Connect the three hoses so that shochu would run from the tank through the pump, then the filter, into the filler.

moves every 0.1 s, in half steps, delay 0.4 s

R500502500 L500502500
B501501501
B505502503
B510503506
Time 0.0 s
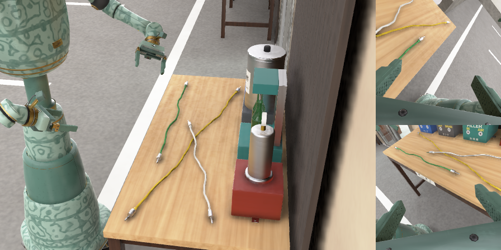C532 R396705585567548556562504422110e293654573 L458713704496549413412458480110e398654773

B515505509
B520507512
B524509514
B526510516
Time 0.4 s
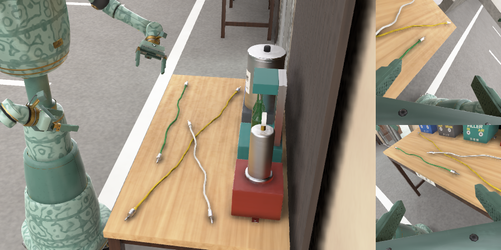C532 R398705586567548557563504423110e296654573 L459713705497549413412458479110e399655773

B529511518
B531512519
B533513520
B533513520
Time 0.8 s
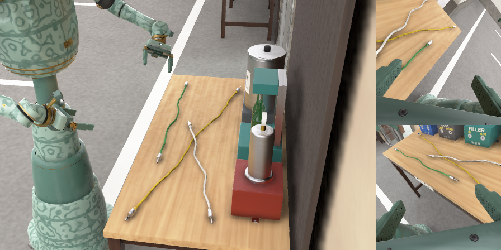C532 R413705588564548560566504425110e311654571 L469713710501549413413458475110e406655776

B533513520
B532512519
B530511518
B527510517
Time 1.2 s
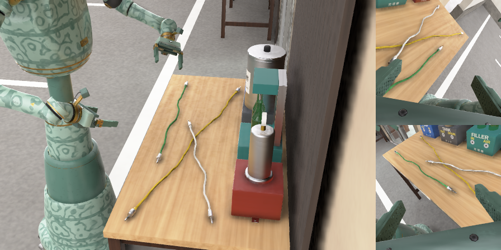C532 R434705593561548564571504429110e333654569 L482713718506549413414458470110e415655780

B524509515
R497500500 L497500500 B521508512
B516506510
B511504507
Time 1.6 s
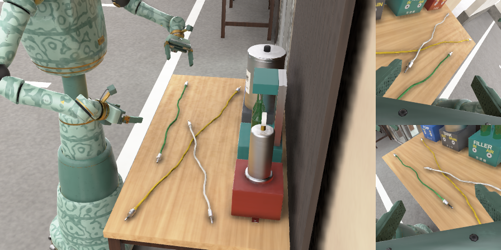C532 R452705598557548567575504434110e353654569 L493713726511549414416458465110e423655784

B507502504
hold
hold
hold
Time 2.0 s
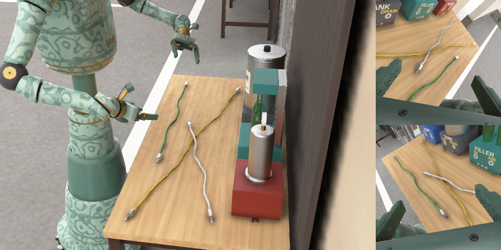C532 R463705602555548569577504436110e364654570 L500713731513549414417458463110e427654786

hold
hold
R502494494504504498460 L505494503496494499460
R501486484508508496460 L508488506492486497460
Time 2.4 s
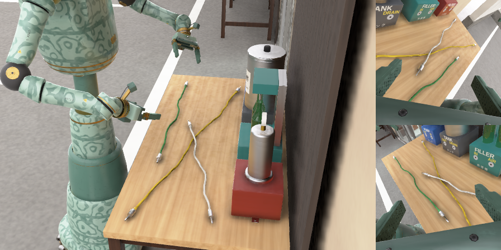C532 R463705602555548569577504436110e365654570 L500713731514549414417458463110e428654787

R500482476513510495465 L508482510488480496468
R501476471515512493500 L511478515485474497500
R502474465516516491500 L514476522484470499500
R503474461517518493500 L514478529483468500500
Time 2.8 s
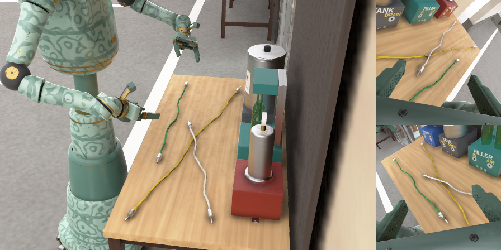C532 R464703600557545568575505434071e364654570 L501712732518547414419458460070e426655787

R504474456516520494500 L510480534483466503500
R502476452515520493500 L509482533484466506500
R502480452515522493500 L506486533483468510500
R502482452515522496500 L504490529484470513500
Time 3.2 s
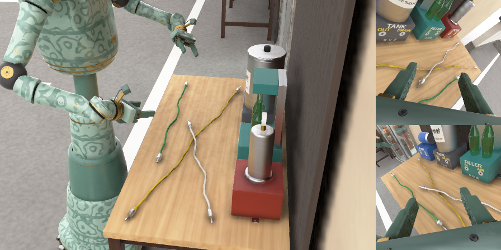C532 R464697593567533566568509427066e360655573 L504706736538536415428453448066e417657787

R502484452514522498500 L503494524482470515500
R503488451513522499500 L502498521483472517500
R503492451514522500500 L501502513482474519500
R503494453513522502500 L501504506479476520500
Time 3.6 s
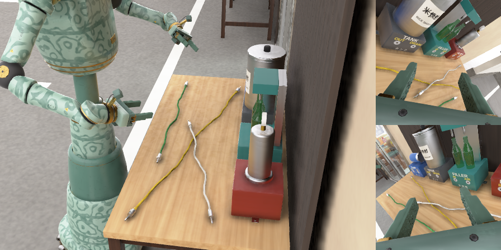C532 R464692582578523558556516418066e357656576 L505703744555530422446441439066e408658787

R507496456514522505500 L501506498478480521500
R509500460515522506500 L502508490480482522500
R511502464515522506500 L502510480478482524500
R512504465515520506500 L501510474477484523500
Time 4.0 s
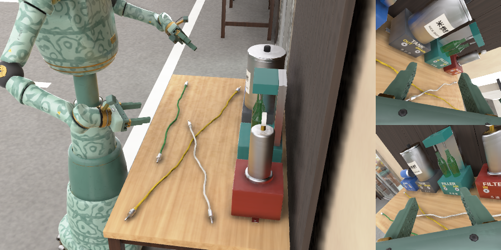C532 R465690572587518546542525413066e356657579 L505703747566528431468427440066e403659785

R516506467515520506500 L502510465476486524500
R519508472516520509500 L504510459476488524500e506510487
R522508476516518509500 L504508452474490523500
R525508478516518509500 L505506445474492523500
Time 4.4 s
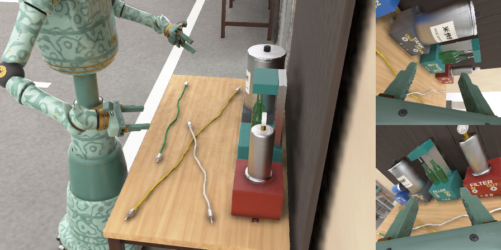C532 R467690563592517534526537411066e357658580 L506704743570529435490414451066e401660784

R529508483519518508500 L505504440474492526500
R532508486519516508500 L506502436474494526500
R537508489519516508500e523508499 L507498431473494525500
R541506494519516508500 L506496429473494525500
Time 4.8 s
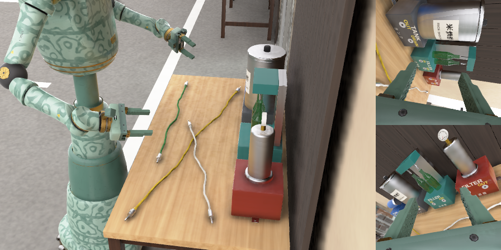C532 R472691557595519523511549414066e359659580 L507706732570529435510406468066e403662782

R544504499520516507500 L506492426474496526500
R548502502521516505500 L506490426474496526500
R551500507521514505500 L507486427476494527500
R555498512521514505500 L512480428476492527500
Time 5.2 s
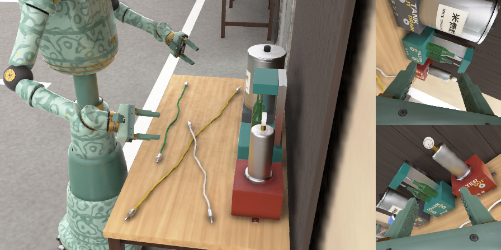C532 R480692555596522515498562422066e364661579 L508705717568530433530405489066e409663781

R556496517519514504500 L515480440478488528500
R557496523519514504500 L518482454482486529500
R559496527521512505500 L521490473491484528500
R557494530522512503500 L523496482498482528500
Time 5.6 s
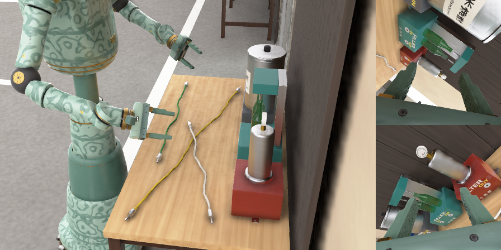C532 R491692556597524508487574434066e372661576 L510702701565530430548413508066e424659783

R546502522518514505500e572420414 L523502492502480528500
R531518505514516515500 L523508502507478529500
R520532492508518520500 L519514508512478528500
R509536484502516521500 L512518511517480529500
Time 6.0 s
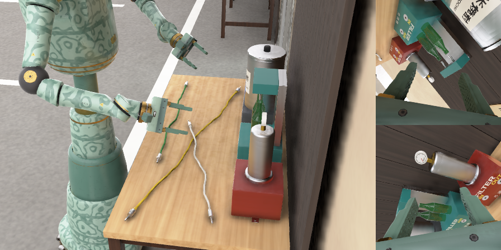C532 R505690563597525502480583447066e383653564 L515698693567537436563425523066e444647784

R500536478500516522500 L502520511518484530500
R498536472497516522500 L496522509518488530500
R495536469497514522500 L490524508520490531500
R493534468496514524500 L487524505520492531500
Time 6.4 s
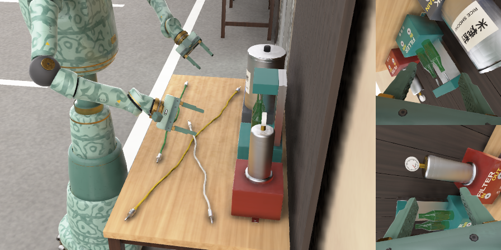C532 R510696561593536492464583457066e396642555 L520701695567556451573437528066e455640781

R493530468494514523500 L481522503520494531500
R492528470494512523500 L474522502521496532500
R491526471494512523500 L472518502521498532500
R492522473494512523500 L468516497521500532500
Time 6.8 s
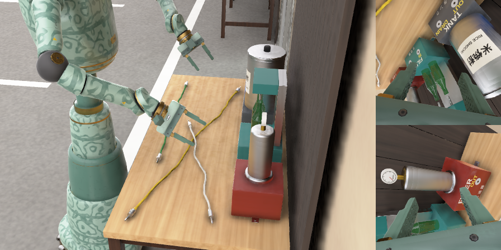C532 R509703555584551480446574460066e402638553 L519705697556576466583451526066e463634777

R494520474494512523500 L466514496521502532500
R497518476494512523500 L465510495521502532500
R499514480494512523500 L463506494521502532500
R501508481493512524500 L464502492521504529500
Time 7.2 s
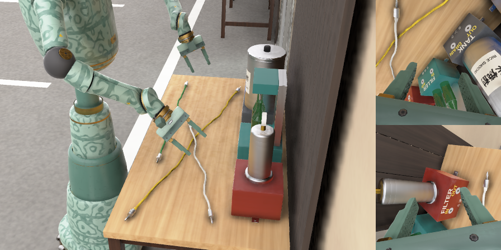C532 R508708548572563470431562462066e408636553 L513709697537591481592467521066e470631770

R503504485494510525500 L466498493524504529500
R505500489496510524500 L467496491524504529500
R507496493496510524500 L471490489526502526500
R509488494493510524500 L474486492529502525500
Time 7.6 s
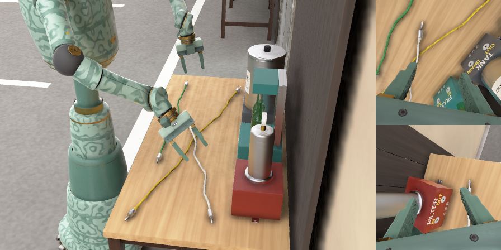C532 R507711543557572461418547467066e415635555 L505710695514599496598486515066e475628761

R513482499493510524500 L481480492531500522500
R515476503494510523500 L487476491533500516500
R515468506494510523500 L497472490535498510500
R516460509493512524500 L504468491537496504500
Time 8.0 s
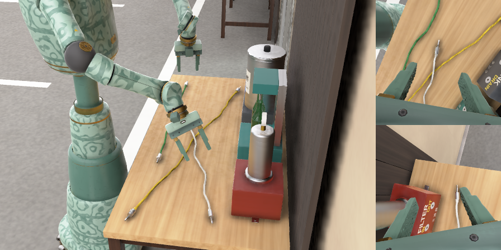C532 R509710541540580455409529471066e423633559 L499708694495599515599504512066e479625748

R515458510491510520500 L510468492533494499500
R512460511491508516500 L515472493528494495500
R509466509494508513500 L512478496522496493500
R505476506494506508500 L510484497515498493500
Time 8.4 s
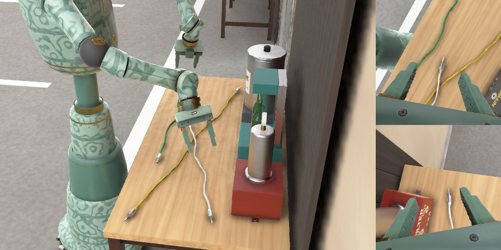C532 R512703542521583449403511478066e433632565 L498701692486591540598508515066e481621730

R503488502 L504492498
hold
L500500500501500498500
R499500502
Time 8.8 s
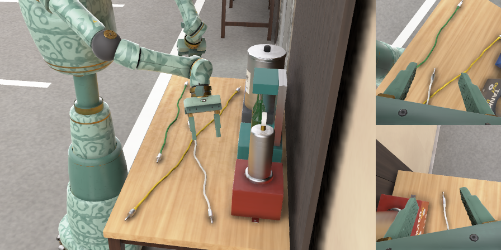C532 R515696544510582444401500483066e440629570 L501696690488583554598501519066e480618719

hold
hold
hold
L497502500
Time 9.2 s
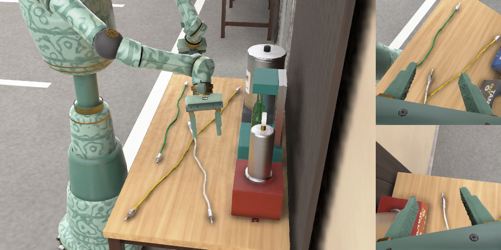C532 R515695544510582443401500483066e440629570 L501696690489583555598500520066e480618719

R498502499 L496504502
hold
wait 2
R499504502 L500504500
R499512502e502510501 L500510500e500510500
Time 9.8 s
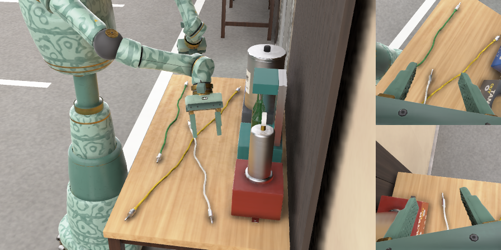C532 R515695544510582443401500483066e440629570 L501696690489583555598500520066e480618719

R499520502e500524503 L500520500e502520501
R500528500e499536502 L499528502e500530503
R500536500e498544503 L499536502e500536503
R499544502e499548504 L497544500e500544500
R499548502e501548506 L498548499e498546499
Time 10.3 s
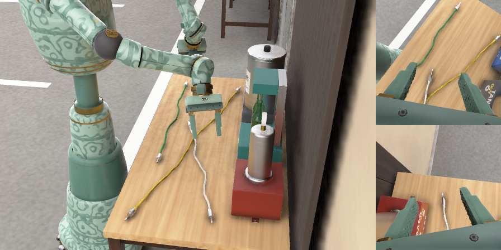C532 R515697544510582443401500483066e440632571 L501697690489583555598500520066e480620719

R500546500e501548506 L500546500e500544497
R498542499e500544503 L500542500e502540501
R497536500e498540499 L500536500e503536502
R497532500500500500500e500540497 L499534502e503534502
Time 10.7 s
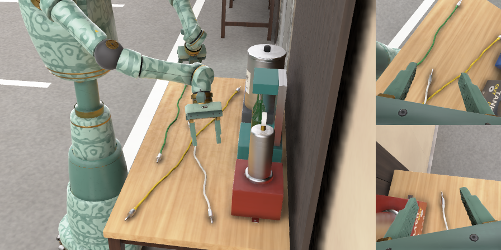C532 R515705544510582443401500483066e440642572 L501706690489583555598500520066e480630719

R500536500e500540500 L499538502e503536502
R500540500e502542501 L500540500e503538502
R499540502e500542500 L500538500e503538502
R499538502e498542499 L500536500e503536502
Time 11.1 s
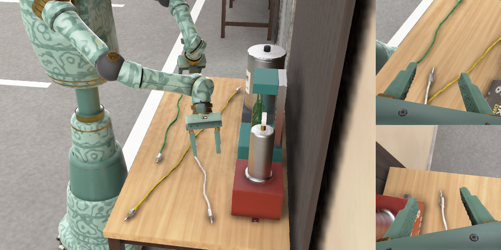C532 R515714544510582443401500483066e440651572 L501715690489583555598500520066e480638719

R498536499e501542498 L497538500e503536502
R498538499e501542498 L497538500e503538502
R500538500e501542498 L500538500e504538501
R499538502e501542498 L500540500e504538501
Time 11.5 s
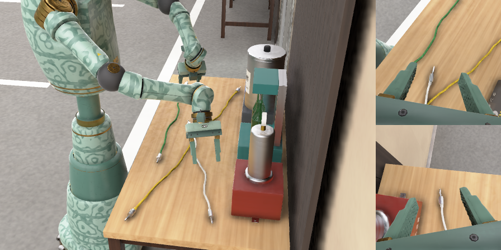C532 R515723544510582443401500483066e440660572 L501723690489583555598500520066e480646719

R499538502e501542498 L499540502e504538501
R499538502500500500500e501542498 L499538502e506536502
R499538502e501542498 L499538502e506536502
R498538499e500542497 L500538500e506536502
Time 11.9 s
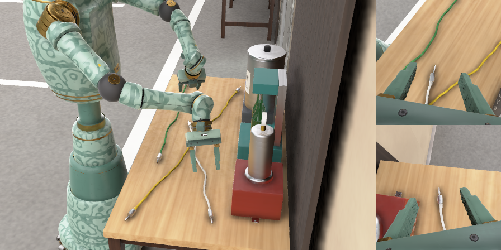C532 R515731544510582443401500483066e439670571 L501731690489583555598500520066e481655720

R498540499e500542497 L500540500e506538502
R500540500e500544497 L499538502e506538502
R500540500e501544498 L499538502e508538503
R499540502e501544496 L500540500499500502500e507538500
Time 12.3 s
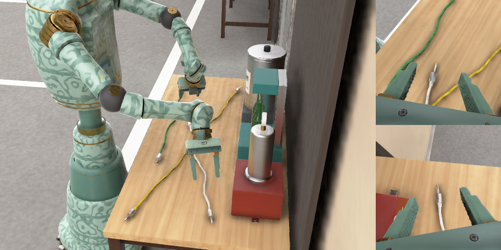C532 R515739544509582443401500483066e439679571 L501740690489583555598500520066e482663720

R499538502e499544494 L498540499e509536501
R500538500e499546494 L498538499e509536501
R498540499e501546496 L500540500e509538501
R500542500e500546497 L499542502e509540501
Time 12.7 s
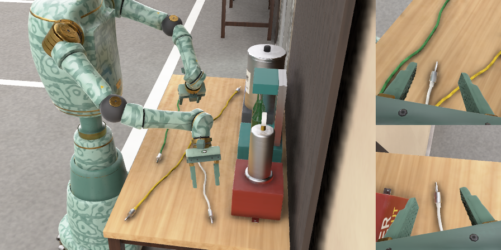C532 R515748544509582443401500483066e439688570 L501748690489583555598500520066e484671720

R500540500e500546497 L499540502e509536501
R499536502e499546494 L500536500e510532502
R497528500e497546490 L498528499e512528504
R498520499e497536493 L499520502e510518502
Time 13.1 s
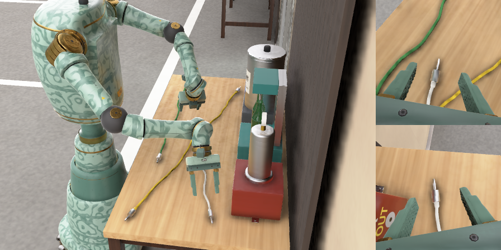C532 R515756544510582443401500483066e439698569 L501757690489583555598501520066e486679721

R500510500e498520499 L499510502501500498500e506508502
Le501502498
hold
hold
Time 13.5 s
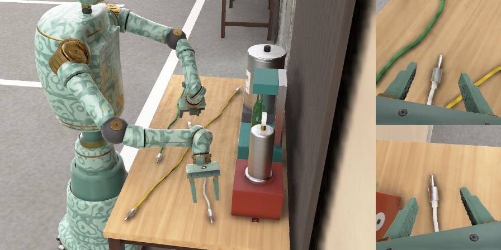C532 R515763544510582443401500483066e438708568 L501764690489583555598501520066e488685722

hold
hold
R505510496500500500470 L502514501500502500470
R512520494500498500500 L502528501500504500500
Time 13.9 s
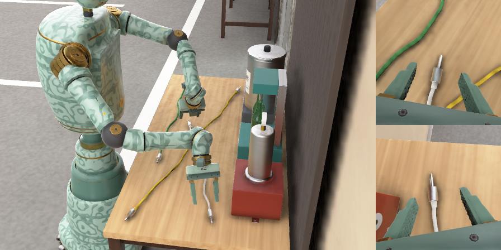C532 R515764544510582443401500483066e438709568 L501764690489583555598500520066e488685722

R516532491 L504540501500504500500
R517538490500498500500 L503544500499504502500
R512536494 L501540498
R505530496 L500534500
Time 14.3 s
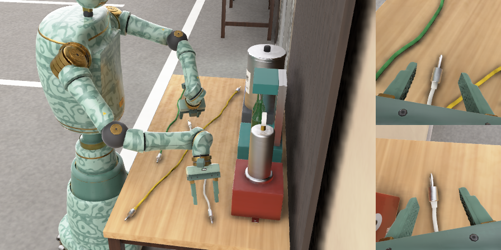C532 R516765543509582443401500483037e440709569 L501766690490583555598500519046e488687721

R501522498 L500526500
R500514500 L500516500
R500508503 L500508500
hold
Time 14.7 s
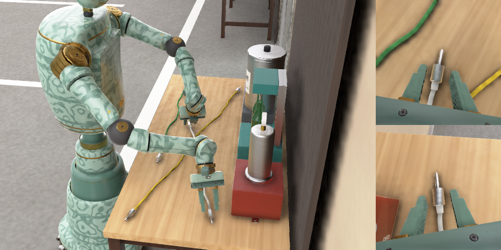C532 R519773542510582444402499482036e444709573 L502775690490583555599501517036e485694719

hold
hold
R498502499500500500464 L500506500500502500464
hold
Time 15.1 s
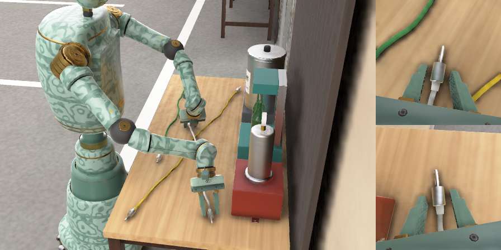C532 R519775542510582444402500482036e444709575 L502777690490583555599500517036e484695718

hold
hold
R502498501500498500500 L497498500
R502490501500494500500 L500480500497504500500
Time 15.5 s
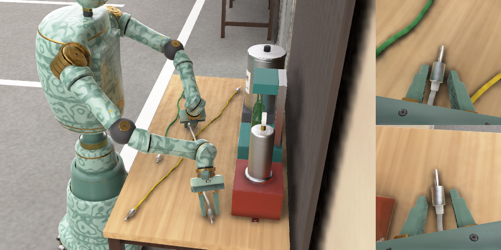C532 R519775541510582443402500482018e444710574 L502777690491582556599500516018e484695718

R500484500500490500500 L507466500497512498500
R499484502499486502500 L510468497497522498500
R499486502499482502500 L515472493498530499500
R502486501498478503500 L521472490498534496500
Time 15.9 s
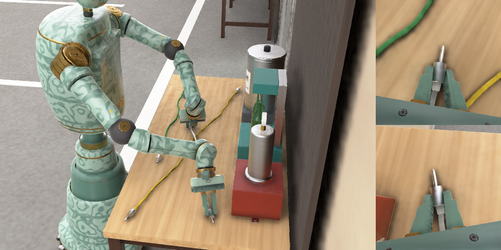C532 R519774541511582444402500480017e443709573 L503775690492583555599500515018e485694719

R502486501498476503500 L525472488496536495500
R500484503497478500500 L525476488495536497500
R499486504497478500500 L528480485497536498500
R499486504498476503500 L528482481498536496500
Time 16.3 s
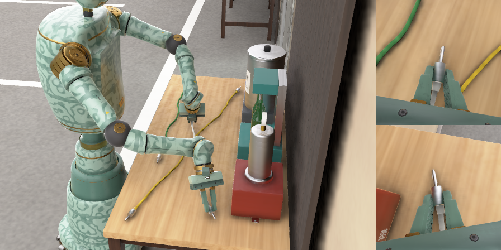C532 R519771542518581445406498467017e439709569 L506768689505584554600498494018e488689722

R499486504498476503500 L528484478496536495500
R500486507499478502500 L528486478496536495500
R500486507499478502500 L529486476495536497500
R498486506498478503500 L528488473495536497500
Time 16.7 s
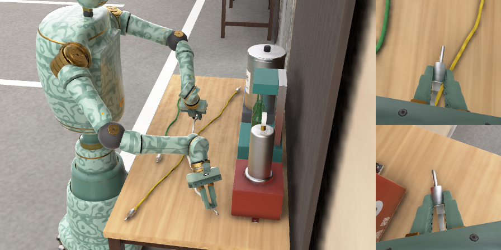C532 R520767542526581447413495451017e435707564 L512763685521585548594495466018e489686724

R500488507498478503500 L527492472496536495500
R499488509498478503500 L525492471496536495500
R498486510499476502500 L525492468495536497500
R498486510499476502500 L525494468495536497500
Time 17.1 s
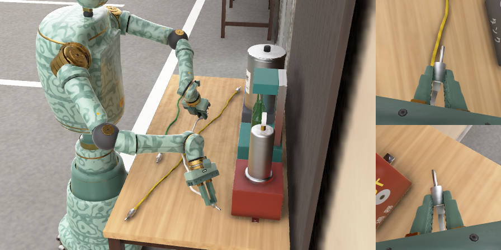C532 R520764544533580451423493437017e431705560 L519760680535586538581492442018e489686726

R498488510498478503500 L521496466495536497500
R498488510498478503500 L520498465495536497500
R498488510499476502500 L520498465496536495500
R498490513499476502500 L518498464496536495500
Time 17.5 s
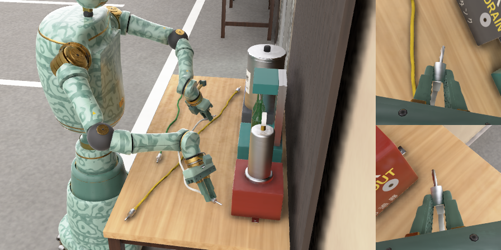C532 R519761546540580456435490424017e428703556 L524758673546585524562488423018e489686727

R498490513498478503500 L516498463495536497500
R500490514498478503500 L514498463495536497500
R500492514497476500500 L514500463495536497500
R499494516497476500500 L512500462495536497500e501494506
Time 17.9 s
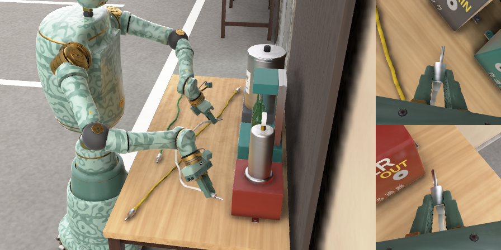C532 R519758548546580462450488414017e425701553 L529757665553584508539484409018e489687728

R500494517498478503500 L509500460493536495500
R503496517498478503500 L509502460495536497500
R506500516499478502500 L508504464495534497500
R508502510499482502500 L507504466495528497500
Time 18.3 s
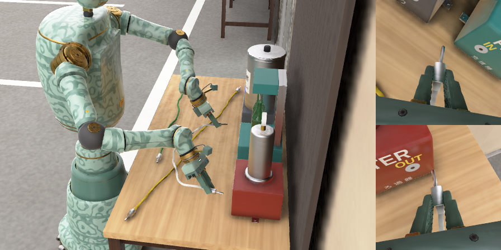C532 R519756552551580469466485407017e422699551 L532757656555583491512481403018e489687728

R510502507499488502500 L508506471497520498500
R514506505500494500500 L509510472
R510506502 L508510481500502500500
R506502499500498500500
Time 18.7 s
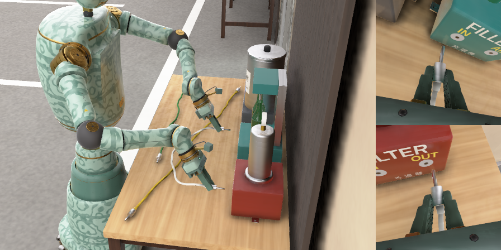C532 R521755555554581475481483403017e422698551 L534758648553581475487478403018e489688728

R500500500 L500502500
L499500502
hold
hold
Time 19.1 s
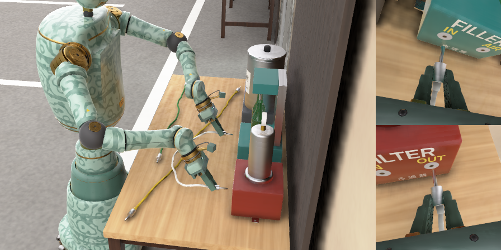C532 R523756555554581477484483403017e424698552 L536759644552581472483478404018e488689724

hold
hold
R503508500 L504510498500500497500
R506518499 L511518495
R507524500 L515522493498502496500
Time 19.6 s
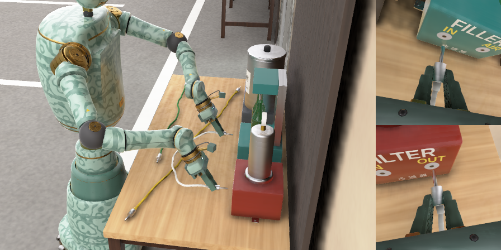C532 R523756555554581477484483403017e424698552 L536759644552581472483478404018e488689724

R510524500 L517520493499502494500
R510518500498502499500 L516516494
R510510500 L516508494500500497500
R511504498500500500500 L515502496
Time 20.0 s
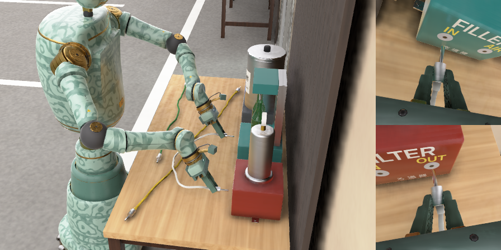C532 R524760555554581477484483403017e425700553 L538762643553580471482477404018e487691722

R517500497 L518500498
R524500497 L523500499
R527502497 L527502497
R528500498 L530502499
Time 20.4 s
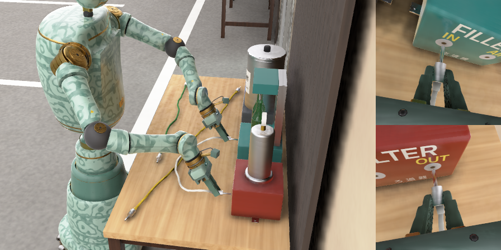C532 R527762554554581476483483403017e427701555 L542764641555578471482478404018e486693719

R533500499 L533502501
R526500498 L526502501
L523502502
hold
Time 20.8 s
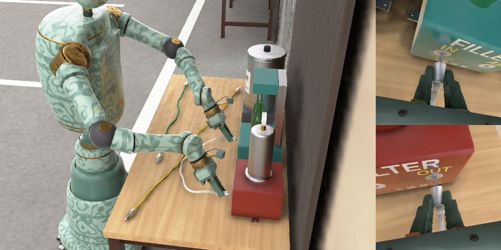C532 R531762554553581477484483403017e432702558 L546764641554579471481478404018e484693715

hold
R514500500501500496510 L515502503499500494510
R509500501 L509500504
R496504502 L505500506
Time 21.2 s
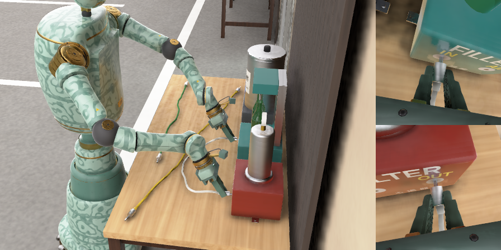C532 R532762554552582477484483403017e434702559 L547764641553579471481478404018e484693714

R484498501 L484502501500500500500
R474500502 L474500502
R471506504 L470502501
R473508503 L474506502
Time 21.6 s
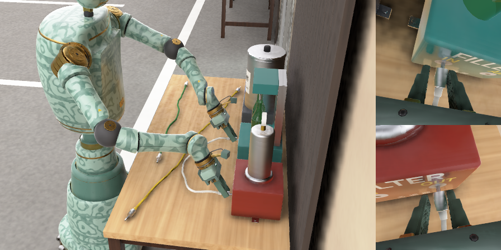C532 R534762554554581477484483403027e434701559 L549764642555578471481477404028e485693716

R480504501 L477504501
R487502501 L486502500e502496504
Le503494500
hold
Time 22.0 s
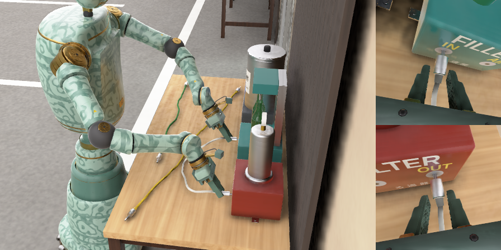C532 R528763554554581477483483403027e429701556 L543765642555578471481478404028e485693718

hold
L499500502
hold
R499502502500500500486 L499500502500500500486
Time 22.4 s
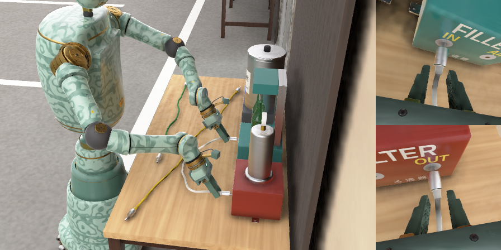C532 R526763554554581477483483403027e427701555 L541765642555578471481478404028e486692719

hold
hold
hold
R506500499 L506502499
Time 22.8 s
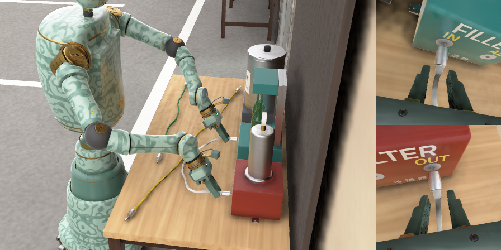C532 R526763554554581477483483403016e427701555 L541765642555578471481478404013e486692719

R516500499 L516502499
R523502499 L524500500
R531500497 L536500501
R539500496 L543502501
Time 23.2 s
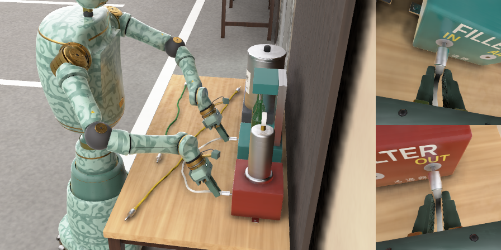C532 R527763554554581477484483403013e428702555 L541765642555579471481478404014e486692719

R542502495 L544504499
R534502497 L536502501
L533502501
hold
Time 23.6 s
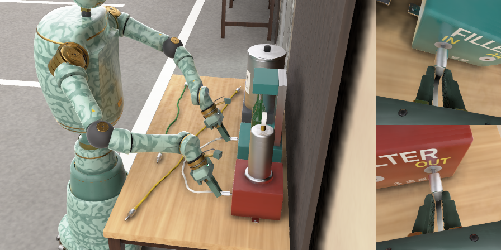C532 R529763554553582477483483403013e431702558 L543765641553579471481477404014e485693716

R528502498499498494500
hold
hold
R521502498499498494486 L525502503499498494486
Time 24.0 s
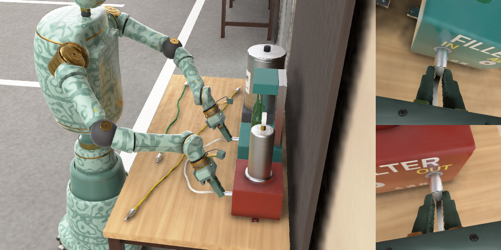C532 R530763554552582476483483403014e433702559 L544765641553580471481477404014e485693715

R513500499 L516502501
R509500501 L510502502
R506500502 L506502502
R504500501 L505500503
R503500502 L503500502
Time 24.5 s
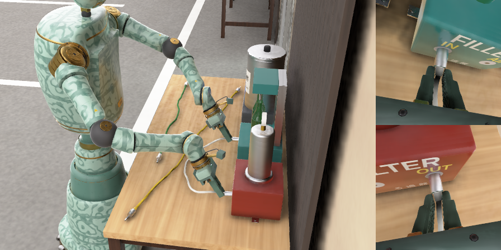C532 R530763554552582476483482403011e432702558 L544765641553580471481477404011e485693716

R500500503 L500500503
R498498503 L498500503
hold
hold
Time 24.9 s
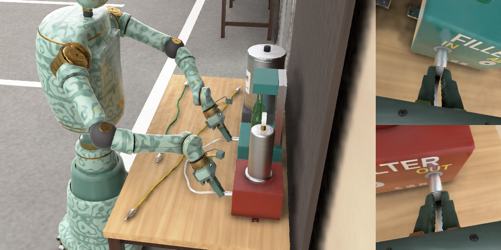C532 R530763554553581476483482403011e431702557 L544765641554579471482477404011e485693717

hold
R498500503500500500540 L498500503501500498540
R498500503500500500540 L499500502500500500540
R499500502500498500540 L502500501500500500538
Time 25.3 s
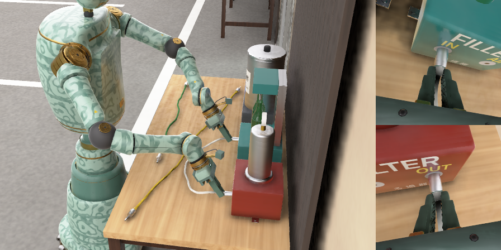C532 R530763554554581476483482403011e430702557 L544765641555578471482477404011e485693717

R501498498500498500525 L500500500
R491488499 L496490502
R477478501500502500500 L491474506
R466474500501510498500 L479462520
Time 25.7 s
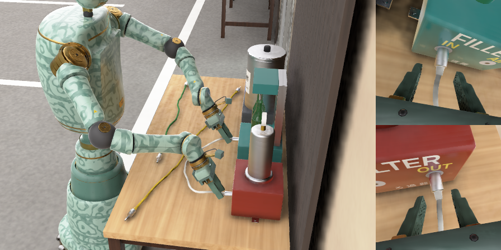C532 R529763554554581476484482403051e430702557 L544765641555578471482478404061e485693717

R459474496501520498500 L474458538
R454478492501528498500 L479462561502494501500e518466569
R452480491502534497500 L485472580503488502500e513468572
R451484490502536497500 L492480592503484502500
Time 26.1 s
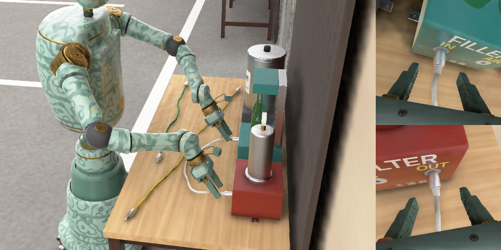C532 R525759554554580475481483403066e426700554 L542760643555578471481478404061e487690722

R451486490502538497500 L498488597503480502500
R449490489504538498500 L503494597505480503500
R449492489503536500500 L506496597506480502500
R448492491501536498500 L506498597506478502500
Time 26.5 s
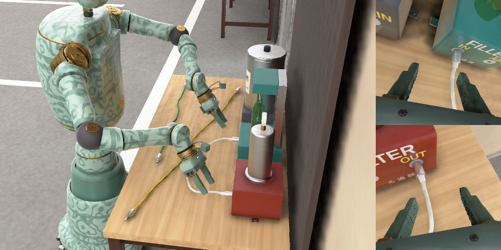C532 R515754552548580464458485410066e420698550 L538752659557579476489479403061e490683738

R446494489501538498500 L507500598505478503500
R446496489502538497500 L509502599505480503500
R448498488502536497500 L510504597506480502500
R448498488501536498500 L510504595506478502500e486486544
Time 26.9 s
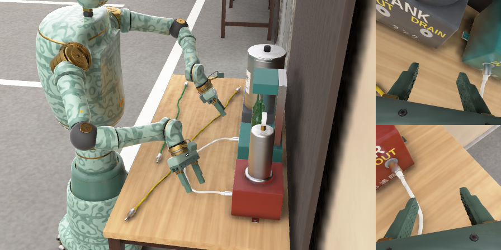C532 R504751550539580454435488425066e416697548 L539751680558580488504482402061e489681752

R446500489503536500500 L510504595505478503500
R445502488503538500500 L512504594505480503500
R446504489502538497500 L514508595506480502500
R446504489502536497500 L514508595506478502500
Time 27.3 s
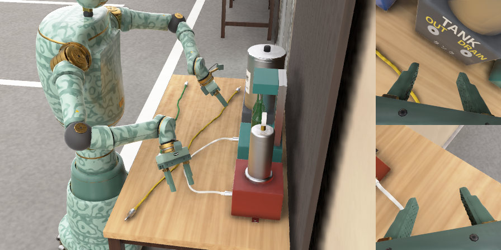C532 R492750548527580446416491446066e413696547 L542751702558582500520486403061e486679764

R446504489501536498500 L512508594505478503500
R445506491501538498500 L515508594505480503500
R445510491504538498500 L516512592506480502500
R448510491504536498500 L516512592504480501500
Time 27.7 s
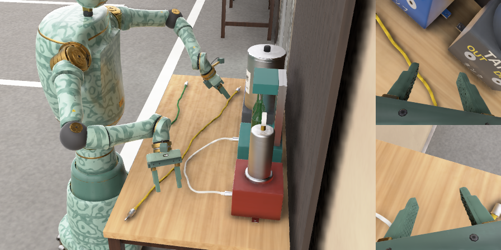C532 R480751545513580442404495471066e409695546 L545752722555582512536490407061e482677773

R447512492501536498500 L518512593504480501500e489496519
R447516492501536498500 L519516591506480502500
R450518492502536497500 L523518589506478502500
R452522491502538497500 L522522587503478502500
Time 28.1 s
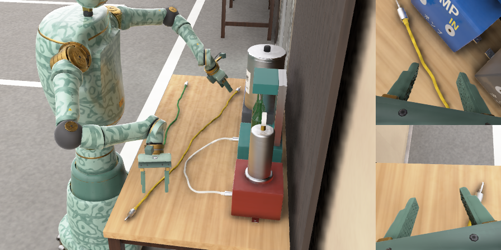C532 R469752543498582442400497498066e406693544 L548754743551583523550494413061e478677780

R453526494503536500500 L525524583503480502500
R462528495503532500500 L526528572504484501500
R473528496501526498500 L527528553504488501500
R484528499501516498500 L521526529
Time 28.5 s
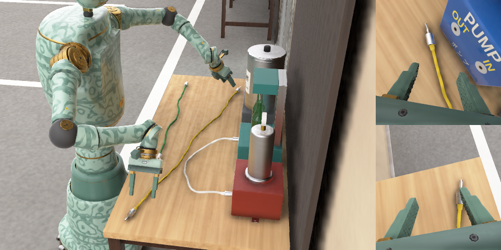C532 R458756542485583446403499526066e402691543 L553758763545583534563498422061e477678781

R490526500501508498500 L516522511
R496516499 L507514505
L503504500
hold
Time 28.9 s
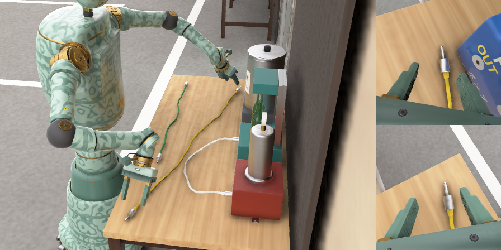C532 R452762541476584451410500544066e401692543 L559764775540582540570500429061e479683777

R499502502
hold
hold
R498510506500500500470 L507508500500498500476
R498522513 L516518499
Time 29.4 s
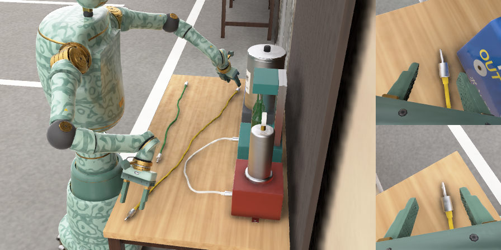C532 R451764541475584451411500545066e401693544 L560766775541582540570500428061e479684776

R499534516 L519530497
R497540515 L519536497
R496538509 L511536498500498497500
R497532505 L506530499
R498522503 L503522500500500500500
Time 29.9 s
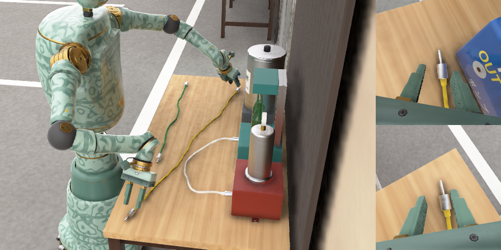C532 R451767543475584451411500545036e402696545 L562768775540582540571500429037e481687771

R499514502 L501514498
R500508500
hold
hold
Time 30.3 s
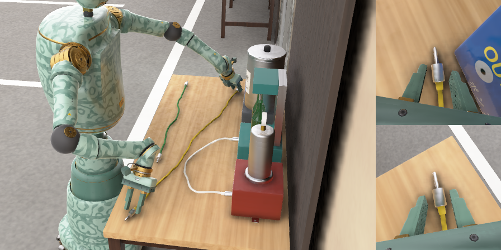C532 R450774545475584451411500545036e403699547 L565775775541582540571499430037e482693765

L500502500
hold
R500502500500500500464 L498502499500500500464
hold
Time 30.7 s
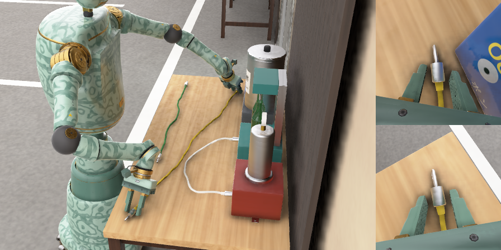C532 R450776545475584451411500545036e403700547 L565776775540582540571500430037e482693764

L499500502
hold
R499490504 L497494500
R505470511 L494484501
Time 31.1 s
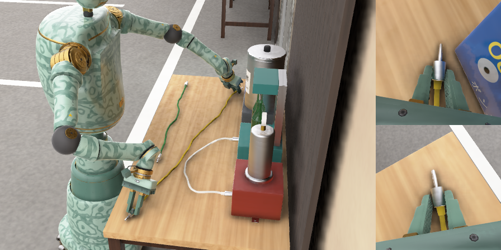C532 R451776545475584451411500545017e403700547 L565777775540582540571500430017e482693764

R514458512500492500500 L492480501500504500500
R519458511499480502500 L492484501502510501500e497476525
R526460508499470502500 L494486501503514500500
R536460508499466502500 L494488498502516501500
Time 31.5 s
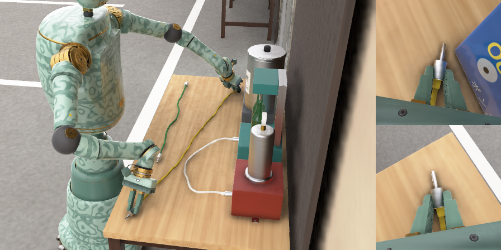C532 R451773546475584451411500545017e403699546 L564775775540582541571500430017e482692766

R540462509499464502500 L494490498503518502500
R545466509500462500500 L496490499503518502500
R547468506500462500500 L496490499503518500500
R550470506500464500500 L496488499503518500500
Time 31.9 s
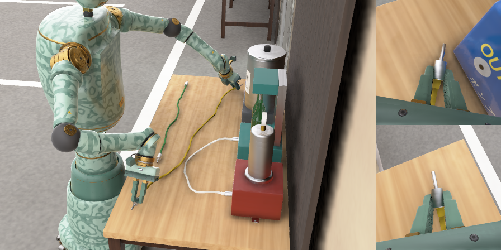C532 R457763548485583447404499526017e404696545 L563771775544582538564501423017e481687772

R551474507499464502500 L494490498503518502500
R552478509499464502500 L494490498503518502500
R555480509500464500500 L494490498503518500500
R555482509500462500500 L496490499503518500500
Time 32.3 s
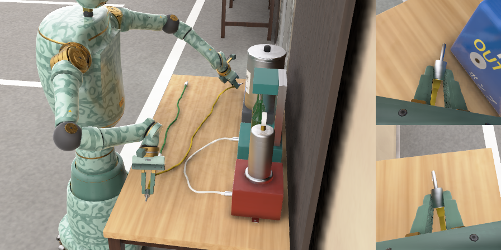C532 R467756549500583444400498498017e406695545 L562769775548581533553504415017e478685777

R555484512500462500500 L496490499503518502500
R556488515500464500500 L494490498503518502500
R555490516500464500500 L494490498503518500500
R553490518499462502500 L494490498503520500500
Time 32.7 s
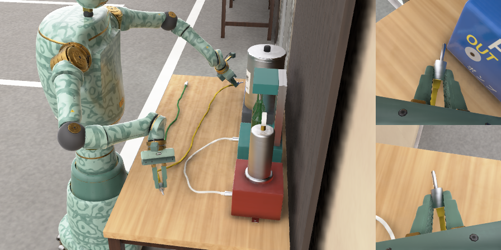C532 R479751551514583445404497471017e409696546 L561766774552581529540506409017e476682781

R554492521499462502500 L494488498503520502500
R556496522500464500500 L494488498503518502500
R554500523500464500500 L494490498502518501500
R552500527500462500500 L492492497503518500500
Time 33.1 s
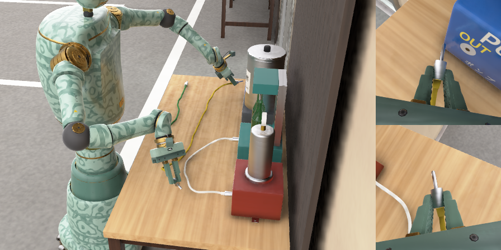C532 R492748554528582451416495445017e413697547 L560764774555580523527509404017e474680785

R550502530500462500500 L492490497504518501500
R547506530500464500500 L494490498503518502500
R545510534502464501500 L495490497502518501500
R545510537500462503500 L492490497503518500500
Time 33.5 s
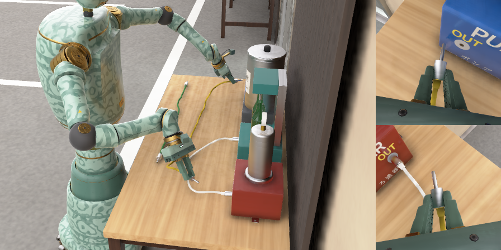C532 R504748559539583460435494424017e418698549 L559762773557580517513512402017e471678788

R543512540499462502500 L493490495504518501500
R539516539500462500500 L496488495503518502500
R537520538500468500500 L501492496502518501500
R532524537500476500500 L503496495503516500500
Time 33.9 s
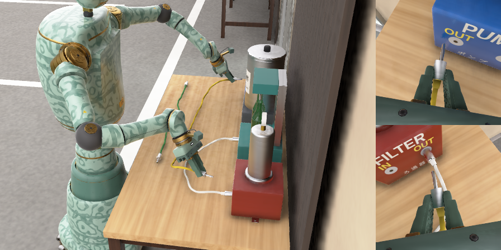C532 R515749566548583472458494409017e423700552 L557759773558580511499514401017e469676791

R527524531500486500500 L508500496502510501500
R522522520500494500500 L510504497502506501500
R515518510 L507504497
L503502500
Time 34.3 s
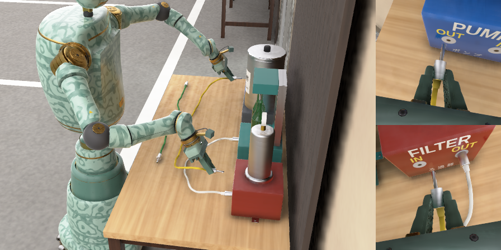C532 R523753575553583484481493402017e428702556 L557757772559581506486517402017e468675792

hold
R498500499
hold
R501506498 L500506500
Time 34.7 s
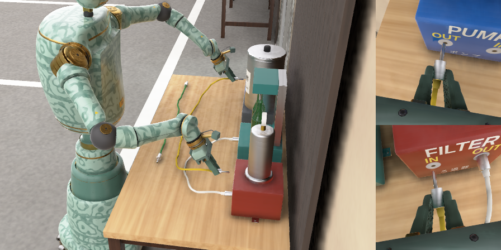C532 R527757578553583485484493402017e431704559 L559758771559581505484517403017e469675791

R504514498 L501514498500500503500
R507522497 L503520500
R510526497 L504524498499502504500e514502483
R510522497 L506522499499502504500
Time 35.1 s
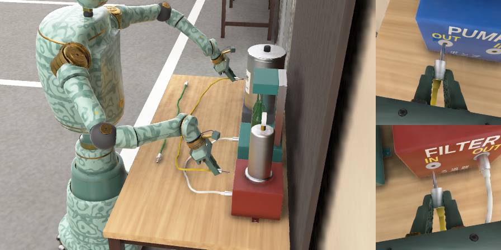C532 R527757577553583485484493402017e431704559 L559758771559581505484517403017e470675791

R510514497 L506514499500500503500
R511508498 L506510499
R514504498 L512504496
R519500497 L519500497
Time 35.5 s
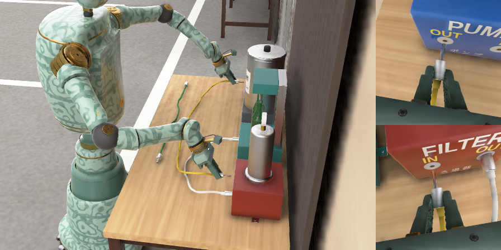C532 R529762577553583485484493402017e432706561 L561763771556583504482517403017e473677787

R526500494 L526500494
R531500495 L527500492
R529500496 L529500491
R527500497 L527500490
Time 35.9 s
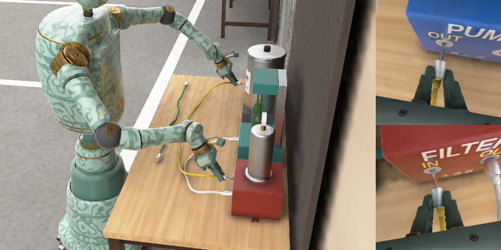C532 R533763576553583485484493402017e435706563 L563764770556583505483517403017e475678784

R519500497 L519500491
hold
hold
hold
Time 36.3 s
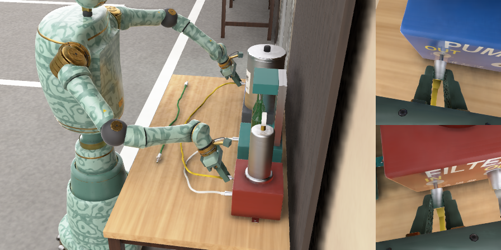C532 R536763576552584485484493402017e439706567 L567764770555584505483517403017e478680779

R519500497 L523500492
R524500497 L530500489
R525500496 L530500489
R522500496 L527500490
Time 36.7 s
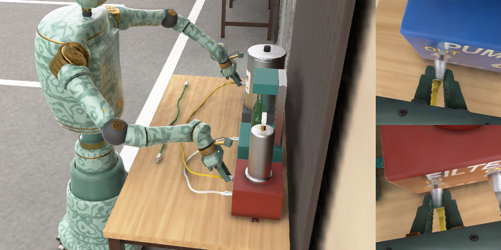C532 R537763575552584485484493402017e440706567 L567764770554584505483517403017e478680779

hold
hold
R508500499 L509500494
R501500498 L501500498
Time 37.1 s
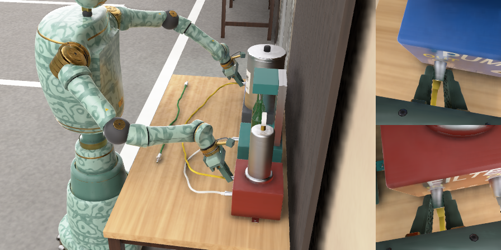C532 R539763575552584485484493402017e441705568 L570764769554584506483517403017e480681776

R497500498 L498500499
R495500497 L496500499
hold
hold
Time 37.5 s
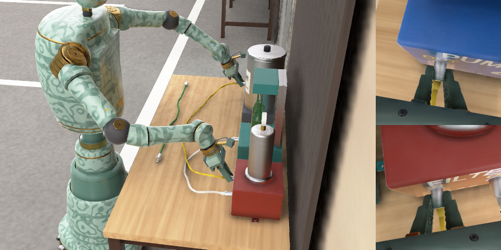C532 R539763575552584485484493402017e440705567 L570764769555583505483517403017e479681778

hold
R497500498500500500540 L498500499500502500540
R497500498500500500540 L498500499500502500540
R500500497500500500540 L498500499500502500540
R500500500500500500516 L500498500500500500513
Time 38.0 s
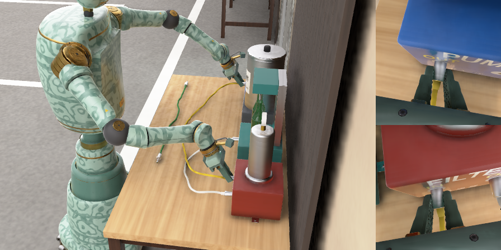C532 R539763575553583485484493402017e440706567 L570764769556583505483517403017e479680778

R492490501 L492490501
R479478502500502500500 L478478500
R464472502500510500500 L463470496498492499500
R456474501500520500500 L451472493498482499500
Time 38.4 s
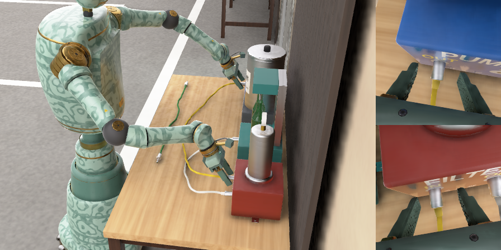C532 R539763575553583486484493402066e440705567 L570764769555583505483517403066e479681778

R453478501500528500500 L446478489498472499500
R451480500501534498500 L444480485497466498500
R448484498501536498500 L444482483497464498500
R445486498501536498500 L441484483497464498500e488486514
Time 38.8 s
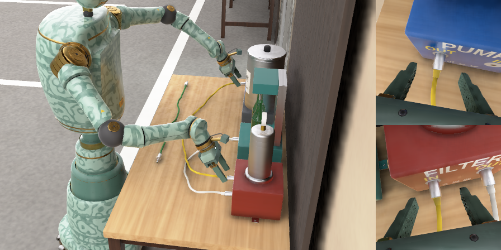C532 R532757575552583481476493403066e435704562 L563758768556583508489516402066e474675786

R442488499500536500500 L441488483497464498500
R442490499500538500500 L442492482497464498500
R442494499501538498500 L442496479496464499500
R442496499501538498500 L440498478497464500500
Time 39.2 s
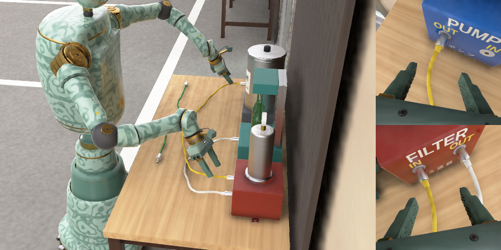C532 R521753575547583469452495412066e430705559 L550754765554582520515514402066e470672790

R442498499500536500500 L440500478498462499500
R442500499502536501500 L440502478497462498500
R441502500502538501500 L438504476497464498500
R441502500500538500500 L438504476497464500500
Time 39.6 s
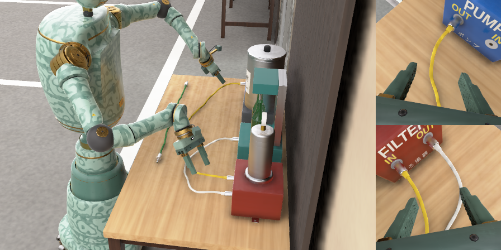C532 R508751575538582458430496429066e427707559 L538752760549581531541510409066e470671791

R440506502500538500500 L438506476497464500500e522498476
R441508500500538500500 L440508475498464499500
R441510500501536498500 L440510475498462499500
R441512500501536498500e495488489 L440514475496462499500
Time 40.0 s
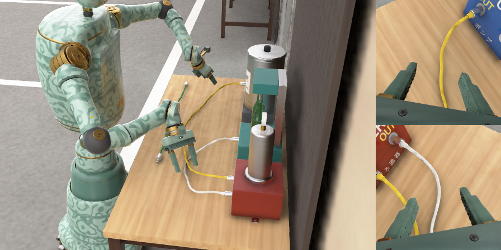C532 R496751575526583450413497450066e424709559 L525752756541581542564507424066e472672788

R441516500500536500500e503474482 L440516475496464499500
R443520501500538500500e507470483 L440520475498464499500
R444526503502538501500e506474485 L441524476498464499500
R448530501502536501500e505478489 L446528477497464498500
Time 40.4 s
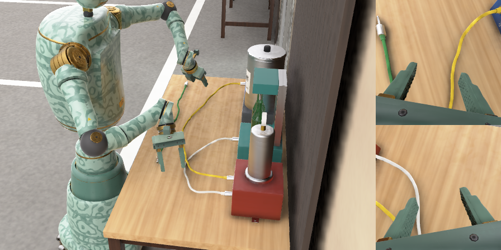C532 R483752575513583446403499476066e422710558 L512753750530582549583503444066e477672783

R458532500502532501500e506482492 L457530482497468498500
R469530503501528498500 L469532485497474500500
R482530502500518500500 L480532491497484500500
R490526500 L489528495
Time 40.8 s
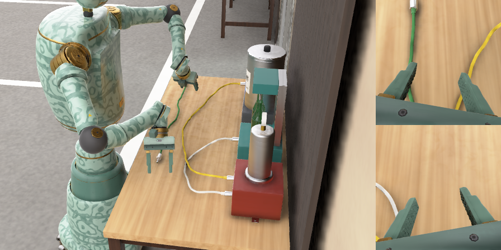C532 R471757576498583444400500503066e422704554 L499758745517583554595501468066e481674776

R494516501502502501500 L494518498500498500500
hold
hold
hold
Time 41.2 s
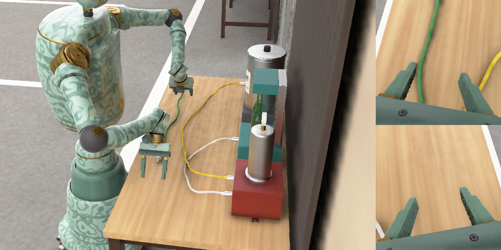C532 R467763576491583445401500517066e423705555 L495765743511583554598500481066e482678772

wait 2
B500506500
B499516500
B498527500
R500498507498500499500 B497536500
B497543500
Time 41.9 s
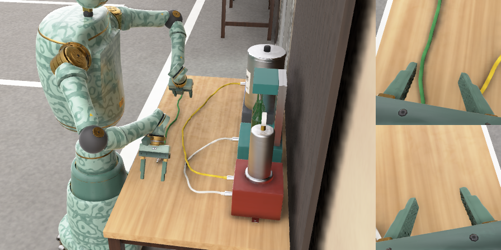C532 R467764576490584446401500517066e423705556 L494765743510583554598500481066e483679773

B497548500
B497550499
B497550499
B497547500
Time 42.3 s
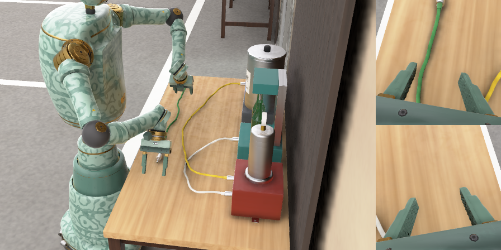C532 R468764589491584446401500517066e424705571 L495765756510583555598500481066e484679788

B497542500
L500500497 B498534500
R500502497 B498524500
B499514500
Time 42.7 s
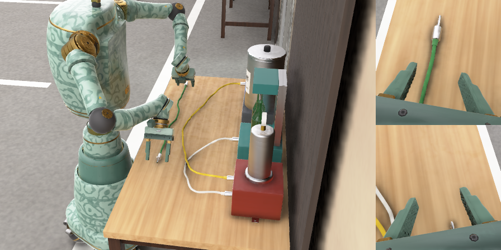C532 R470764611491583446402500517066e426705592 L498765777511583554598500481066e486679809

hold
hold
hold
hold
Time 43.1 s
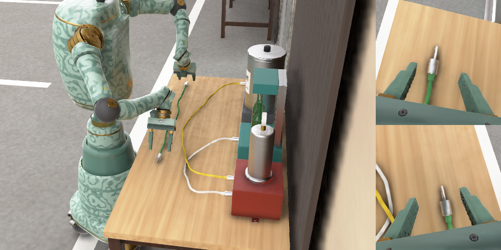C532 R471764625490583446402500517066e427705603 L499765791510583554598500481066e487679820

hold
R497510508500500500470 L497512505500500500470
R496522512 L494522508500498500500
R495532514 L493532510
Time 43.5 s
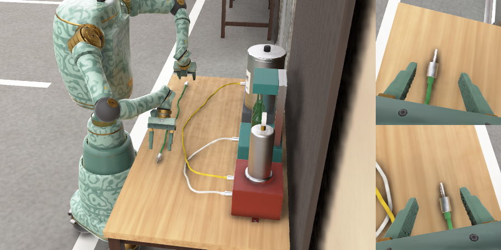C532 R471764624491584446402500517066e427705603 L499765791511583554598500481066e487679820

R497538515 L494538508497498500500
R498538510 L495536504
R498532506 L497530500500498500500
R498522503 L497522500
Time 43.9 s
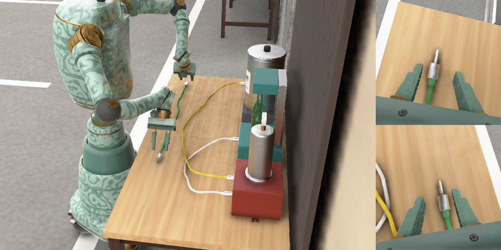C532 R471767626490583446402500517036e427707605 L499768792510583555598500482036e487681821

R498514499 L500514500
L500508500
R499504502
hold
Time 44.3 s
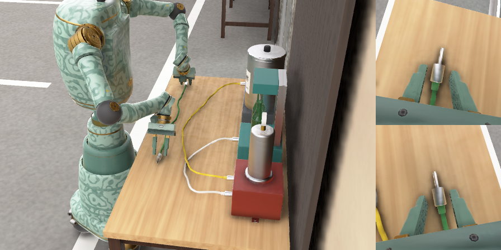C532 R470774628490583446402500517036e427711608 L498775793509583554599500483036e486685820

hold
R500500500
hold
L500500500
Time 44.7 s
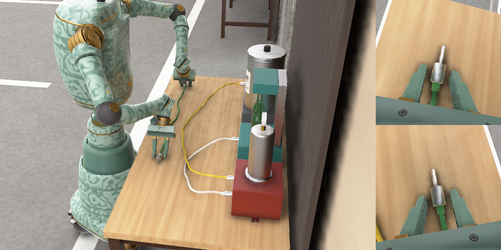C532 R470776628490584446402500517036e427712608 L498777793509584554599500483036e486686820

hold
L498500499
hold
hold
hold
R500502500500498500464 L500502500500500500464
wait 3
R502490504 L501490498
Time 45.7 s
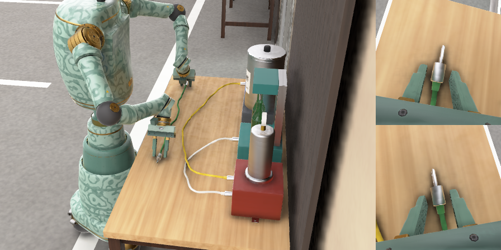C532 R470776628491584446401500517031e427712608 L498776793509584554599500483036e486686820

R508470510 L506472495498502499500
R520458521500494500500 L514464490498510499500
R532460535501482498500 L520466485498522499500
R542466544502472497500 L528470478497530498500
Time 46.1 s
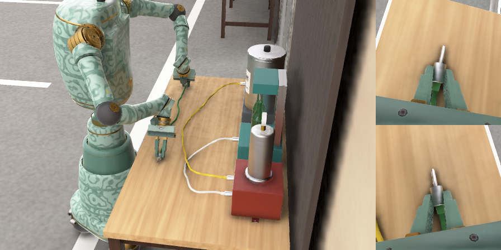C532 R470775628491584446401500516017e427711608 L498776793509584554599500483017e486685820

R549470552503466495500 L536474474496532495500
R553474557505464493500 L537476472496534495500
R556478556505464493500e523516530 L539478469495536497500
R555482558503464495500 L540482467495536497500
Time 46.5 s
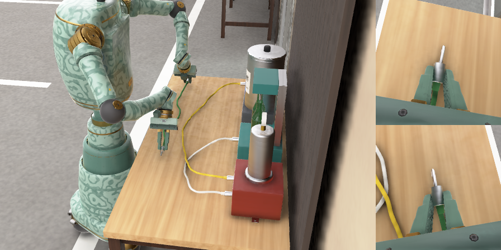C532 R476767634497584446400501507017e433709610 L502769790516584551596499472017e487681821

R554486559503462495500 L540486467495536497500
R555486561505462493500 L543486467495536497500
R556488559505464493500 L543486467495534497500
R556488559505464493500 L541490465495534497500
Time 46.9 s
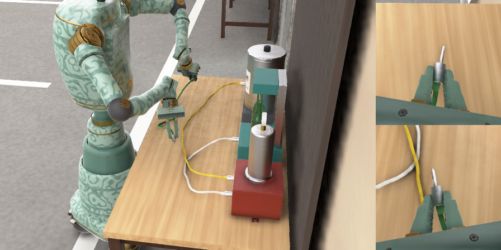C532 R488761646514585450402505480017e439712616 L510763783531585543585495448017e487679821

R555490561505462493500 L541492465495536497500
R554492562503462495500 L541492465493536495500
R555492561503464495500 L541492465493536495500
R555492561505464493500 L541492465495536497500
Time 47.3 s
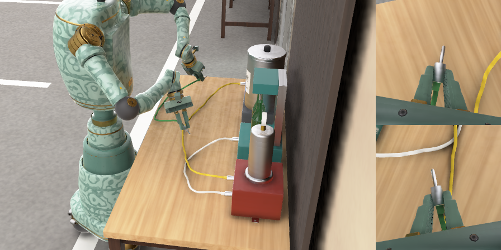C532 R500758659530585458412509454017e444713622 L520760776542585530568492427017e487678822

R555494561505462493500 L540492464495534497500
R554496562506462495500 L540494464495534497500
R555494561506464495500 L540496464495536497500
R555496561503464495500 L540496464495536497500
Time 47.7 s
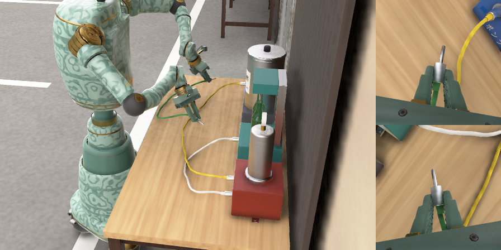C532 R513756672544585470428513432017e451711628 L529759768551585514546487412017e486677822

R555498561503462495500 L541496465495534497500
R556498559506462495500 L540498467494534498500e507490490
R556500559506464495500 L538498466495536497500e509490487
R554500555505470496500 L537498468495532497500
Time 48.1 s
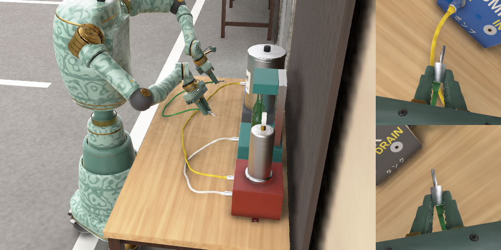C532 R525755686553584486451517415017e457709634 L538757760554584497520484403017e487677822

R552502548502478497500 L537500472495526497500
R544504535502488497500 L535502478497516498500
R534506521 L530506485
R522504510 L520504489500502500500
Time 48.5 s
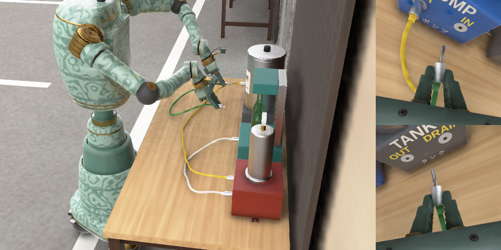C532 R538754699557582504477521405017e463705641 L547757753553583480494481402017e489675819

R509502504502500501500 L508502496
hold
hold
hold
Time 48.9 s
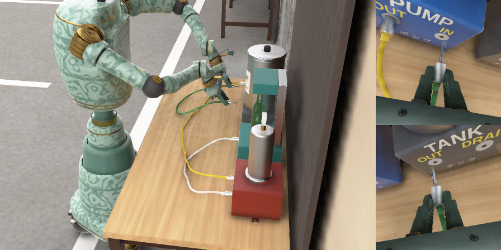C532 R547755706558581509485522404017e466704649 L554758748551582474484479404017e491676814

R501514498500502500500 L503512500
R505526496 L504522501
R510532497500502500500 L509526501
R511530498 L510526500
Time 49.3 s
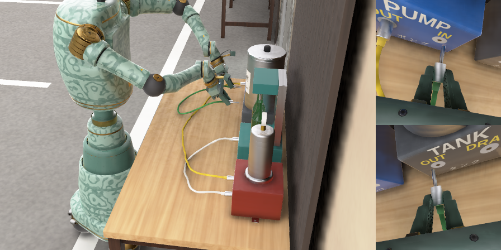C532 R548755706558581510485522404017e466704649 L555758748551582473484479404017e491676814

R508522499501502498500 L511518498
R508512499 L510510500
R512506496 L511506498
R517502497 L517502497
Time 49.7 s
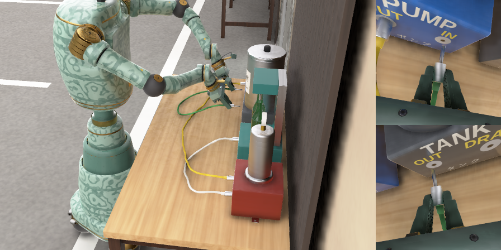C532 R550761705558581509483522404017e466705652 L557763748551582473484479404017e492679811

R523500494 L524500497
R527500492 L528500495
R529500491 L529500496
R531500487498502499500 L532498496
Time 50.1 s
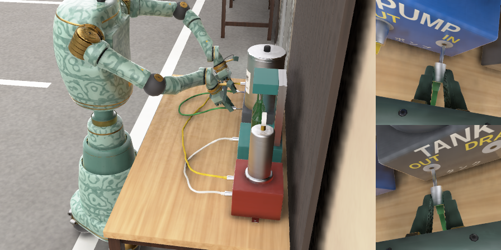C532 R553763705558581509483523404017e466705654 L560764748551582473484479404017e492680808

R524502490 L527500497
hold
hold
R511502491498502496510 L513500499500498497510
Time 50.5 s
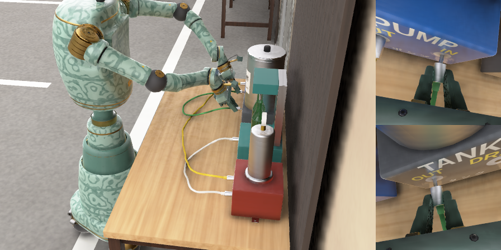C532 R557763704557582510484523404017e468703659 L564764747550583473484479404017e493680803

R506502492 L507500500
R500502493 L494506501500500497500
R497500493 L488502504
R485502497 L478500504
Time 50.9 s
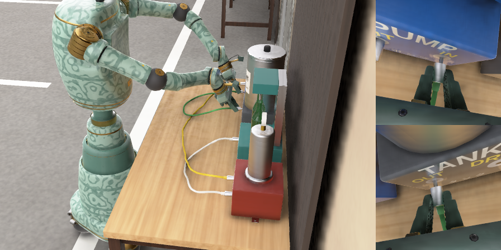C532 R557763704557582510484523404017e468703659 L565763747550582473484479404027e494680803

R474504502 L470502501
R473504508 L470504501
R477504508 L476504503
L486502502
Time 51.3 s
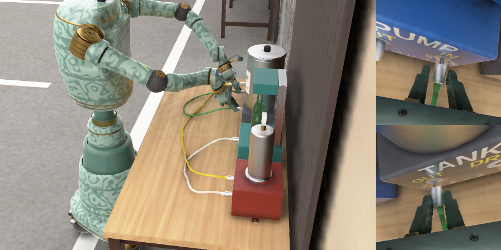C532 R556763704558581509483523404027e467704656 L563764747551582473484479404027e493680806

hold
R498502499
hold
R498500499500500500486 L500500500500500500486
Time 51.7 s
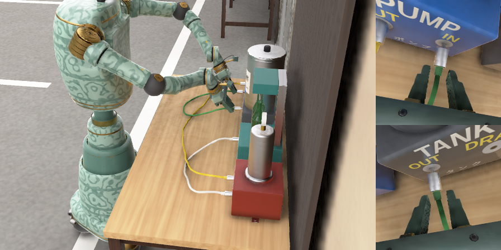C532 R552763705558581509483522404027e466706654 L558764748551582473484479404027e492680810

hold
hold
hold
R500502500 L500502500
R510502497 L508502499
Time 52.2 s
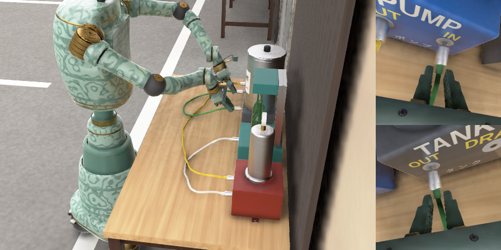C532 R552763705558581509483522404013e466706654 L558764748551582473484479404013e492680810

R519502494 L519502497
R524500490 L527500497e508492474
R535500488 L537500496e509494472
R539502486 L542500495
R539504486 L542502495
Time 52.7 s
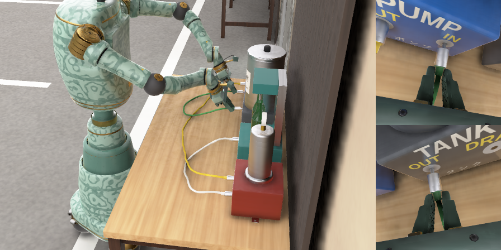C532 R552763705558581509483523404013e466705655 L559765748551582473484479404013e492680808

R532504489
R507506497500500500500 L507508497500500500500 B500500500
L507508497
R507508497 L507508497500500500500
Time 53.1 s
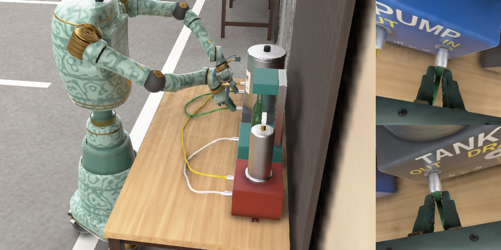C532 R555763705557582510484523404013e467704658 L562764747550583473484479404013e493679805

L508504499
hold
R508506496500500500487 L508504499501500498487
R507506497
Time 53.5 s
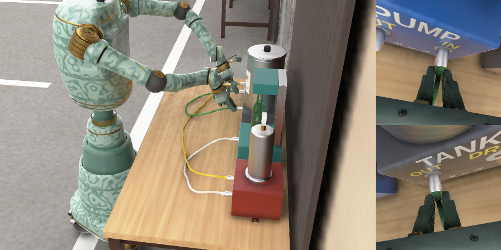C532 R555763705556582510484523404013e467704657 L561765747549583473484479404013e493679805

L507504500
R505506496 L506504499
L504504501
R504506498
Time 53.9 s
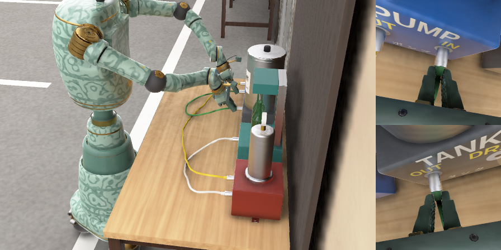C532 R555763705556582510484523404011e467704657 L561765747549583474483479404011e493679805

hold
R501506498 L502504501
R498506499 L499504502
hold
hold
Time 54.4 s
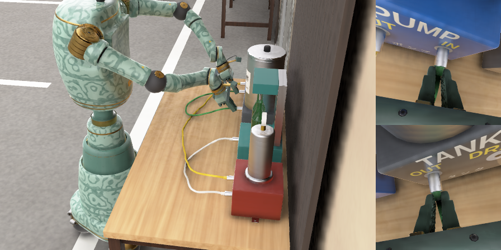C532 R555763705556582510484523404011e467704657 L561765747549583473483479404010e493679805

hold
R497506498 L497504500
R496506499 L496504502
hold
hold
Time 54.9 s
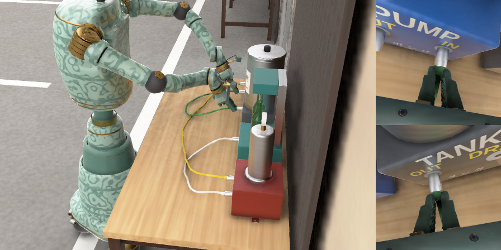C532 R555763705557582510484523404011e467704657 L561765747549583473483479404010e493679805

hold
R496506499499500502540 L496504502499498502540
R497506498499500502540 L497504500499498502540
R500500500500500500535 L500502500500500500540
L501498498500500500516
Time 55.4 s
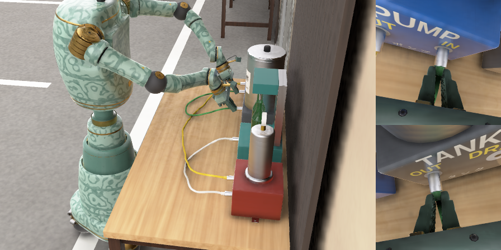C532 R555763705557582510484523404011e467704657 L561765747550583473483479404010e493679806

R494488501 L493488500
R483474503 L483474503
R468460504 L469460505
R454450507 L454450507
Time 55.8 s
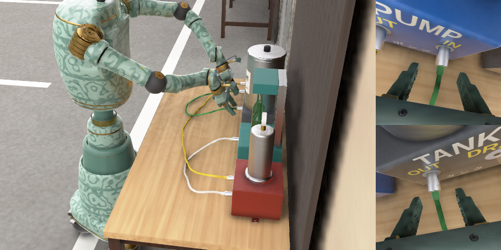C532 R555764704557582510484523404066e467704657 L561765747549583473483479404066e493679806

R443442509 L442440510
R434440510 L432438511
R426442512 L425442513
R423448512 L423448512
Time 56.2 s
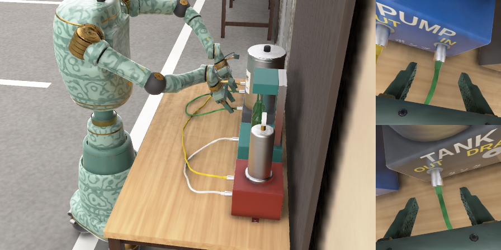C532 R550757705557582510484523404066e466704650 L557759748550583473484478404066e491674813

R429456511 L429458511
R440466509 L437468510502502501500
R455478508 L454478507
R469486505 L469486505
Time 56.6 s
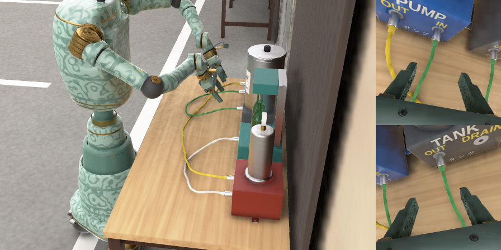C532 R535744708557582510484523404066e464703641 L542745751550582473484478404066e486666825

R484494501 L484494501
hold
hold
hold
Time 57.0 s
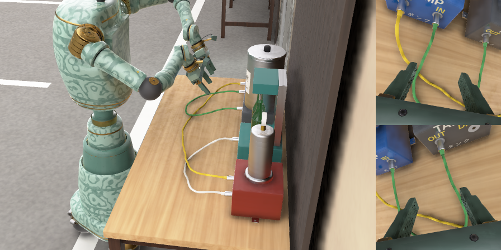C532 R523737710557582510484523404066e463702639 L530738753550583473483479404066e482663831

hold
hold
hold
hold
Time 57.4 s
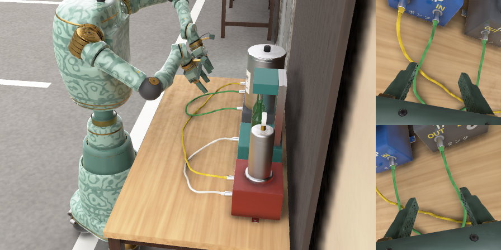C532 R522737710557582510484523404066e463702639 L529738753549583473483479404066e482663831

hold
hold
hold
hold
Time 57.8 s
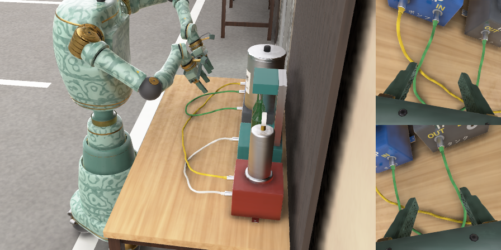C532 R522736710557582510484523404066e463702639 L529738753549583473483479404066e482663831

hold
hold
hold
hold
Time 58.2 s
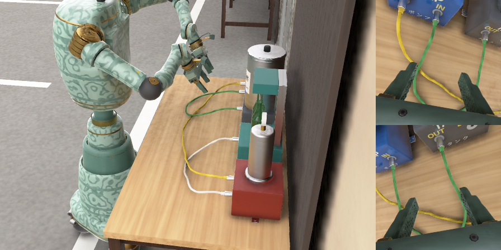C532 R522736710557582510484523404066e463702639 L529738753549583473483479404066e482663831

done
